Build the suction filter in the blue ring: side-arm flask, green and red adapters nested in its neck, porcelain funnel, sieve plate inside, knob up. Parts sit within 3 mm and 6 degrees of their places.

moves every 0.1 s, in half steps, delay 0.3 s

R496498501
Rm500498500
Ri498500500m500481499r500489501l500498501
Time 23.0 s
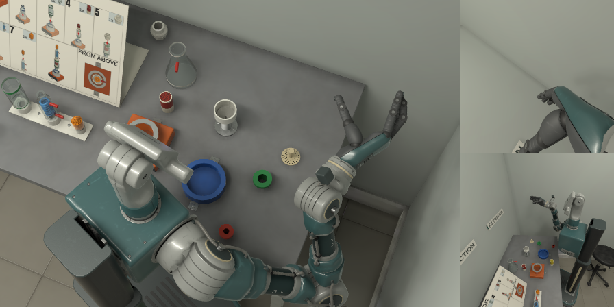C566 R560821421502483599599485496096t515488623i521606624m504606625r487607622l472604602e540912350

Ri496500500m500456485r500458494l502476507
Ri495500500m502446462r502437467l506446496
Rm502461457r503451448l507440468
Ri498500500m502484470l505463455
Rl501490466
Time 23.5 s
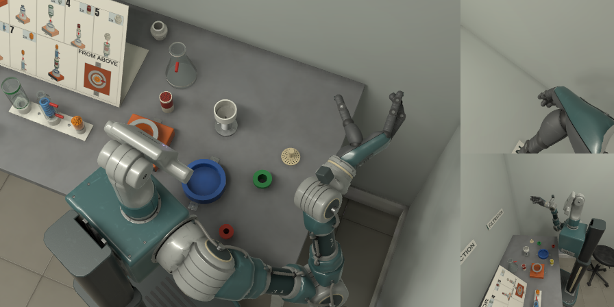C566 R560821421502483599599486496091t515488623i519605624m504582622r487588622l472597606e540912350

Rm500499494
Rm500500496r500500498l500502495
R496494501m500500497r500501496l501501497
R496482499r500501496e499486496
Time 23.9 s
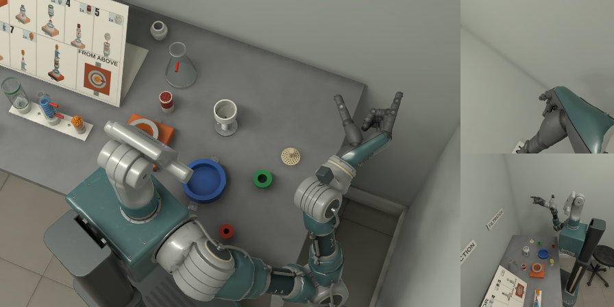C566 R560820421502483599599486496072t515488623i515605624m506544579r490539571l479538566e540912350

R496468499r500500498l500500499e497470495
R496454499r500500499e500456498
R496448501e505450503
R496450503e504452501
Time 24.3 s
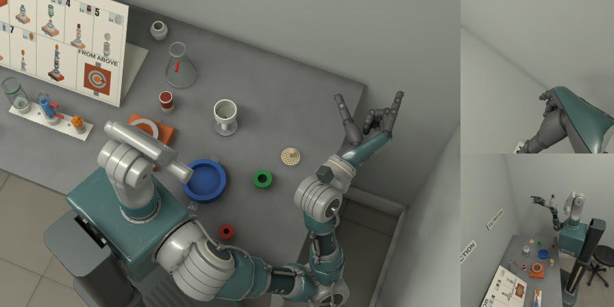C566 R560819421502483599599486496072t515488623i515606624m506544574r490540567l479539560e541910350

R496456501e502458498
R496460499e497462496
R496458499e497462496
R496456501e497460496
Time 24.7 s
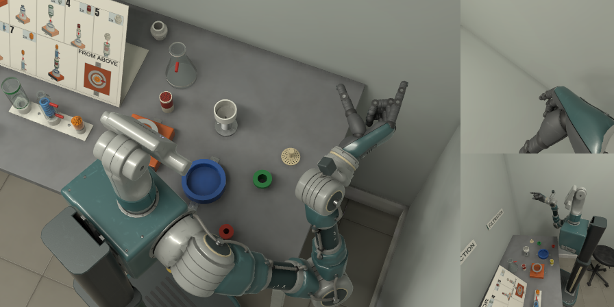C566 R560808421502483599599486496072t515488623i515606624m506544574r490540566l479539560e542900351

R496462501e493464493
R496476501e490478490
Re493494493
hold
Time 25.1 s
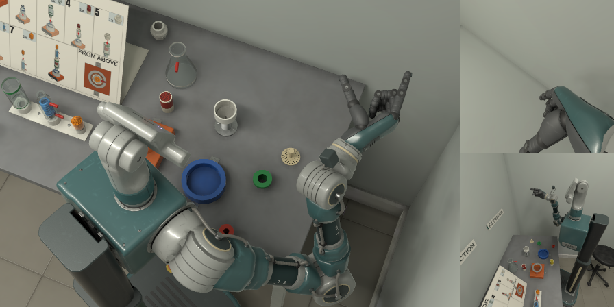C566 R560799421502483599599486496072t515488623i515606624m506544574r490540566l479539560e541891351

hold
hold
R496498501
B499501500
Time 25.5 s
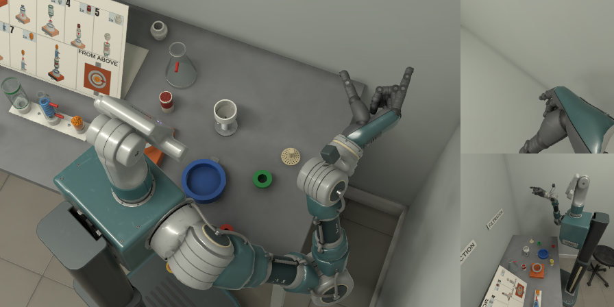C566 R560797421502483599599486496072t515488623i515606624m506544574r490540566l479539560e540888350

B495505500
B488511500
B479518500
B472524501
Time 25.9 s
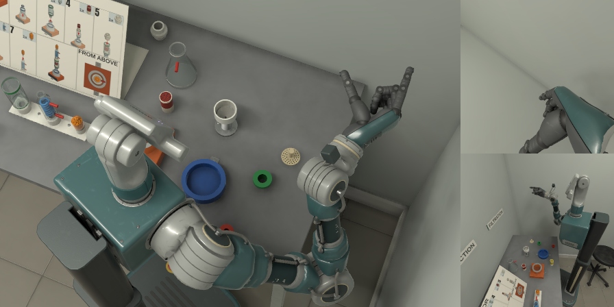C566 R560797421502483599599486496072t515488623i515606624m506544574r490540566l479539560e540888350

B466530501
B461535501
B457539500
B453541500
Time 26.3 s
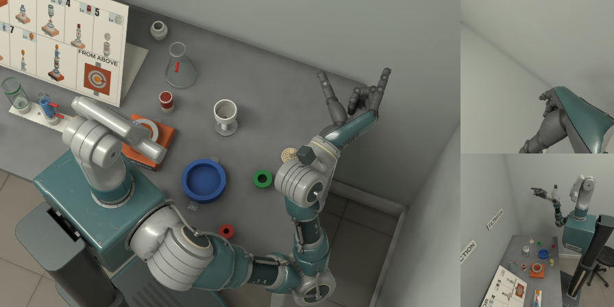C566 R547797420502483599599486496072t515488623i515606624m506544574r490540566l479539560e530888350

B451543501
B449545501
B449546501
B449545501
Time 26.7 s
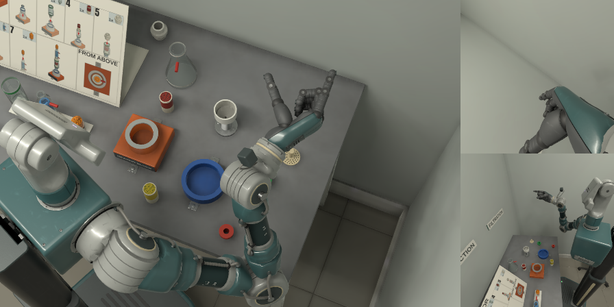C566 R522797419502483599599486496072t515488623i515606624m506544574r490540566l479539560e505888349

B451543501
B454541501
B458538500
B462533500
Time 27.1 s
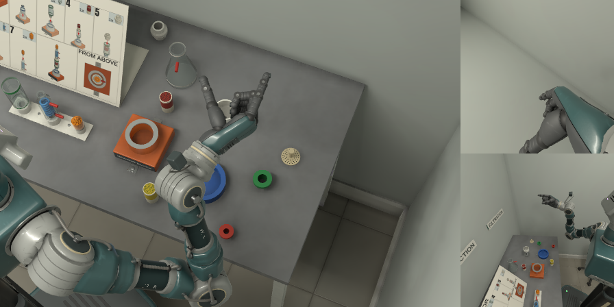C566 R491797419501483599599485496072t515488623i515606624m506544574r490540566l479539560e476888348

B468528501
B474523501
B481517500
B488511500
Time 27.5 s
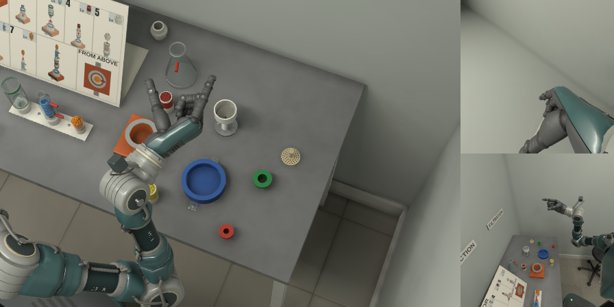C566 R468796417501483599599486496072t515488623i515606624m506544574r490540566l479539560e451888346

hold
hold
hold
hold
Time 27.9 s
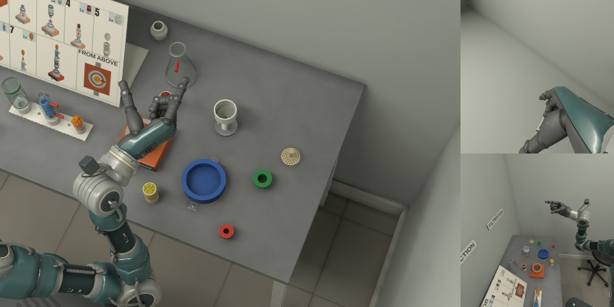C566 R458796417501483599599486496072t515488623i515606624m506544574r490540566l479539560e439888346

hold
hold
hold
hold
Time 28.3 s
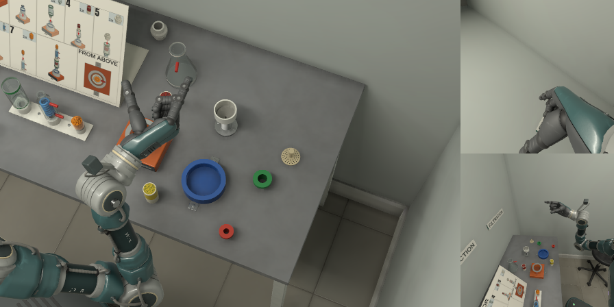C566 R459797417501483599599486496072t515488623i515606624m506544574r490540566l479539560e439888346

hold
R496500503
R503508514496500503500
R511522535494498509500
R520538561489498514500e498500519
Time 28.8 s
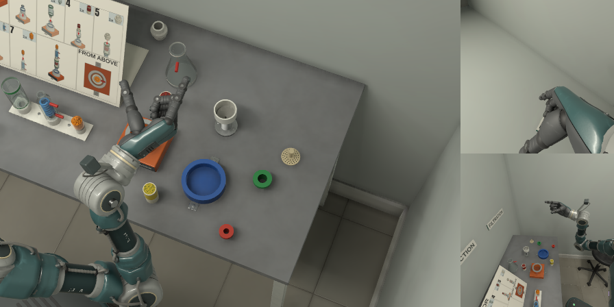C566 R458797417501483599599486496072t515488623i515606624m506544574r490540566l479539560e439888346

R525556587483496518500e499498525
R525578607476496521500e498498531
R521598624470498522500e496496540
R510616635465498521500e494494544
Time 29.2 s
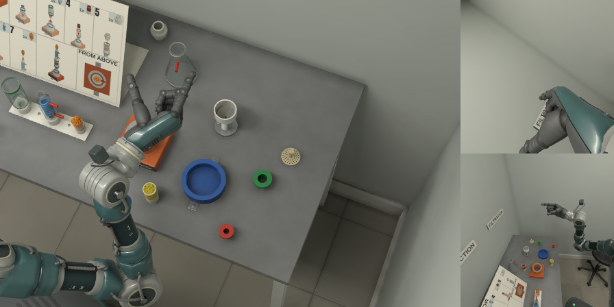C566 R461802424501488599600492498072t515488623i515606624m506544574r490540566l479539560e438888349

R497634639461500518500e493494548
R484646636456500513500e492492551
R473652624453502507500e492488551
R466650607453504501500e491488549
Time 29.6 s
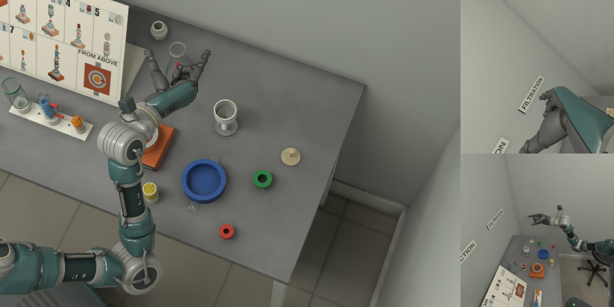C566 R466823450499509600600508501072t515488623i515606624m506544574r490540566l479539560e437887358

R465642589456504496500e491488547
R467630568460504492500e490488543
R471610549465504489500e491488536
R478588533471502489500e494488530
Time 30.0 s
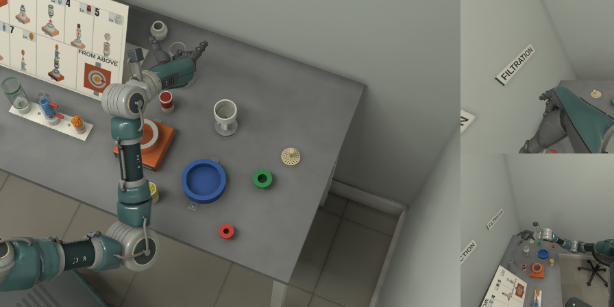C566 R462857477499541591599513496072t515488623i515606624m506544574r490540566l479539560e435885368

R484564522478502490500e494490524
R490540512486502493500e495494515
R493518505493500495500e498496509
R496506501
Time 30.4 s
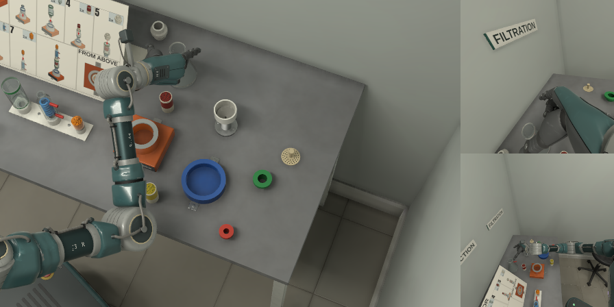C566 R456882488504563577599505491072t515488623i515606624m506544574r490540566l479539560e433883376

hold
hold
hold
hold
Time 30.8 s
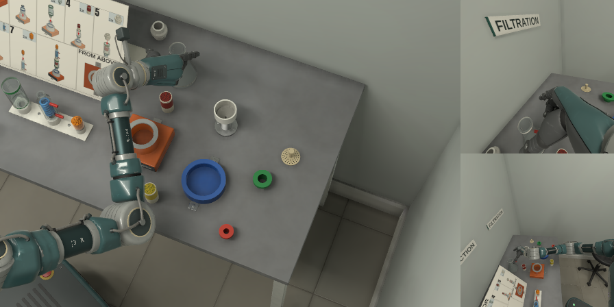C566 R456888490508568573599500490072t515488623i515606624m506544574r490540566l479539560e433882378

hold
R494496499
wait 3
R500514508t500505501i500496501
R500528518t500510502i500490502
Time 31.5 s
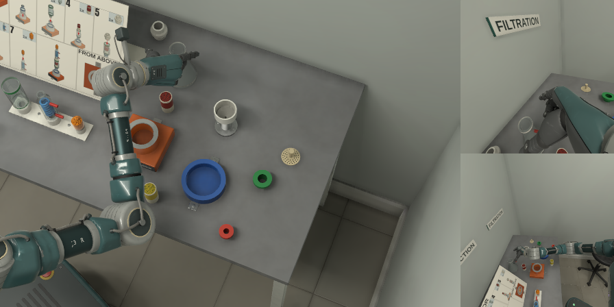C566 R455888490507568573599500490072t515488623i515606624m506544574r490540566l479539560e433882378

R501542526t500512501i500489501
R502546528t500512500i500487500
R502546528t500510500i500489500
R501538526t500511500i500488500
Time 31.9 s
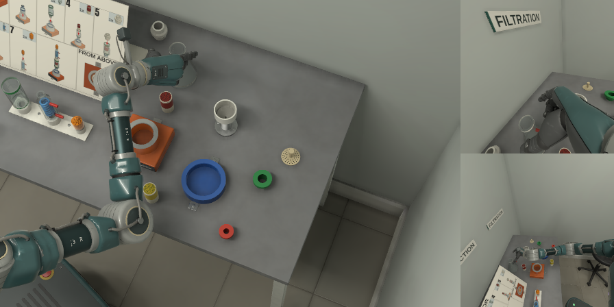C566 R456892492507568573599500490061t515495625i515598626m506544574r490540566l479539560e431883379

R498528521t500502500i500498500e491496518
R499520515t500512499i500489499m500500498r500500499l500500499
Rt499500500i500498500m501500500r499500500l501500500
R496502501t500503500i500497500m500500501r499500500
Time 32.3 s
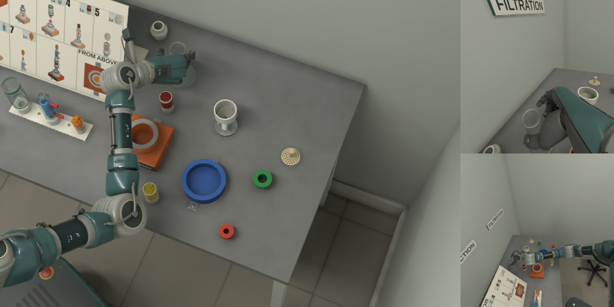C566 R457901498507568573599500490039t515509625i515583626m506544574r490540566l479539560e428884383

Rt500508499i500491499m500500501r500500499l500500499
Rt502523496i502477495m500500497r500500497l500500498
Rt500501500i500502500m500499500r501500500l500500501
Rt500495501i500508501m500500501r500500501l500500501
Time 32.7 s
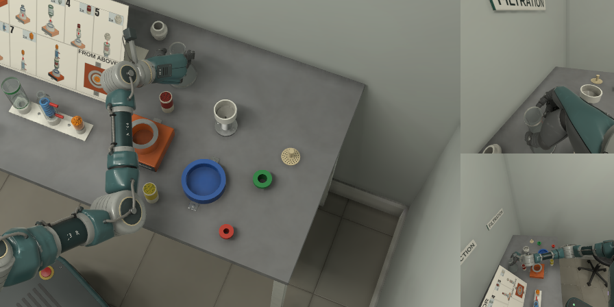C566 R457903499507568573599500490033t515513625i515578625m506544574r490540566l479539560e427884384

Rt500494501i500509501
Rt500497500i500504500
Ri499500500
Rt500501500
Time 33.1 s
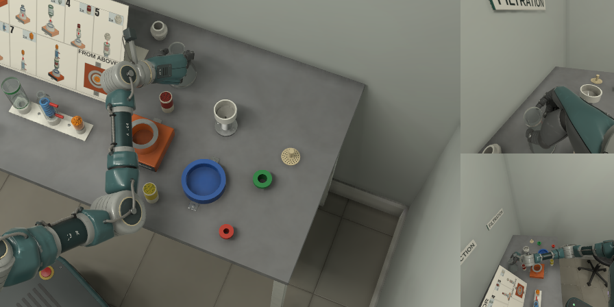C566 R457903499507568573599500490029t515516625i515578625m506543574r490540566l478539560e427884384

Rt500504500i500498500
Rt500505500i500495500
Rt500505500i500495500
Rt500504500i500495500
Rt500499500i500495500
Ri500495500
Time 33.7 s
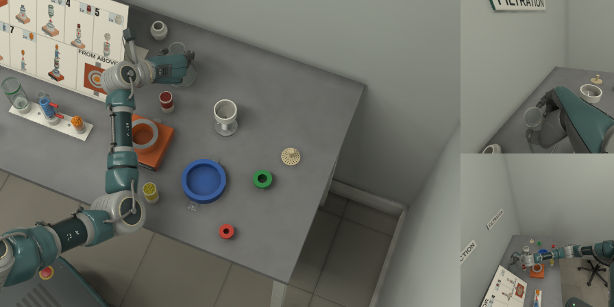C566 R457903499507568573599500490028t515518624i515577625m506544574r490540566l478539560e427884384

Rt500504499i500497499
Rt500509499i501494499m500500497r500501498l501500498
Rt500507499i501496499r500500497
Ri501495499m500500497r500500497l501500497
Ri501494499m500500497r500500497
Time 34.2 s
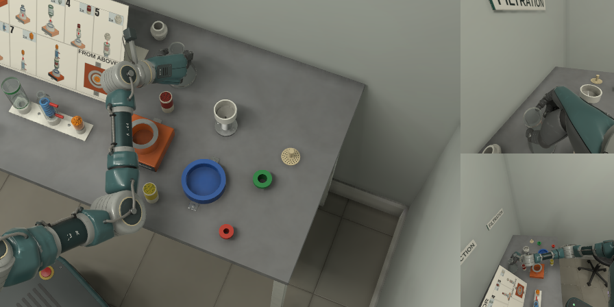C566 R457903499507568573599500490025t515518624i515572625m506544574r490540566l478539560e427884384

Rt501506499m500500497r500500497l500500498
Ri501493499m500500497l500500498
Rm500500497r500501498l500501498
Rt500507499m500500497r500501498l501501498
Ri500492499m500500497r500501498
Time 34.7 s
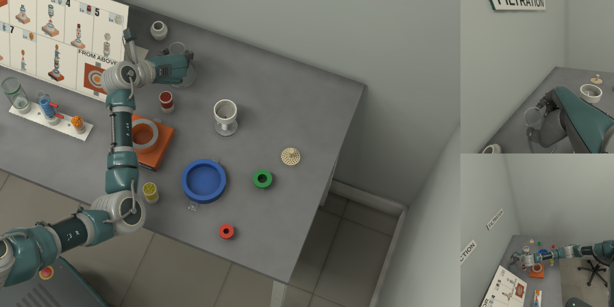C566 R457903499507568573599500490023t515520624i515572625m506544569r490540561l479539556e427884384

Rt501507499m500501498r500501498l500501498
Rm500501498
Rt501508499
Rr499501499l500501499
R498496500i501491498m500500499
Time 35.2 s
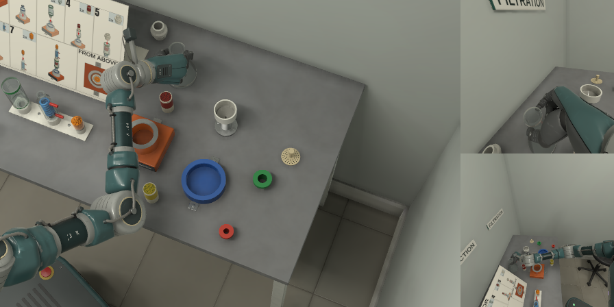C566 R457903499507568573599500490023t515520624i515572625m506544565r490541558l479541553e427884384

R498480500t501509498r500501499
R498460498r500501499
R500440488t501511498
R503430473i502490498e524482489
R505418462t501513498i502488498e531478484
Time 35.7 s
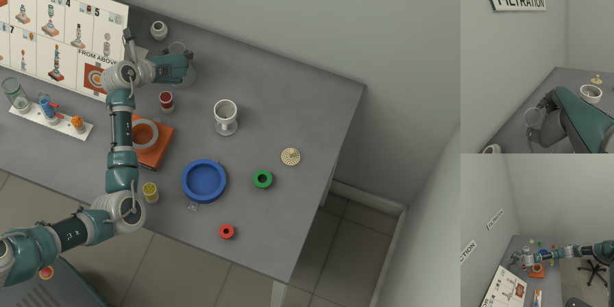C566 R457902500507568573599500490023t515520624i515571625m506545563r490542557l478542551e427884384

R507410454t502513498e533478481
R508408449e533478479
R510410445i502487497e532476477
R510420435e533480469
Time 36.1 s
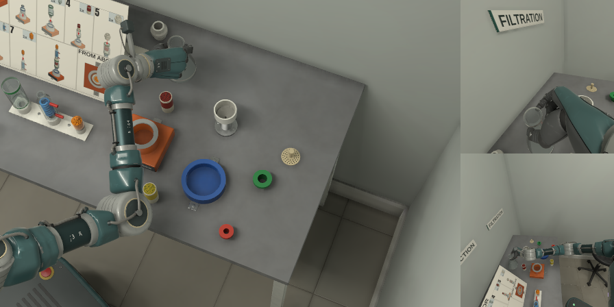C566 R458888495507568573599500490023t515521624i515572625m506545563r490543556l478542551e432880382

R512432424e533484459
R515446413e532490445
R518460407e530496433
R517480403e525504422
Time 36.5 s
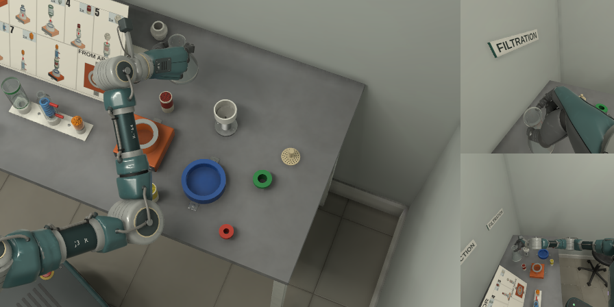C566 R460869482507568573599500490022t515521624i515571625m506545563r490543556l478542551e439876376

R517494401e519508413
R517508401e513512402
R515520401e505512393
R514536407e496512389
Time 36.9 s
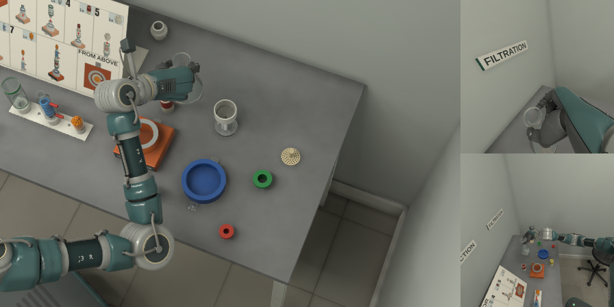C566 R464861463507568573599500490023t515521624i515571625m506545563r490543556l478542551e445875362

R513550414e486510387
R512566426e478510388
R510574437e474506397
R508574447e472502412
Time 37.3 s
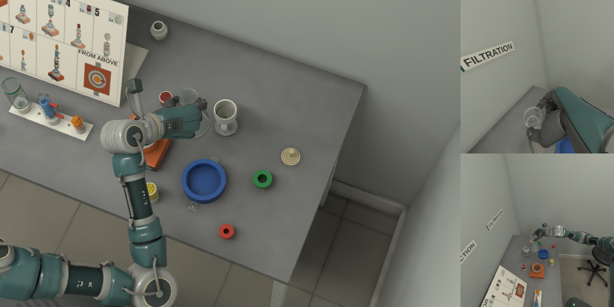C566 R468865441507568573599500490023t515521624i515571625m506545563r490543556l478542551e446878339

R506568456e473498428
R504560469e477498445
R502550477e480500463
R500538488e487502476
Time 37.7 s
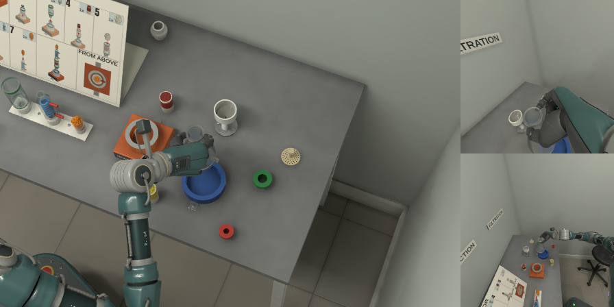C566 R471880427507568573599500490023t515521624i515571625m506545563r490543556l478542551e441880317

R499526494
R498512498
hold
R496498499
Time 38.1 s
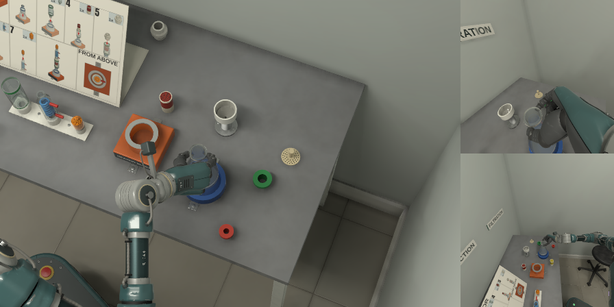C566 R472892422508568573599500490023t515521624i515571625m506545563r490543556l478542551e437880308

hold
hold
hold
R498498500
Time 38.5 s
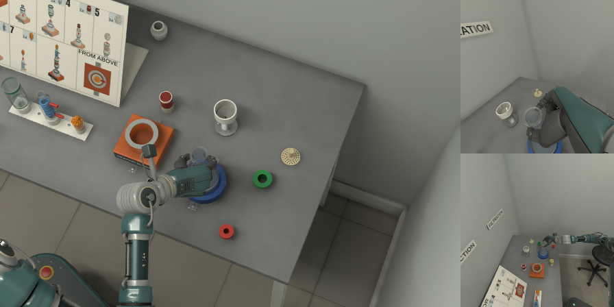C566 R472894421508568573599500490023t515521624i515571625m506545563r490543556l478542551e436880308

hold
hold
hold
R500500500
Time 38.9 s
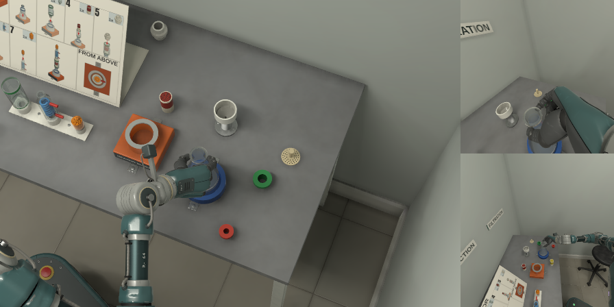C566 R473894421508568573599500490023t515521624i515571625m506545563r490543556l478542551e436880308

R504502499t503513498
R504506499
R500508500
R496510501
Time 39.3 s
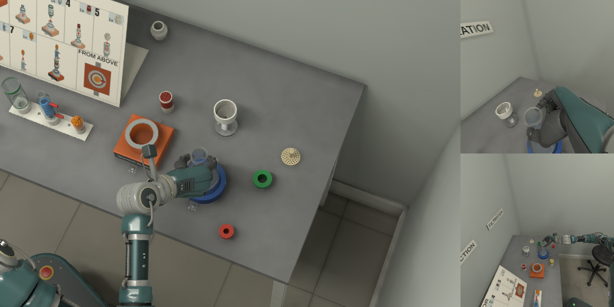C566 R473894421508568573599500490023t515521624i515571625m506545563r490543556l478542551e436880308

R496508499
R498508498
R498508498
R498498500
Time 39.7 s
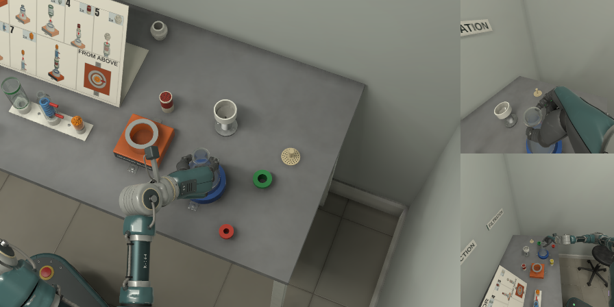C566 R474896421508568573599500490023t516521625i515571625m506545563r490543556l478542551e436881308

Rt499513497i501488497
hold
hold
hold
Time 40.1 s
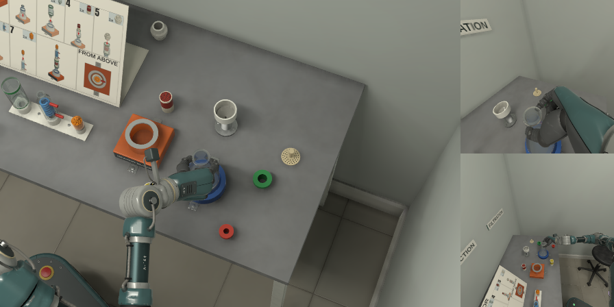C566 R474897421508568573599500490023t518520625i515571625m506545563r490543556l478542551e435881307

hold
R496498501
R496492501
R496486501
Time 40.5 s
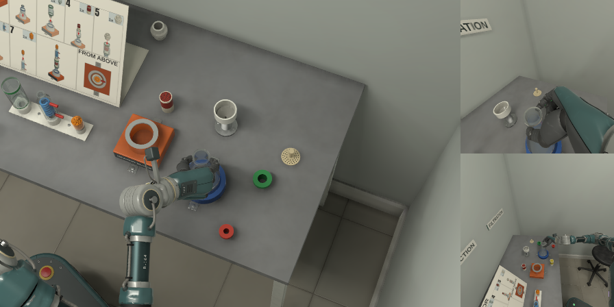C566 R474897421508568573599500490022t516521624i515571625m506545563r490543556l478542551e435881307

R498486500500500500500
hold
hold
hold
hold
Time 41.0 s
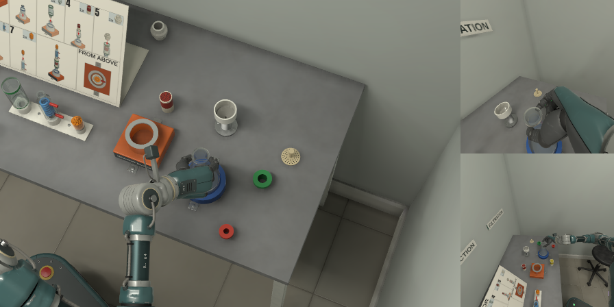C566 R474895421507568573599500490022t515521624i515571625m506545563r490543556l478542551e436881308

hold
hold
hold
R496500499500500498500
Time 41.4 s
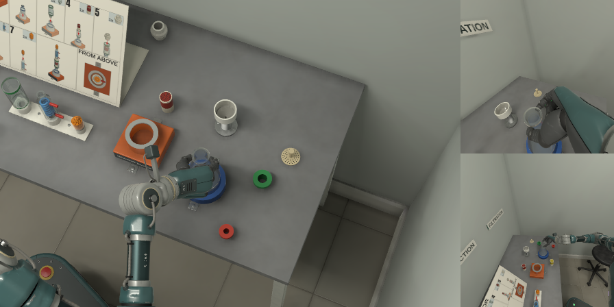C566 R474895421507568573599500490022t515521624i515571625m506545563r490543556l478542551e436881308

R496504499
R496508499
R498508498
R498508500
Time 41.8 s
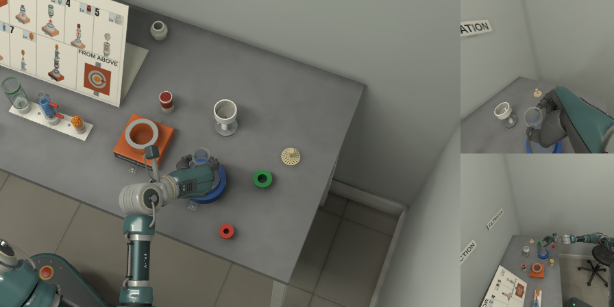C566 R474895421508568573599500490022t515521624i515571625m506545563r490543556l478542551e436881308

R496510501
R496510501
R496508499
R498508498
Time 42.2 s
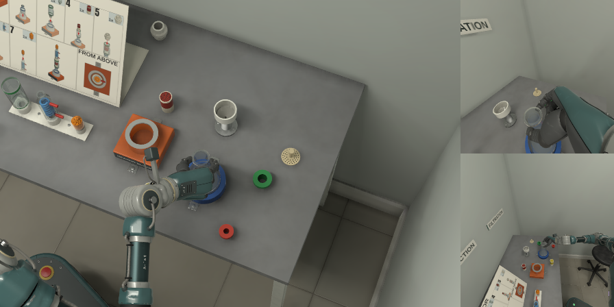C566 R474897421508568573599499490022t515521624i515571625m506545563r490543556l478542551e435881307

R498508498
R496508501
R496508501
R496506501
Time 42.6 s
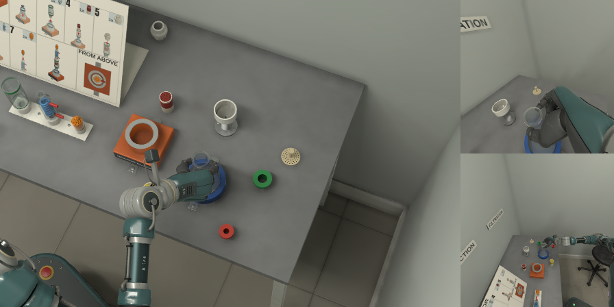C566 R473900421508568573599499490022t515521624i515571625m506545563r490543556l478542551e434882307

hold
hold
Rt500509498i501491498
Rt500503500i500497500
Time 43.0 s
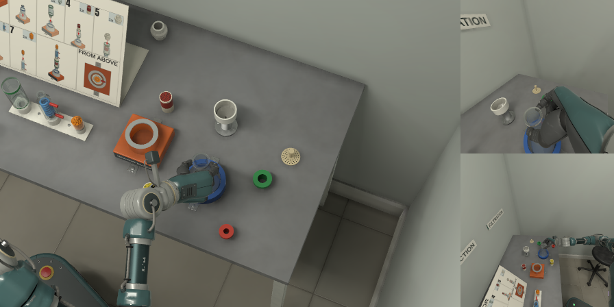C566 R473902421508568573599499490022t515521624i515571625m506545563r490543556l478542551e433883307

Rt500499500i500501500
Rt500499500i500501500
Rt500499500i500502500
R498498500t500498500i500502500
Rt500495500i500506500m500500502r500499501l500499501
Rt500495500i500506500m500499506r500500503
Rr500499504l500499503
R498496498t500499500m500500506r500497505l501498506
R496482493t500494500i500506500m500500506r500498506
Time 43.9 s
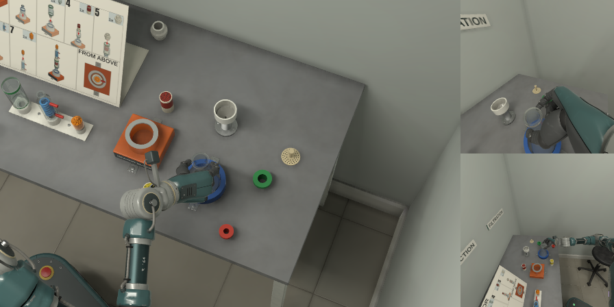C566 R473902421508568573599499490029t515516624i515576625m506545563r490543556l478542551e433883307

R498466488t500490500i500511500l500500503
R507452482r500501503l500500502e519464482
R524450479r500500502
R555468479
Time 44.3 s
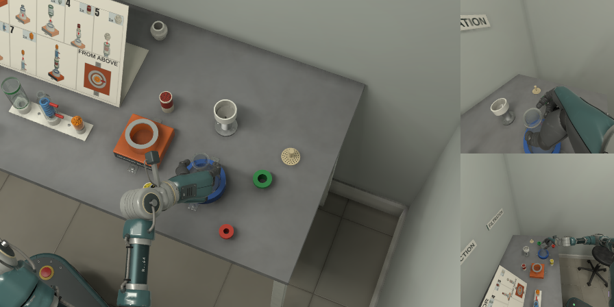C566 R473900420508568573599499490035t515512624i515581625m506544571r490540563l479539557e434882306

R584490483498500500500
R597506485
R595516483
R580542484e505494505
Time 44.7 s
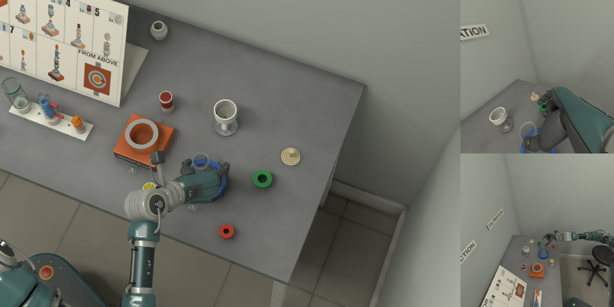C566 R480892416508568573599499490049t515503624i515590625m506544574r490540566l478539559e437875303

R565564487
R544576493
R528578498498500500500
R517568503
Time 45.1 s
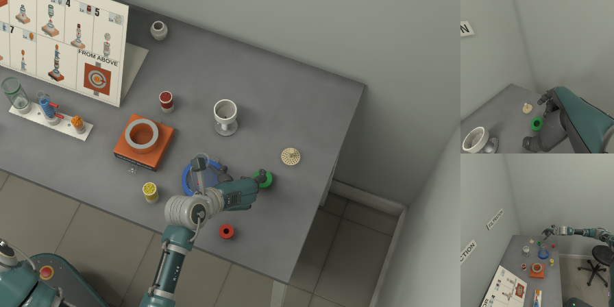C566 R500896413507569572599500490049t515503624i515590625m506544574r490540566l478539559e440872303

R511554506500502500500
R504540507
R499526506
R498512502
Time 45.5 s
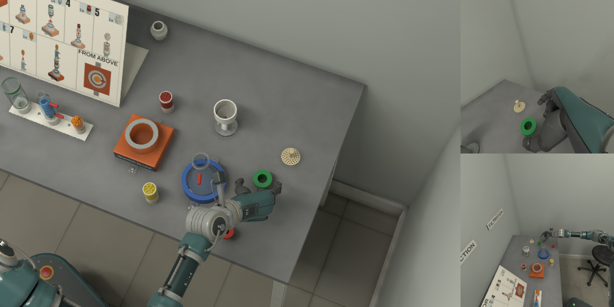C566 R508912412507569572600500490049t515503624i515591625m506544574r490540566l478539559e438877307

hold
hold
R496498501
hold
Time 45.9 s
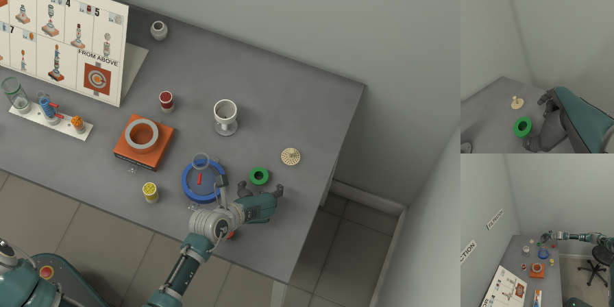C566 R509919413507569572599500489049t515503624i515590625m506544574r490540566l478539559e437881310

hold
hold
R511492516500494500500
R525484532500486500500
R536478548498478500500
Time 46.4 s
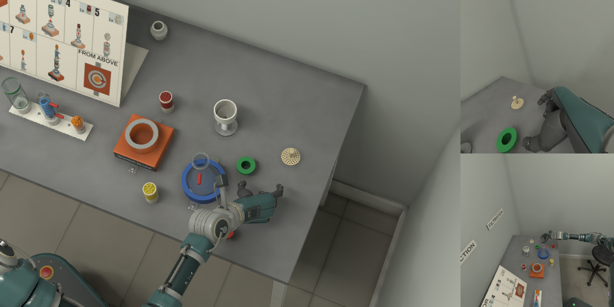C566 R509919413507569572599500489049t515503624i515591625m506544574r490540566l478539559e437881310

R540474555498470500500
R528472560500466500500
R506478550500464498500
R468486512500464498500
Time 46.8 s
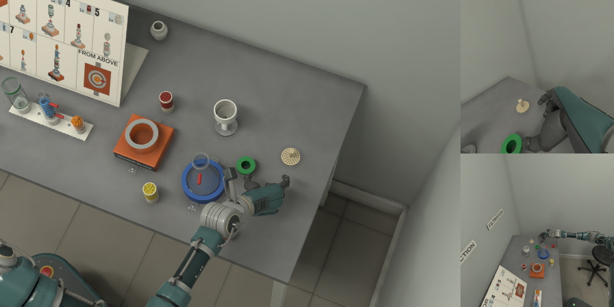C566 R514916419500569572600501499049t515503624i515590625m506544574r490540566l478539559e442878316

R440496475500466500500
R436512464500472500500
R446526476500478500500
R466532492500488500500
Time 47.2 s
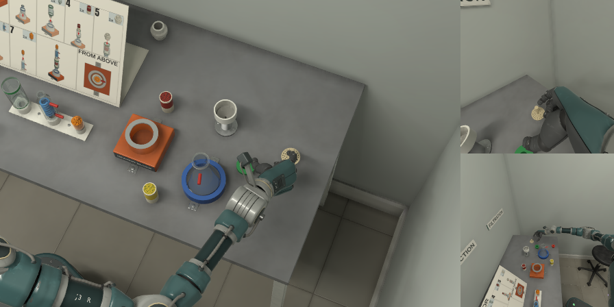C566 R515912429481569570597501525049t515503624i515591625m506544574r490540566l478539559e449870323

R482528502
R491516504
hold
R496498499
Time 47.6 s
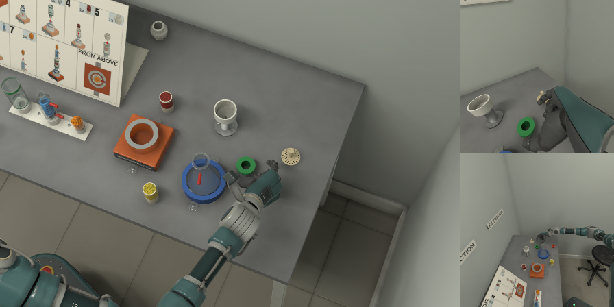C566 R504917423471569566592500540049t515503624i515591625m506544574r490540566l478539559e447870316

hold
hold
hold
hold
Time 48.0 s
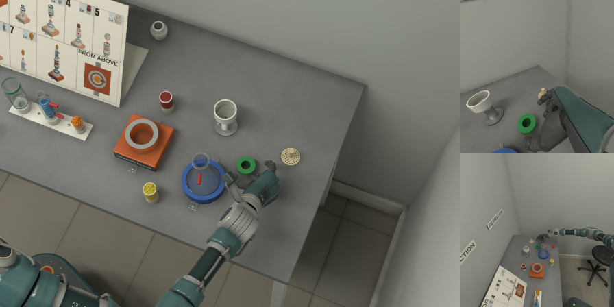C566 R503919424471569566592500540049t515503624i515591625m506544574r490540566l478539559e446871316

R492510510t500505500i501494500
R489524518
R487534525t500505500i500494500
R487536525t500504500i500495500
R486530521t500504500
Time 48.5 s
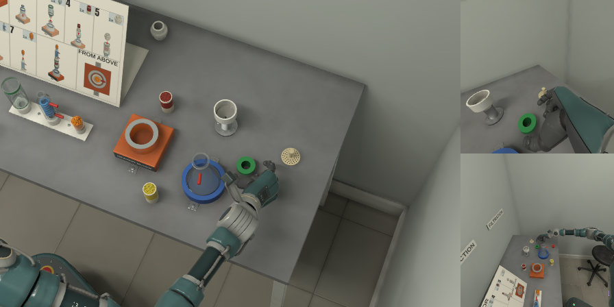C566 R503921425471569566592500540045t515506624i515587625m506544574r490540566l478539559e446872317

R489520514t500502500i500497500
R493510507t500506500i500493500m500500499r500500498l501500499
Rt500499500i500499500m500500501r500501500l501500501
Rt500501500i500502500m500500501r500500501
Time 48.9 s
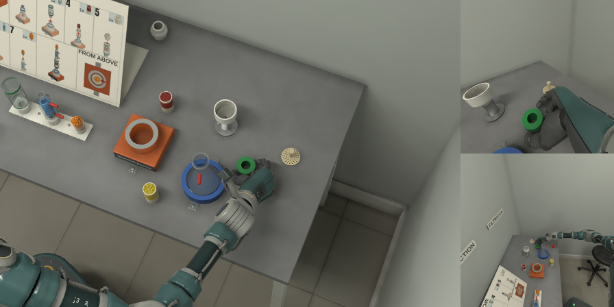C566 R501928430471569566592501540037t515511624i515581625m506544574r490540566l478539559e445876322

Rt500499500r500500501
hold
hold
hold
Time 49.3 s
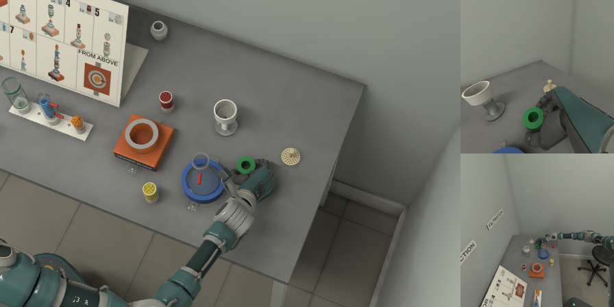C566 R501929430471569566592500540035t515512624i515580625m506544574r490540566l479539560e445877323

Rt500505500i500495500
hold
Rt500505500i500495500
Rt500504500i500495500
Rt500502500i500498500
Rt500506499i500494499m500500498r500500498l500500498
Rt501511498i501490498m500500497r500500497
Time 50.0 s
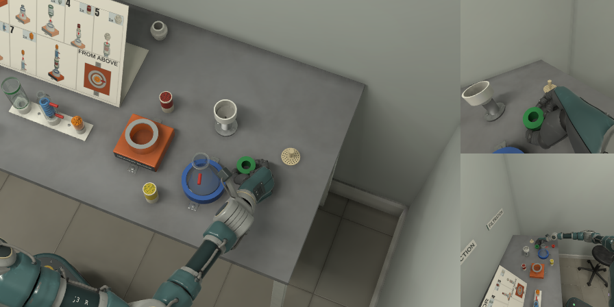C566 R501929430471569566592500540029t515516625i515577625m506544575r490540566l479539560e445877323

Ri501489498m500500497r500500497l500500497
Rt501512498i502488498m500500497r500500497
Rm500500497r500500497l501500498
Rm500500497r500500497l501501498
Ri501488498m500500497r500500497l501501498
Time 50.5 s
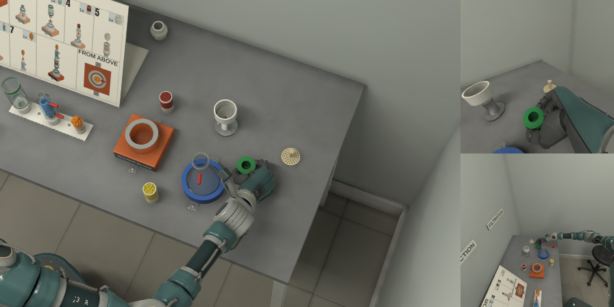C566 R501929430471569566592500540027t515518624i515575625m506544571r490540563l479539557e445877323

Rm500500497l500500498
R496488499m500500497r500501497l500500498e505490497
R497470496
R504450487500504500500m500500497l500501498
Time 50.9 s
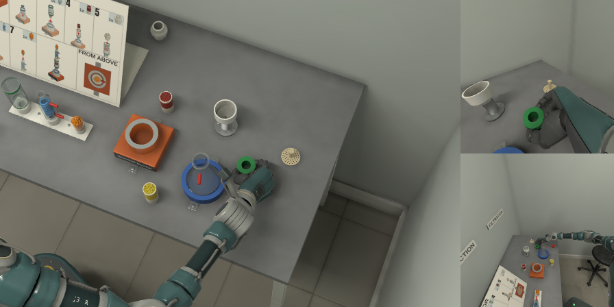C566 R501929430471569566592500540027t515518624i516575625m506544567r490540560l479540554e445877323

R509440472500508500500
R515430454500514500500m500501498r499501499
R519422443500518500500
R513414440500522500500
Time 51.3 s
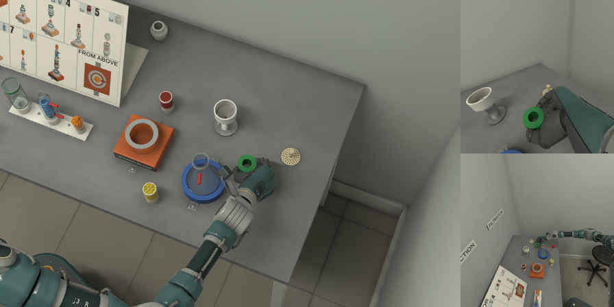C566 R502922428472569566592501538027t515518624i515575625m507544564r490541557l479541552e446873321

R501414441500524500500r500501499l500501499
R475418448500524500500
R442426463498526502500
R416440488498526502500
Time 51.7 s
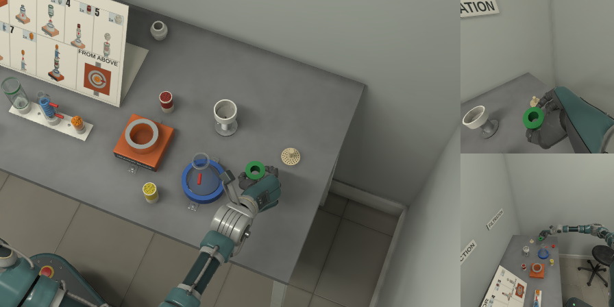C566 R506905416482570570597500524027t515518624i515575625m506545563r490542557l478541552e446864308

R403454515500524500500
R405468533502522500500e499526515
R412480542502520500500e505542536
R425492541500516500500
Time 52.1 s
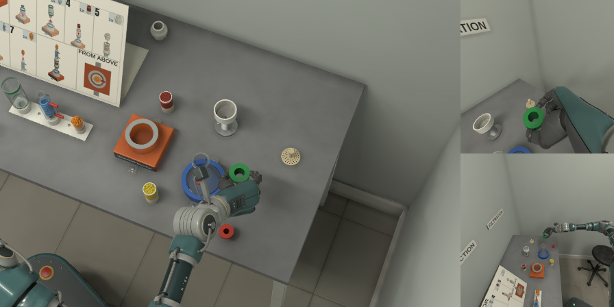C566 R494890410496570571600500505027t515518624i515575625m506545563r490542556l478542551e443856296

R440504536500510502500
R456514525500506502500
R472520514
R487518507
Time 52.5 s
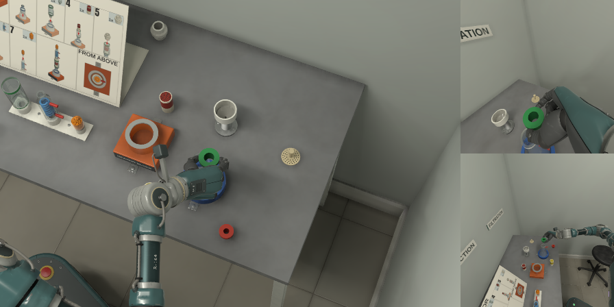C566 R477887418506570571600500491027t515518624i515575625m506545563r490542556l478542551e443865303

hold
R496502501
hold
hold
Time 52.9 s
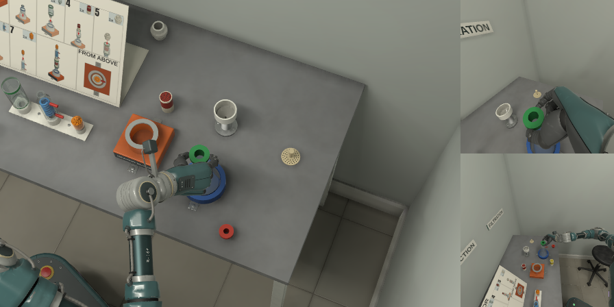C566 R473891421507570571599501489027t515518624i515575625m506545563r490542556l478542551e442871307

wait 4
R500502502500500498500
R500506502
R498508500
R496508499
R496508499
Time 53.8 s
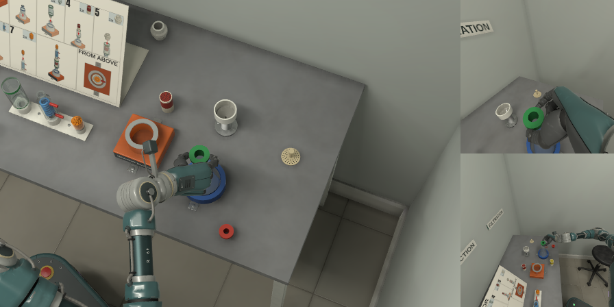C566 R473891421507570571599500490027t515518624i515575625m506545563r490542556l478542551e442871307

R498510500
R498510500
R496510501
R496508499
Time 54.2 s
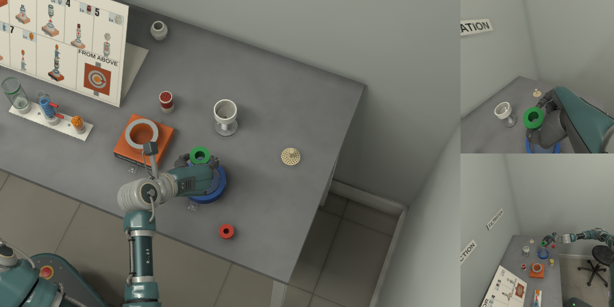C566 R473893421507570571599500490027t515518624i515575625m506545563r490542556l478542551e442872307

R498508498
R500508500
R498508500
R496506501
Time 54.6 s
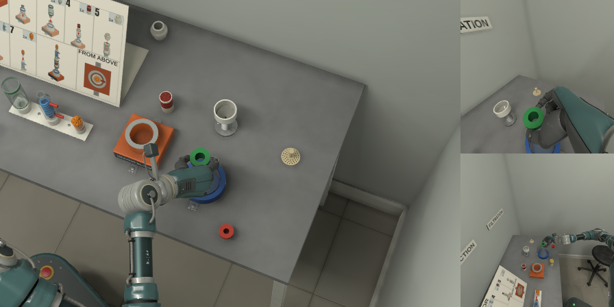C566 R473896421507570571599500490027t515518624i515575625m506545563r490542556l478542551e441873307

R496504499
hold
R498498500
hold
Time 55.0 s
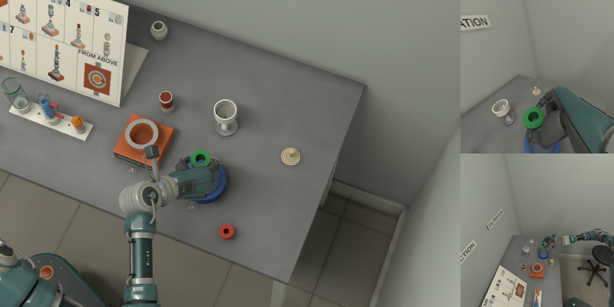C566 R473898421507570571599500490027t515518624i515575625m506545563r490542556l478542551e441874307

hold
Rt501506499i500494499
R498496500t501500500i500500501
Rt500499500i500501500
Rt500499500i501501500
Rt499498500i500502499
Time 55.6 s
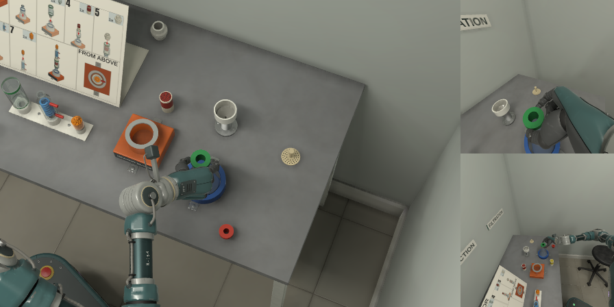C566 R473898421507570571599500490027t515518624i515575625m506545563r490542556l478542551e440874307

Rt500497500i500503500
Rt500495500i500505500m500499504r500500503l500499503
Ri500505500m500499506r500499504
Rm500500506r500497504l501498505
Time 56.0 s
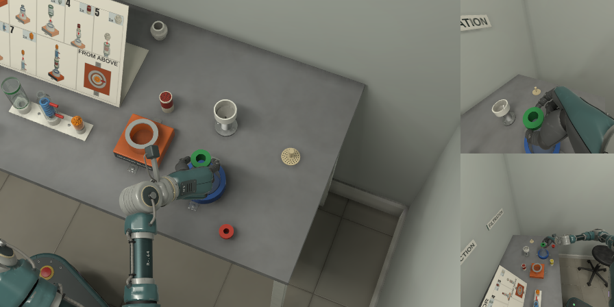C566 R473898421507570571599500490031t515516624i516577625m506545563r490542556l478542551e441874307

R496496499m500500506r500499505l500499503
R495482495t500498500i500501500m500500505l500500503
R495466487m500500504r500500504l500500502
R498456472500504500500m500500502r500500502
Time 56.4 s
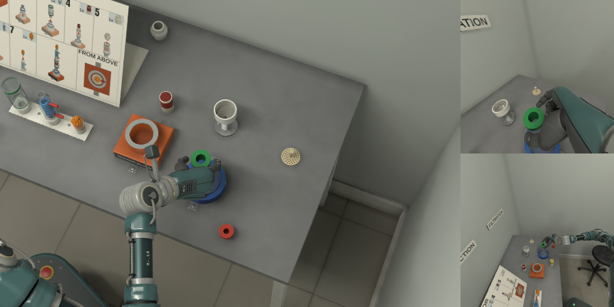C566 R473897421507570571599500490037t515511624i515583625m506544568r490541560l478541554e441874307

R502458457500510500500r500500502l501500501e505454464
R507484433498518500500l501500501e498444449
R512512416498524500500
R514526407498530500500l500499501
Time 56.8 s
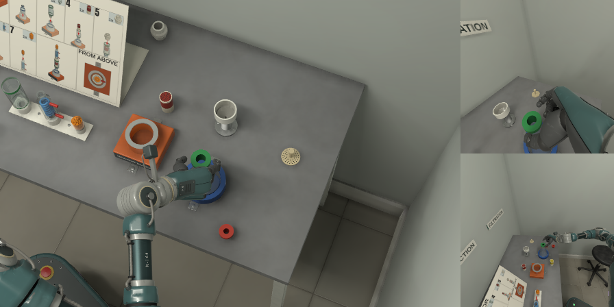C566 R473892418508570571599500489039t515509624i515583625m506544574r490540565l478540558e441870304

R515532409498534500500
R514542416498534502500
R513554424498534502500
R511562441498530500500
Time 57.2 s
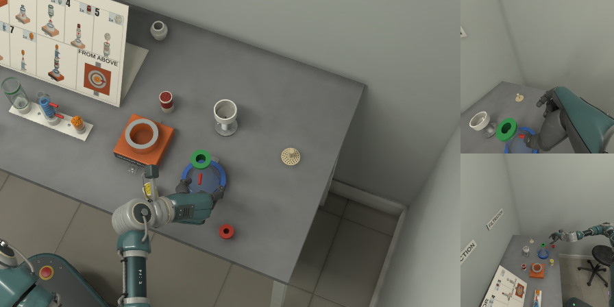C566 R477892401520571568596500472040t515509624i515584625m506544574r490540566l479540559e439858293

R508566458498524500500
R506562476498518500500
R504554491498512500500
R502542500498506500500
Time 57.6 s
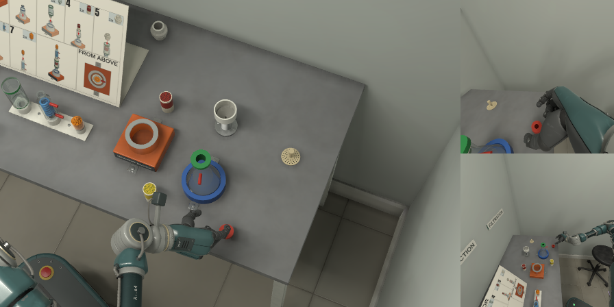C566 R480903384535571561586501449040t515509624i515584625m506544574r490540566l478539559e437854287

R500528502e497516507
R500514502e503502504
hold
hold
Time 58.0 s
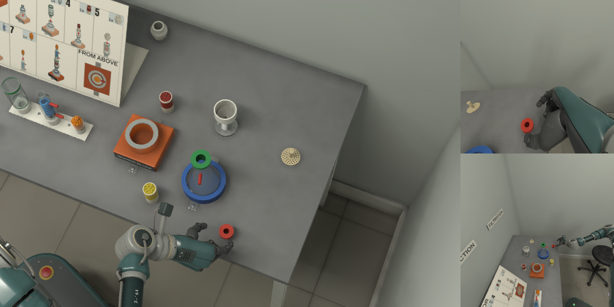C566 R482915381540572556581501441040t515509624i515584625m506544574r490540566l478539559e434863289

hold
hold
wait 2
R504512507t500505500i500494500
R511526516
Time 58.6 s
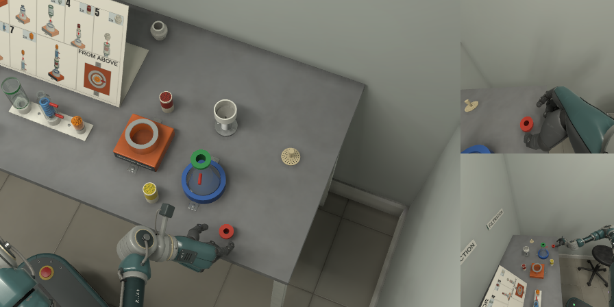C566 R482917381540572556581500441040t515509624i515584625m506544574r490540566l478539559e434864290

R516536521t500505500
R514538522t500504500i500496500
R510534518t500503500
R507524513t500499500i500501500
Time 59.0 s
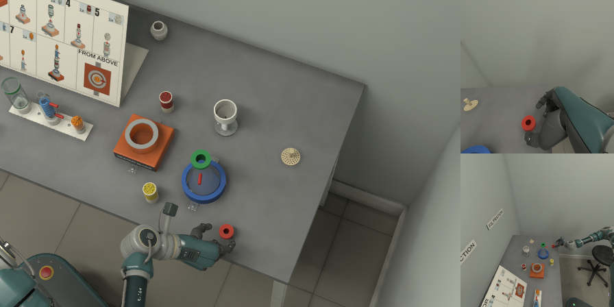C566 R485921383540572556581500441033t515513624i515578625m506544574r490540566l478539559e434867291

R502512508t500504500i500496500
R498502502t500502500i500499500
Rt500503500i500498500
Ri500501500
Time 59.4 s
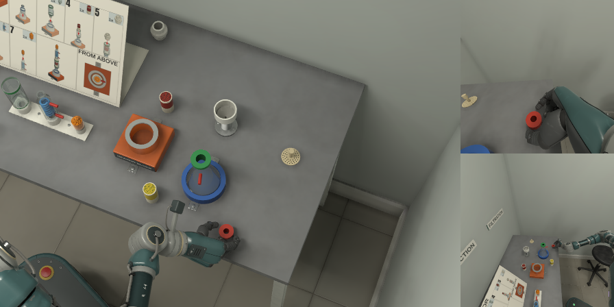C566 R487928386540573556581500441030t515515624i515576625m506544574r490540566l478539559e432875295

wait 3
Rt500505500i500496500
hold
Ri500496500
Rt500504500i500496500m500500501
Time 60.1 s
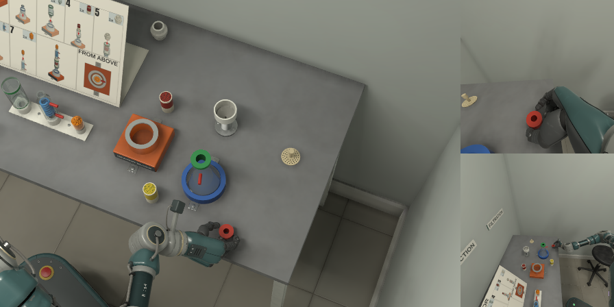C566 R487928387540572556581500441026t515519624i515575625m506544574r490540566l478539559e432875296

Ri500496500
Rt500502500i500498500
Rt500506499i500494499m500500498r500500499l501500499
Rt500511497i501490497m500500497r500500497l501500497
Ri501490497m500500497
Rt501512497i502488497m500500497r500500497l501500497
Ri501488498m500500497r500500497
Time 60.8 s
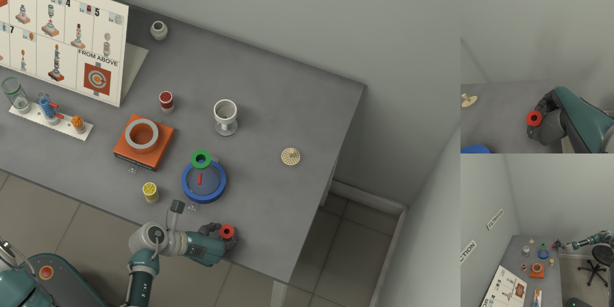C566 R487928387540572556581500441019t515524625i515570626m507544574r490540566l479539559e432875296

Rm500500497l500500498
Rm500500497r500500497l500500498
R498488500
R498470500m500500497r500501497l500501498
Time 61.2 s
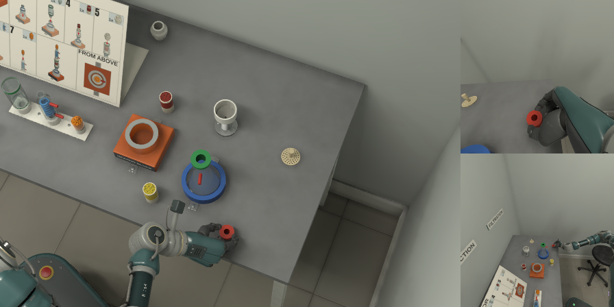C566 R487928387540572556581500441017t515525624i515570625m507544570r490540562l479539555e432875296

R497450505500496500500
R494434509500490500500m500500497e518458488
R493420514500486500500m500501498r500501499l500501499e522444486
R491406516500482500500e521436484
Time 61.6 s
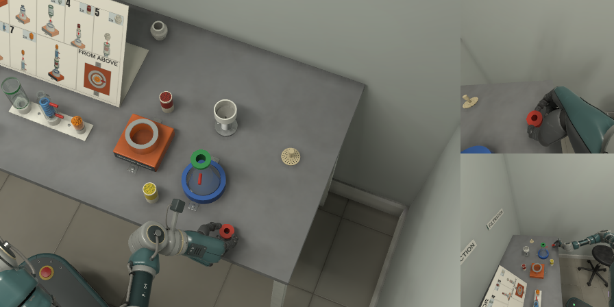C566 R487925387540572556581500441017t515525624i515570625m507544566r490540559l479540553e433874295

R490398520500478500500e521430482
R490398522500474500500m500500499r499501499l500501499
R487400529500472500500
R483406540500472500500
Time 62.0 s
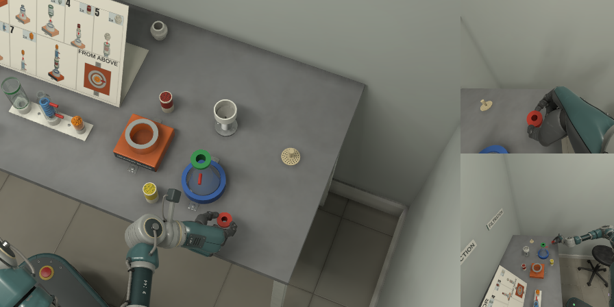C566 R486908389535572560586501449018t515525624i515569625m507545563r490542557l478541552e437864293

R476424556500474500500
R470450575500474500500
R466476584500476500500
R465492582500482500500e517554566
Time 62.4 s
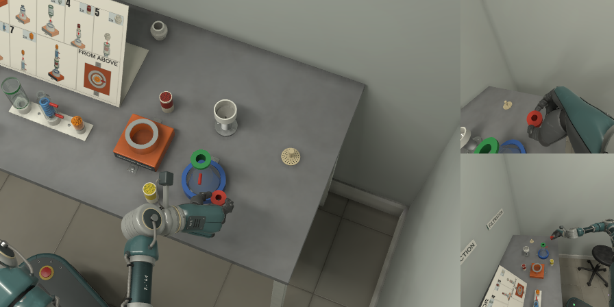C566 R483887396522573565594501467018t515525624i515569625m507545563r490542556l478542551e440852291

R469504569502486500500
R476516552502488500500
R484524532
R491526514500498500500
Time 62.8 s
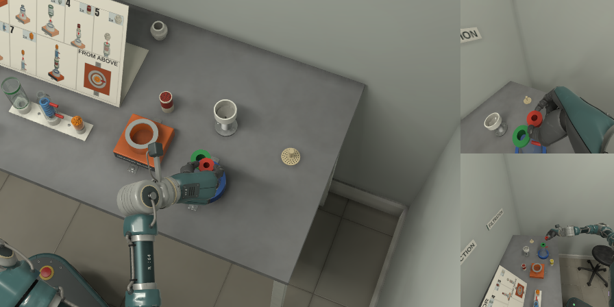C566 R477881413510573568599501484018t515525624i515569625m507545562r490542556l478542551e444863303

R493520505
R496510501
hold
hold
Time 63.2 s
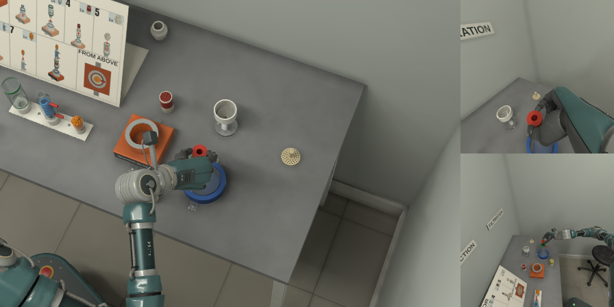C566 R473885421506573568599502489018t515525624i515569625m507545562r490542556l478542551e444869310

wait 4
R496500501500500498500t500511498i502488497r500501500
R496502501501500496500
R496506501501500496500
R498508500
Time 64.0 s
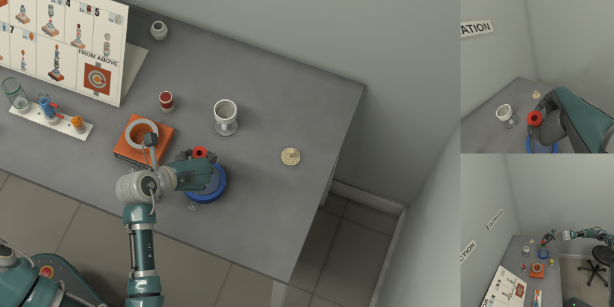C566 R473887421506573568599502489018t515525624i515569625m507545562r490542556l478542551e444870310

R498510500
R496510501
R496510501
R498510500
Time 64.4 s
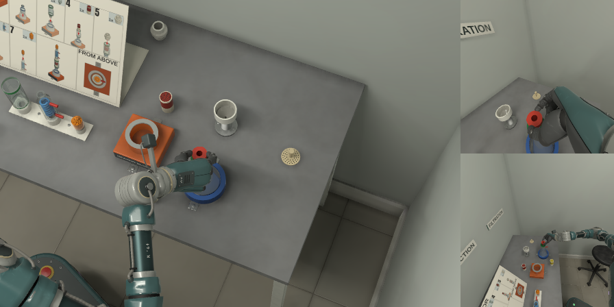C566 R473888421508572569599499489018t514524624i515569625m507545562r490543556l478542551e443871309

R498510500
R496510499
R496510499
R496510501
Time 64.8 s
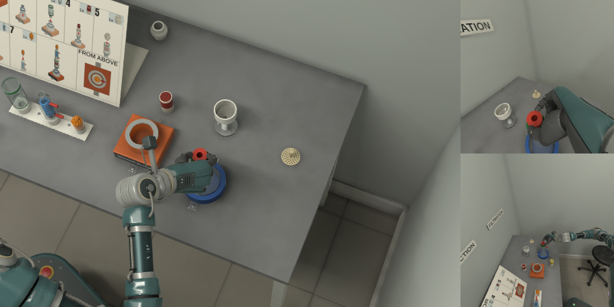C566 R473890421508572569599499489018t514524624i515569625m507545562r490543556l478542551e443872309

R498508500
R498506500
hold
hold
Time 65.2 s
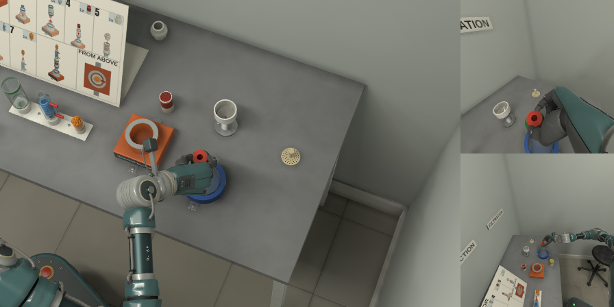C566 R473893421508572569599499489018t514524624i515569625m507545562r490543556l478542551e442873309

hold
hold
Rt501509498i501492498
R496498501t500503500i500497500
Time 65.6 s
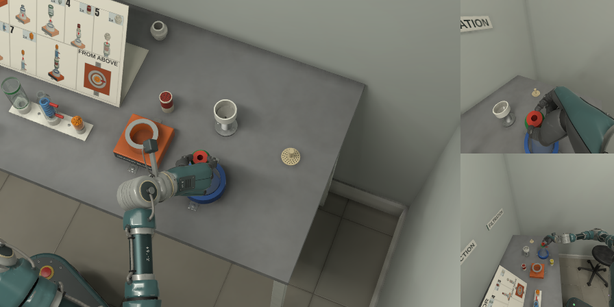C566 R473894421508572569599499489018t515524624i515569625m507545562r490543556l478542551e442873309

Rt500499500i500501500
Rt500499500i500501500
Rt500498500i500501500
Rt500498500i500502500
Rt500494500i500505500m500500502r500499501l500499501
Ri500505500m500499506r500500503
Ri500504500m500498507r500499504l501498505
Rm500499507r500499503l501499504
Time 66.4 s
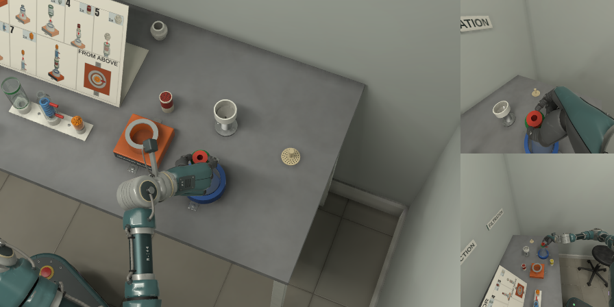C566 R473894421508572569599499489022t515522624i515572625m507545562r490543556l478542551e442873309

R498496498t500499500i500502500m500500505r500497504l501499506
R496480493t500493500i500507500m500501504r500498504
R496462491t500488500i500512500r500498503l501499503
R499450506502508498500t500484500i500516500r500500502l500500502e516490517
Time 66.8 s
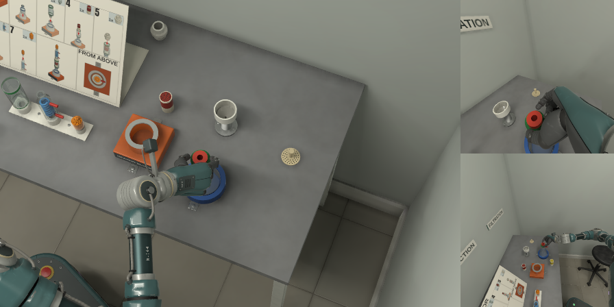C566 R473894421508572569599499489028t515516624i515577625m507543570r490542560l478540555e442873309

R503452528502518498500t500488500r500500502l500500501
R507470556500526500500
R511488575500534502500r500501501
R510500582502538500500
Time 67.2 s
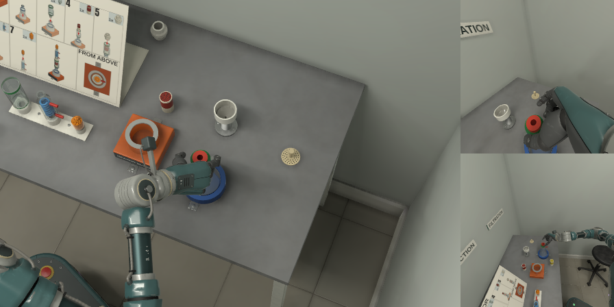C566 R473887420510572569599499487047t515505625i515590626m507544574r490539564l479539559e443871310

R507504578502538500500
R506512570502538500500e487516619
R507526566502538500500e481508610
R506544560500538500500
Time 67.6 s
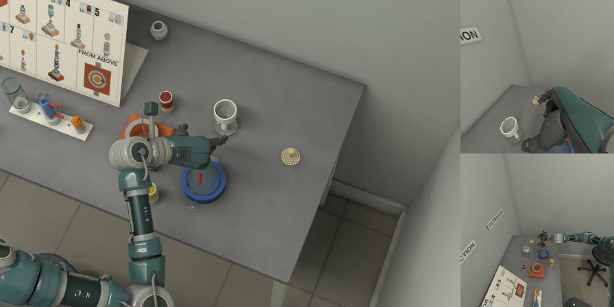C566 R476883435525572565594500465056t515498625i515595626m507544574r490540566l479539560e445880335

R505558554500534500500
R504560540502528498500
R505556527502520498500
R505544515500510500500
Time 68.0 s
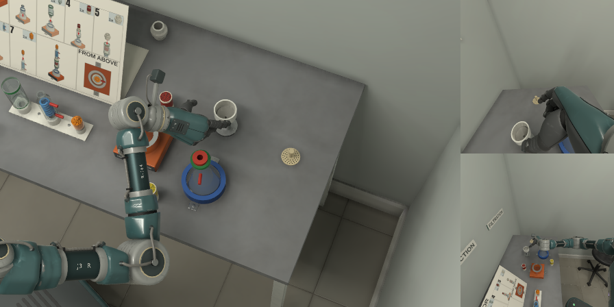C566 R479889449542572556580500440056t515498625i515595626m507544574r490540566l479539560e440883360

R504530507
R500514502
hold
hold
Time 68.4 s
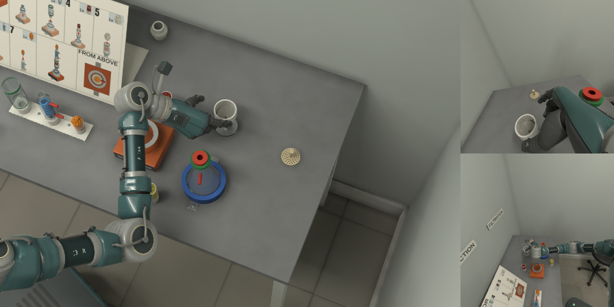C566 R481901456551571549570500428056t515498625i515595626m507544574r490540566l479539560e434886370

hold
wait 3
R504514507t500504500i500496500e501496506
R509528516e496496513
R514538522t500504500i500496500e491498518
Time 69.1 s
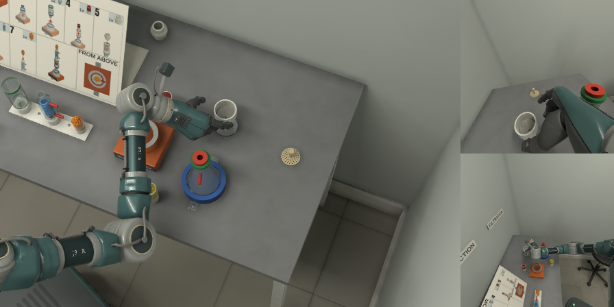C566 R481903456550571549570500428056t515498625i515595626m507544574r490540566l479539560e433887370

R516540519t500504500i500496500e489500518
R513534514t500504500i500496500e493500516
R508522511t500504500i500496500
R503510505
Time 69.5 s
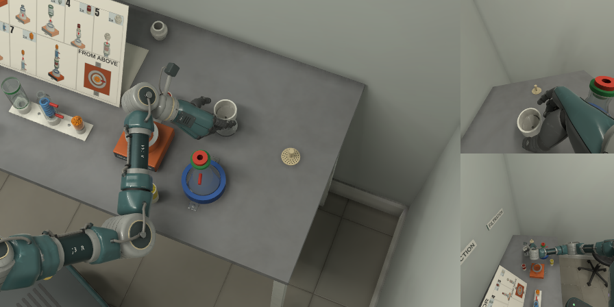C566 R484910460550571549570500428050t515503625i515591626m507544574r490540566l479539560e433886372

Rt500507500i500493500m500500498r500500498l500500498
Rt501511500i501489500m500500497r500500497l501500497
Rt500499500i500502500m499500501r500500501l500500501
Rr500500502l500500502
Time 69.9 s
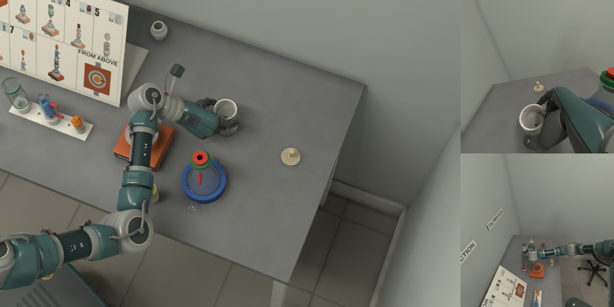C566 R486914461550571549570500428043t515507625i515586626m507544573r490540566l479539559e431886374

Rt500495500i500506500
Rt500498500i500502500
hold
Rm501500501
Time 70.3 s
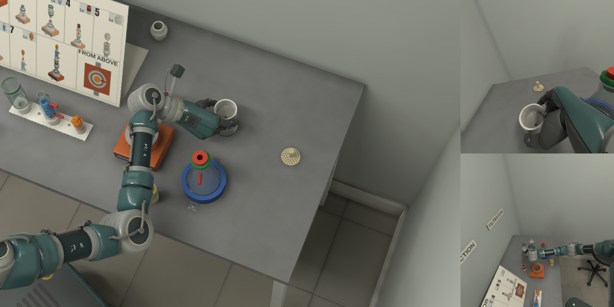C566 R486914461550571549570500428042t515508625i515586626m506544573r490540566l478539560e431886374

hold
Rt500502500i500499500
R500500502t500503500i500497500m500500501
R501500504t500503500i500496500
Rt500503500i500496500
Rt500503500i500496500
R500500502t500503500i500496500
Rt500498500i500496500
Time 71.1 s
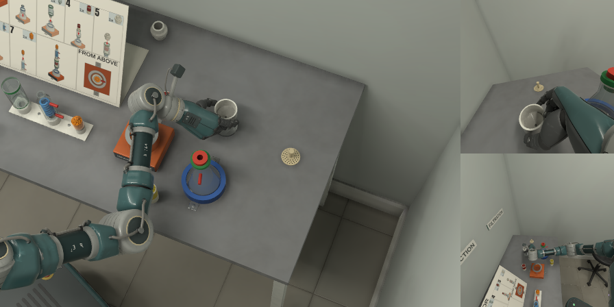C566 R486914461550571549570500428040t515509625i515584626m507543573r490540566l478539560e431886375

Rt500501500i500498500
Rt501506499i501495499m499500500r500500499l501500499
Rt501511499i501490499m500500497r500500497l501500497
Rt500511499i501489499
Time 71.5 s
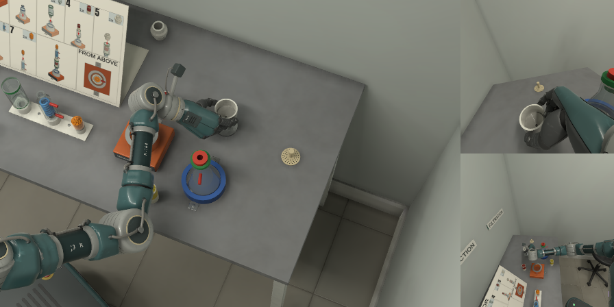C566 R486914462550571549570500428037t515510625i515581626m507543573r490540566l478539560e431886375

Rt500512499i501487499m500500497r500500497l501500497
Rt500512499m500500497r500500497
R496496501m500500497l500500498
R496480501m500500497r500500497l500500498
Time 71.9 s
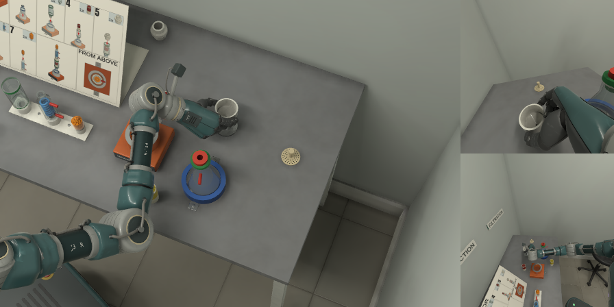C566 R487914462550571549570500428035t515511624i515579625m506544571r490540564l479539557e431886375

R498456500
R498430498m500500497r500501497l500501498
R497414495502496500500
R495402487502486500500e534474477
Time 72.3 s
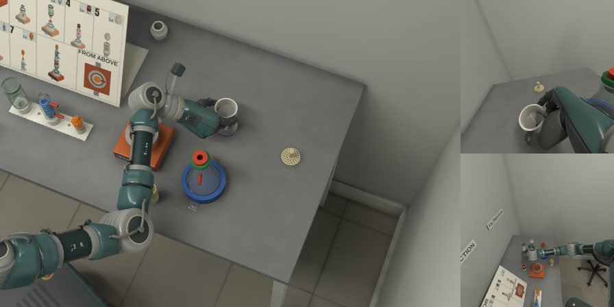C566 R486913462550571549570500428035t514511624i516579626m506544567r490540560l479539555e432886375

R493394475502476498500t502513499m500501498r500501498l500501498e544472457
R491390465504470497500e544476442
R488396458504466499500e540478435
R484406448504462499500r499502499l500501500e537478421
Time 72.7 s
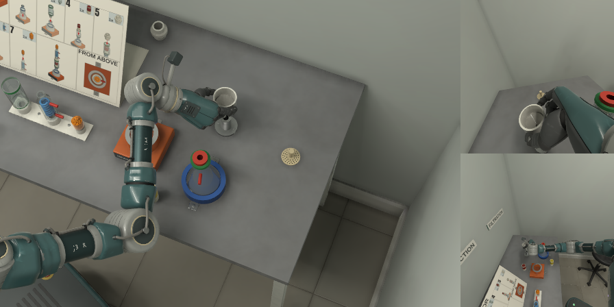C566 R486896461548571552573501432035t514511624i516579626m506544564r490541558l479540553e436882373

R481422436504462497500e532482406
R475450417504462497500e524490383
R471474404504462499500e511492361
R468490402504466499500e499486353
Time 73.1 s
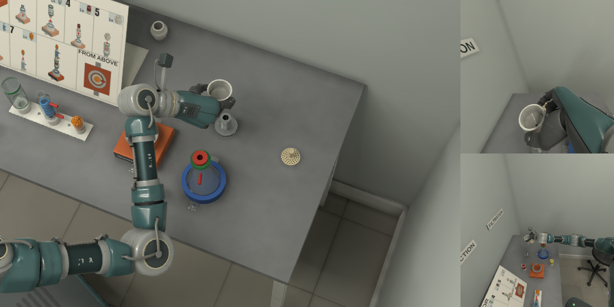C566 R484874452534569564588502452035t515511624i516579626m506545563r490542556l478541551e445877359

R468498409504472499500e490476357
R472510428502478500500
R479520447502484500500
R488528472500490500500
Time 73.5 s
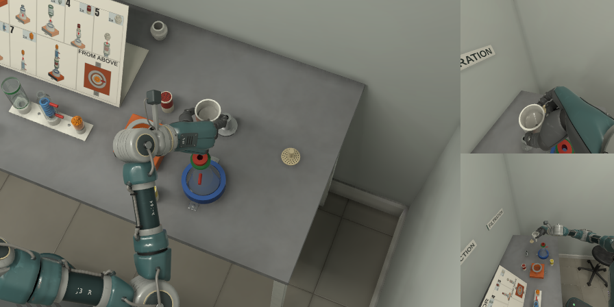C566 R478866433516566573597501477035t515511624i516579626m506545563r490543556l478542551e448874331

R494526489
R498516498
hold
hold
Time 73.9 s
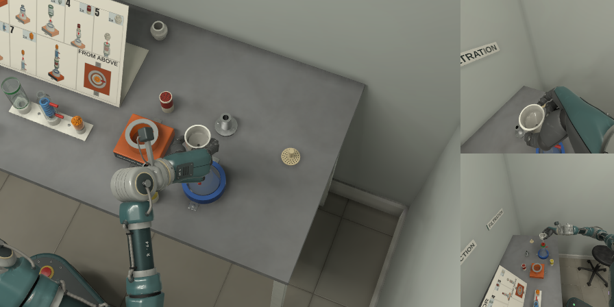C566 R473870421507565576599501490035t515511624i516579626m506545563r490543556l478542551e444870310

hold
hold
hold
hold
R496500499502500500500
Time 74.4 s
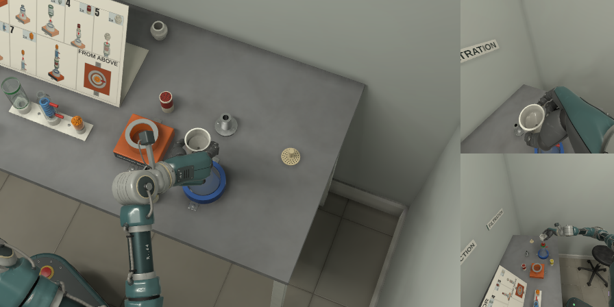C566 R473872421507565575599501490035t515511624i516579626m506545563r490543556l478542551e444870309

R496504499504500499500
R496506499
R498508498
R498510498
R498510500
R496508501
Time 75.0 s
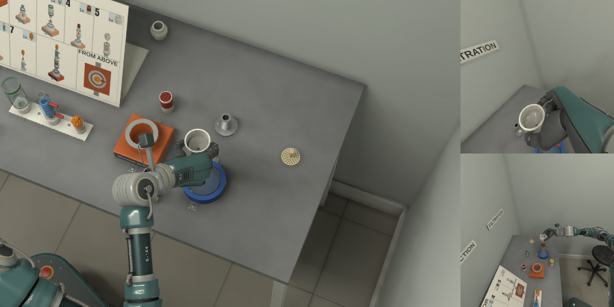C566 R473873420507564576599501490035t515511624i516579626m506545563r490543556l478542551e443871308

R496510501
R496510499
R498510498
R498508500
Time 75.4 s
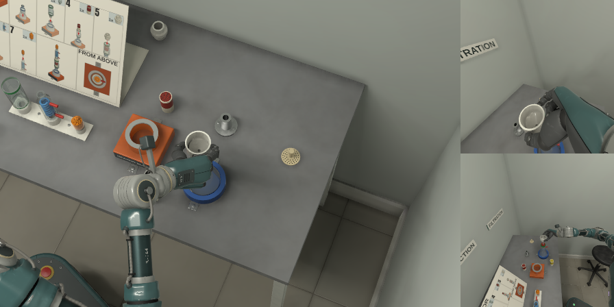C566 R473876420507564576599501490035t515511624i516579626m506545563r490543556l478542551e442871307

R496508501
R496510501
R496510501
R496510501
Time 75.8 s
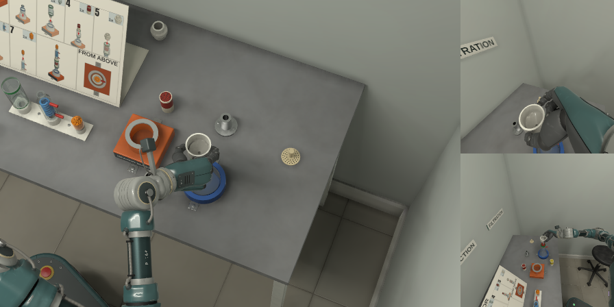C566 R474878420507564576599501490035t515511624i516579626m506545563r490543556l478542551e441872307

R496510501
R498510498
R498508498
R498508500
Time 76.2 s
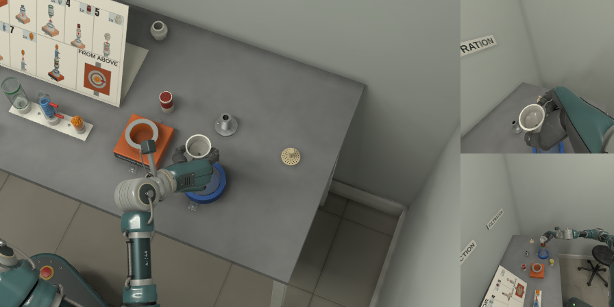C566 R473881420507564576599501490035t515511624i516579626m506545563r490543556l478542551e441873306

R496510501
R496510501
R498510500
R498508500
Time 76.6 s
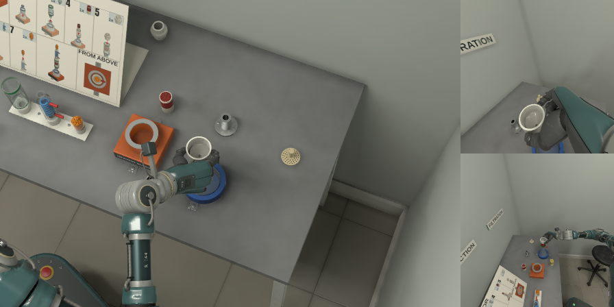C566 R474883420507564576599501490035t515511624i516579626m506545563r490543556l478542551e440874306

R496506501
Re501494496
R496500499
hold
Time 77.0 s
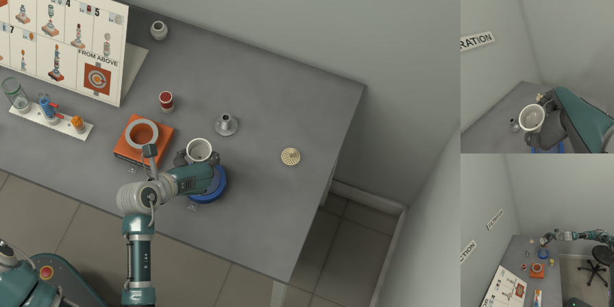C566 R474885420507564576599501490035t515511624i516579626m506545563r490543556l478542551e439875306

hold
hold
R498498500t501506500i500494499
Rt499500500i500499500
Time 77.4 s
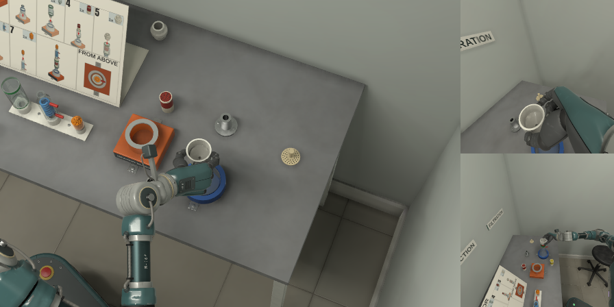C566 R473886420507564576599501490035t516511624i516579626m506545563r490543556l478542551e439874305

Rt500499500i500501500
Rt500499500i500502500
Rt500498500i500502500
Rt500498500i500503500
Rt500495500i500507500m500499504r500498504l501498502
Rt500497500m500498507r500499503l500499503
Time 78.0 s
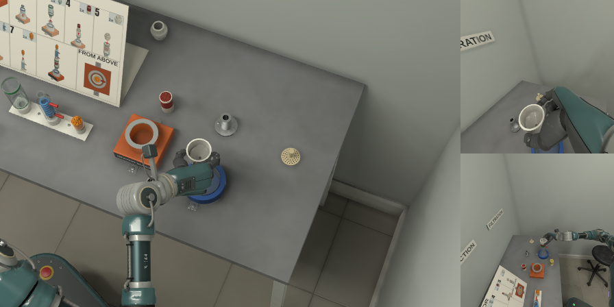C566 R473886420507564576599501490039t515509624i515581626m506545563r490543556l478542551e439874305

Rm500498507r500498507l501498505
R496494499m500500506r500500504l500499504
R496480493m500501504r500500504
R500464488m500501503r500500502l500500502
R514454489r500500502
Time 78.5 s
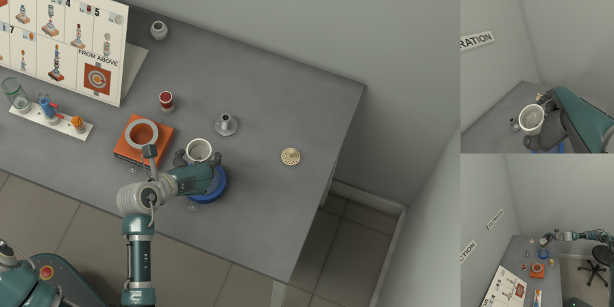C566 R474886420507564576599501490045t515505624i515588626m506543569r490541560l478540554e439874305

R535452493l501500502
R566470505r500499501
R591488517498500500500r500499501
R603498525r500499501e520498539
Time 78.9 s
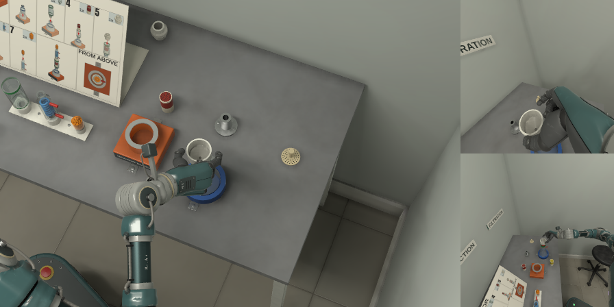C566 R475879418507564576599501490046t515505624i515588626m506543574r490541564l478540558e441871304

R603500525498502498500e521498545
R600512523498502498500
R596528522498500498500
R583552518498500498500
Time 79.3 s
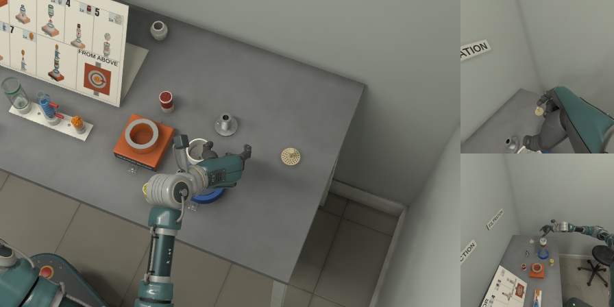C566 R493876421506565576599502490046t515505624i515588626m506543574r490540565l479540559e445869310

R568574515496502499500
R554588514
R541594512498500498500
R531594510498500498500e492524534
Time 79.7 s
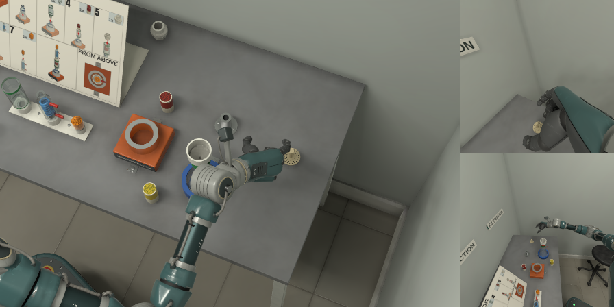C566 R514882425506566575600501490046t515505624i515588626m506543574r490540566l479540559e448870320

R524586509e494520534
R518572511e494518534
R512560510498502498500
R504542509
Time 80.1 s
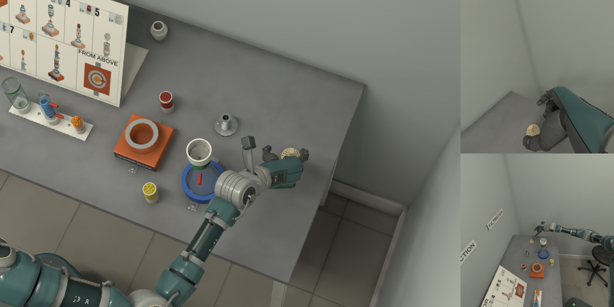C566 R524901428506568573599501490046t515505624i515588626m506543574r490540566l479540559e447876328

R500528508
R498514502
hold
hold
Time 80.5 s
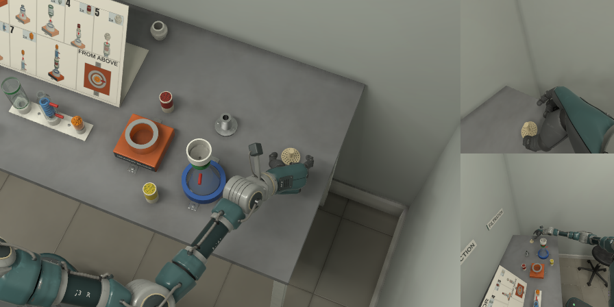C566 R528915430507568573599501489046t515505624i515588626m506543574r490540566l479540559e445879334

hold
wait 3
R498512513t500505500i500495500
R498526523t500511500i500490500
R500536531t500511500i500489500
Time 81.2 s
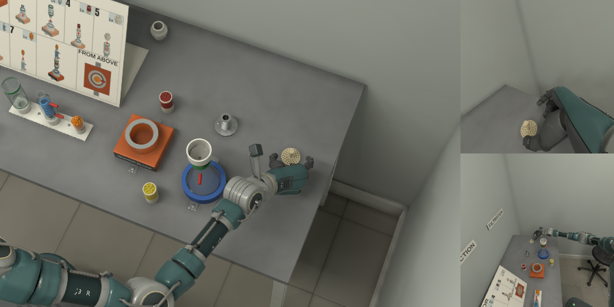C566 R528917430508569572599501489046t515505624i515588626m506543574r490540566l479540559e445880335

R500536531t500510500i500489500
R499530525t500509500i500488500
R497522515t500509500i500488500
R497510507t500509500i500494500
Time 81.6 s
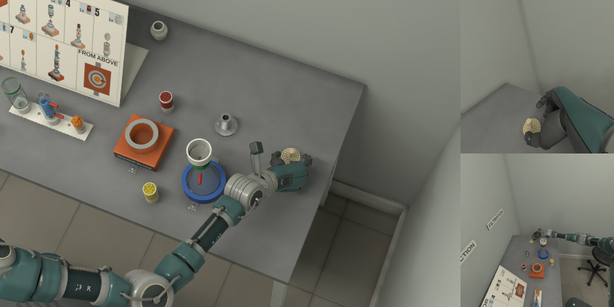C566 R528922435507569572599501489032t515514625i515579626m506543574r490540566l479540559e444881341

Rt500501499i500496499
Rt500505499i501492498m500500499r500500499l500500499
Rt500503500i500499500m500500501r500500501l500499500
Rt500502500i500499500m499500500r500501500
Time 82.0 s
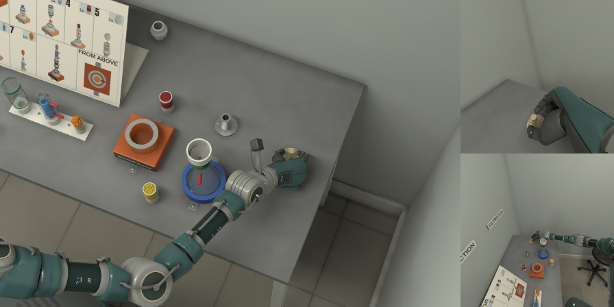C566 R529927439507569572599501489015t515525625i515566626m506543574r490540566l479540559e443883346

Rt500506499i500495499m500500498r500501498l500500499
Rt499500500i499500500m500500501r500500501l501500500
Rt500504499i500498499m501500500r500499500
Rt500499501i500505501m500500501r500500501
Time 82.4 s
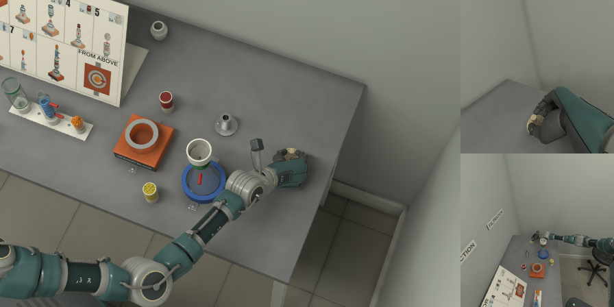C566 R529927439508569572599501489009t515529624i516562625m506543574r490540566l478539559e443883346

Rt500499501l500500501
Ri499503501
Rt500502500i500499500
Rt500506500i500495500
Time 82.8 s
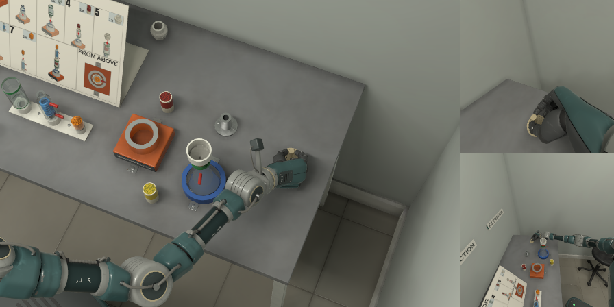C566 R529927439508569572599501489007t515531624i516562625m507543574r490540566l479539559e443883346

hold
Rt500505500i500495500
Rt500501499i500499499
Rt500505498i501494498m500500499r500500499l500500499
Rt500507498i501493498m500500497r500500497l501500497
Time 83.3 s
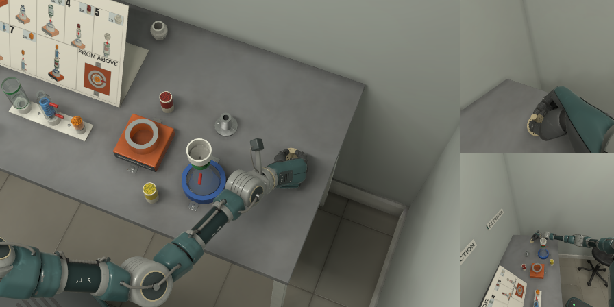C566 R529927439508569572599501489003t515534625i516560626m506543574r490541566l479539560e443883346

hold
Rt501507498m500500497r500500497l501500497
Rm500500497r500500497l500500497
Rm500500497r500500497
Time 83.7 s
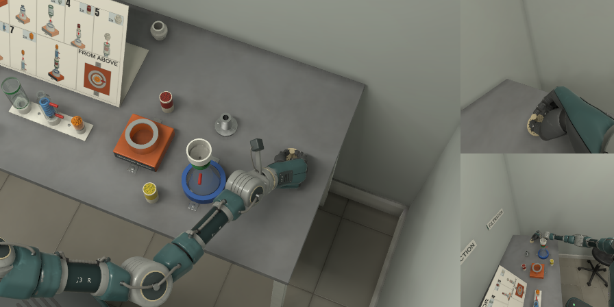C566 R529927438508569572599501489001t515535624i516559625m506544573r490541565l479539559e443883346

R496496501
R496478499m500500497r500501497l500501498
R494458499
R487436496
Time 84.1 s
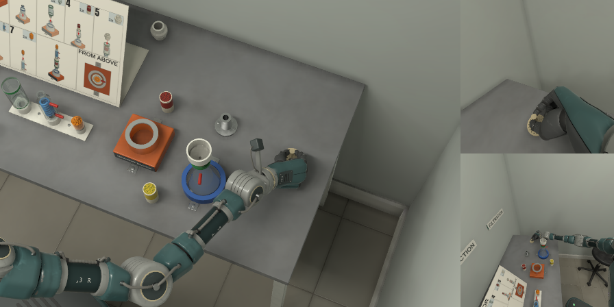C566 R529927438508569572599501489001t515535624i516559625m506544569r490540561l479539555e443883346

R480422494m500501498r500501499l500501499e514480467
R476406493e517474462
R472396491
R470392492
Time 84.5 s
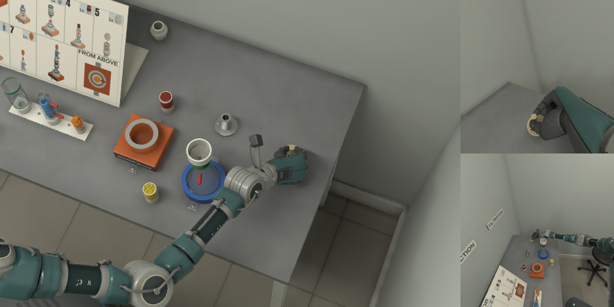C566 R528920438508569572599501489001t515535624i516559626m507544566r490541558l479540553e444882343

R470392492
R466394492
R459396490e516466478
R448404484e515466473
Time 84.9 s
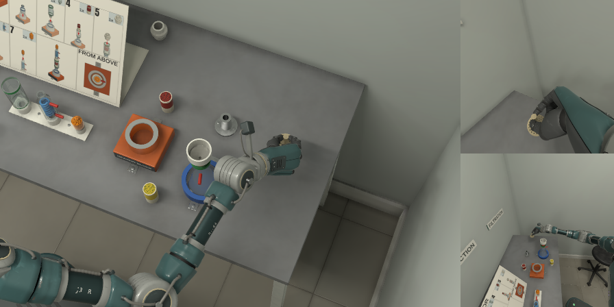C566 R523898436508568572599500489002t515535624i516559626m507545565r490542558l478541552e447876335

R437412480
R420436475
R405458472
R396480470
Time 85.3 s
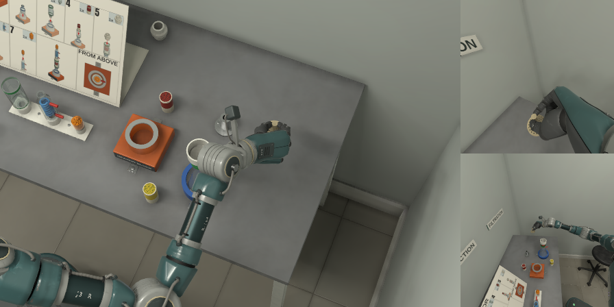C566 R515876434508568572599500489002t515535624i516559626m507545565r490542558l478541552e450870330

R394494468e488496451
R400502471
R409504473
R427512480
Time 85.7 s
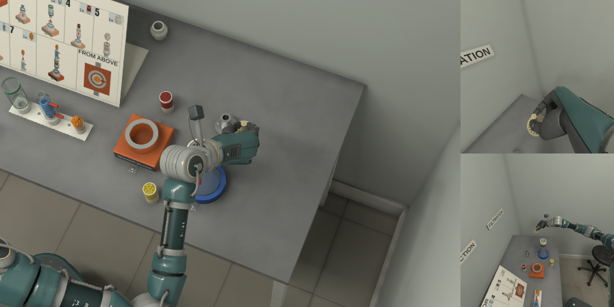C566 R496866428508568572599500489002t515535624i516559626m507545565r490542558l478541552e449868322

R444522485
R468528492498498502500
R485526497
R494516499
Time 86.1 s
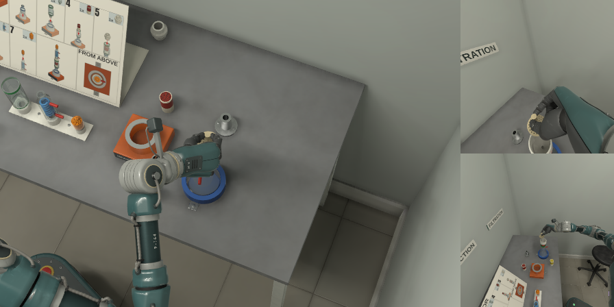C566 R477867422508568572599500489002t515535624i516559626m507545565r490542558l478541552e447868314

hold
R496498501
hold
hold
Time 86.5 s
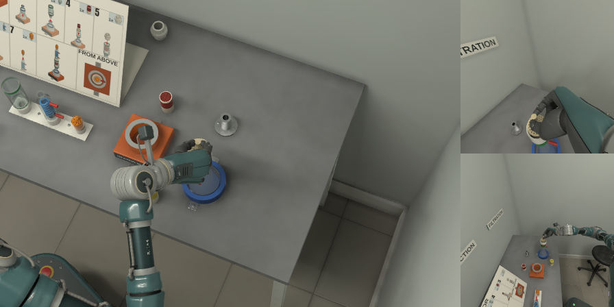C566 R473872421507569572599501490002t515535624i516559626m507545565r490542558l478541552e445870311

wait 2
R496500501500500498500
R496502503501500496500
R496506503501500496500
R496510503
R496512501
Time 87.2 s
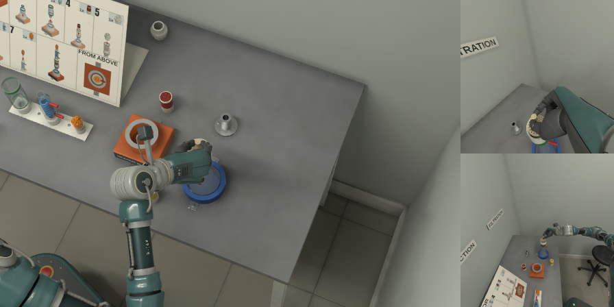C566 R473872421508569572599500490002t515535624i516559626m507545565r490542558l478541552e445870311

R496512501
R498510500
R498510500
R498510500
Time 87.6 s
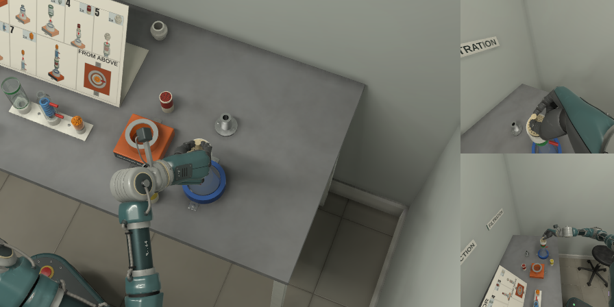C566 R473875421508569572599499490002t515535624i516559626m507545565r490542558l478541552e444871311

R496510501
R496510501e498496492
R496510501
R498508498
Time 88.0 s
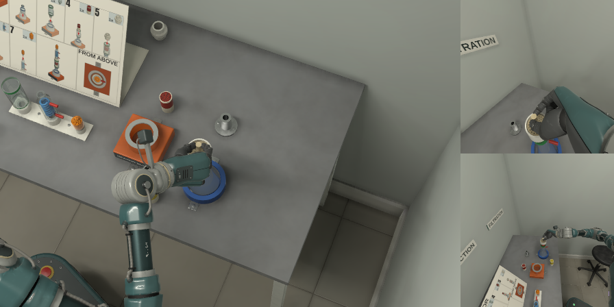C566 R473877421509569572599499490002t515535624i516559626m507545565r490542558l478541552e443872311

R498510500
R498508500
R496506501
hold
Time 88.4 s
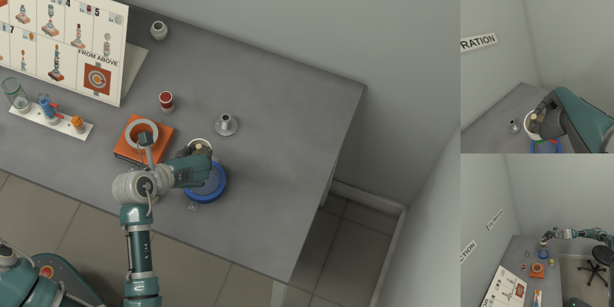C566 R473880421509569572599499489002t515535624i516559626m507545565r490542558l478541552e443872310

hold
R496500501
hold
hold
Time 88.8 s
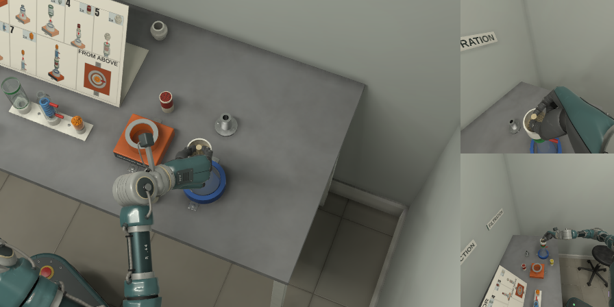C566 R473881421509569572599499490002t515535624i516559626m507545565r490542558l478541552e443872309

Rt501503499i501496499
R498498500t499500500i500499500
Rt500499500i500501500
Rt500499500i500502500
Rt500498500i499503500
Rt500497500i499503500
Rt500496500i499504500m500500501r500500501l500500501
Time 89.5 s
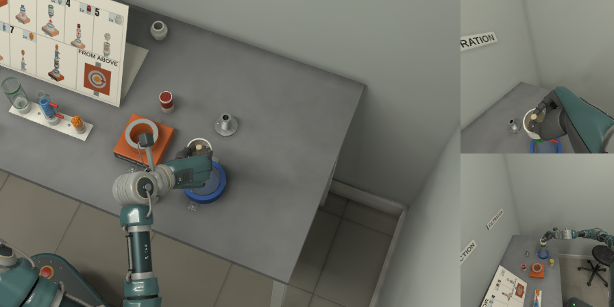C566 R473881421509569572599499490004t515534624i516560626m507545565r490542558l478541552e443872310

Rm500501503r500500502l500499504
Rt500498500m500499507l500499503
R496496499t500498500r500497504l500500503
R495482497t500493500i500506500m500500502r500497504l500500503
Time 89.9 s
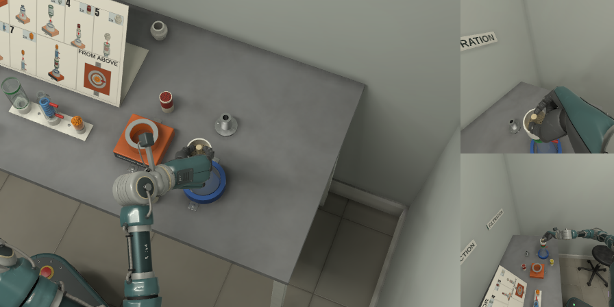C566 R473881421509569572599499490009t515530624i515564626m507545565r490542558l478541553e443872310

R496466493t500488500i500511500m499500502l500500502
R495452487t500484500i500516500r500500502l500500502
R496442480t500482500i500517500m500499503r500501503l501499502
R495438473t500486500i500513500m500500502
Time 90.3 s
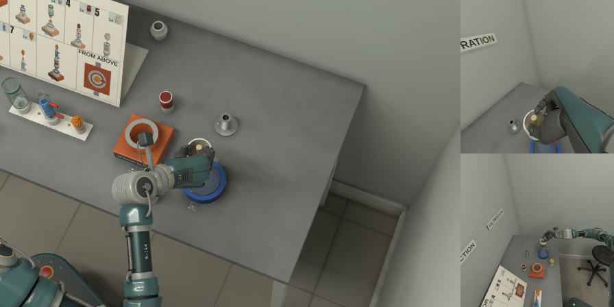C566 R473879421509569572599499489016t515525624i515569626m507544571r490539563l478540557e443872309

R492440469e508454470
R492446469
R495456474
R495468483
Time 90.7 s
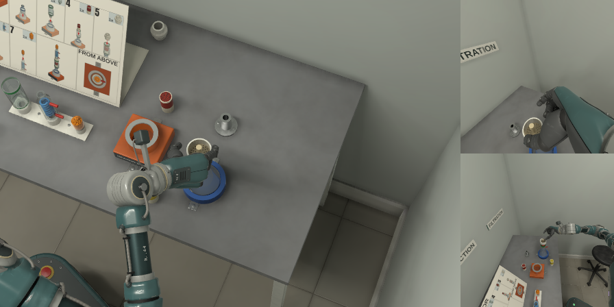C566 R472866416509568572599499489045t515506625i515588626m506544574r490540566l479539559e445866307

R496476489
R496486493
hold
R496500501
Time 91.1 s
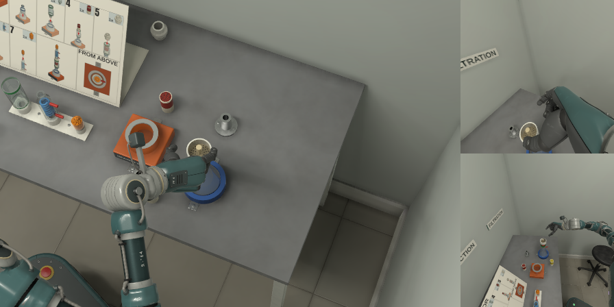C566 R472858411509568572599499490048t515504624i515589626m506544574r490540566l479539560e446859303

hold
hold
hold
hold
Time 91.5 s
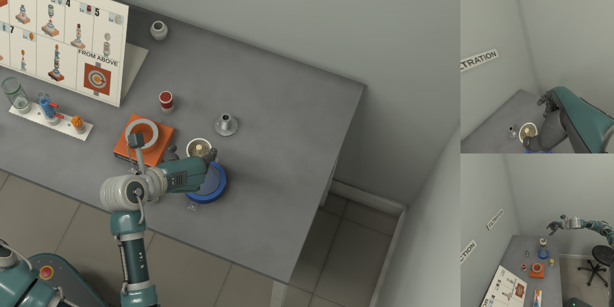C566 R472857410508568572599499490048t515504624i515589626m506544574r490540566l479539560e446858302

hold
hold
hold
hold
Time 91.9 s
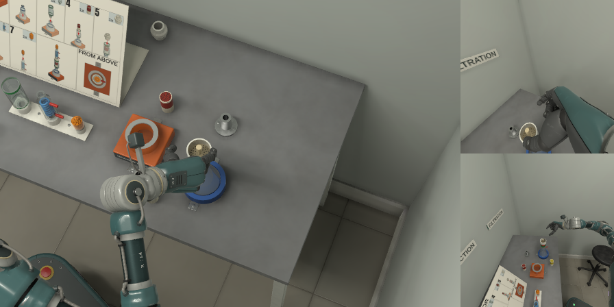C566 R472857410508568572599499490048t515504624i515589626m506544574r490540566l479539560e446858302

hold
hold
hold
hold
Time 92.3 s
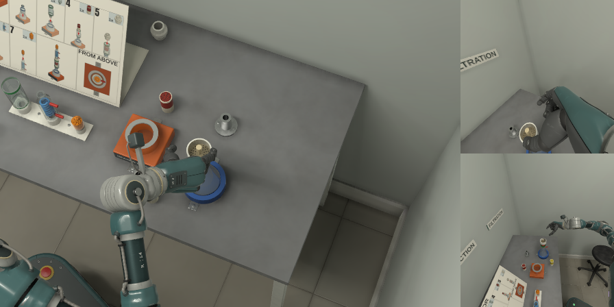C566 R472857410508568572599499490048t515504624i515589626m506544574r490540566l479539560e446858302

done
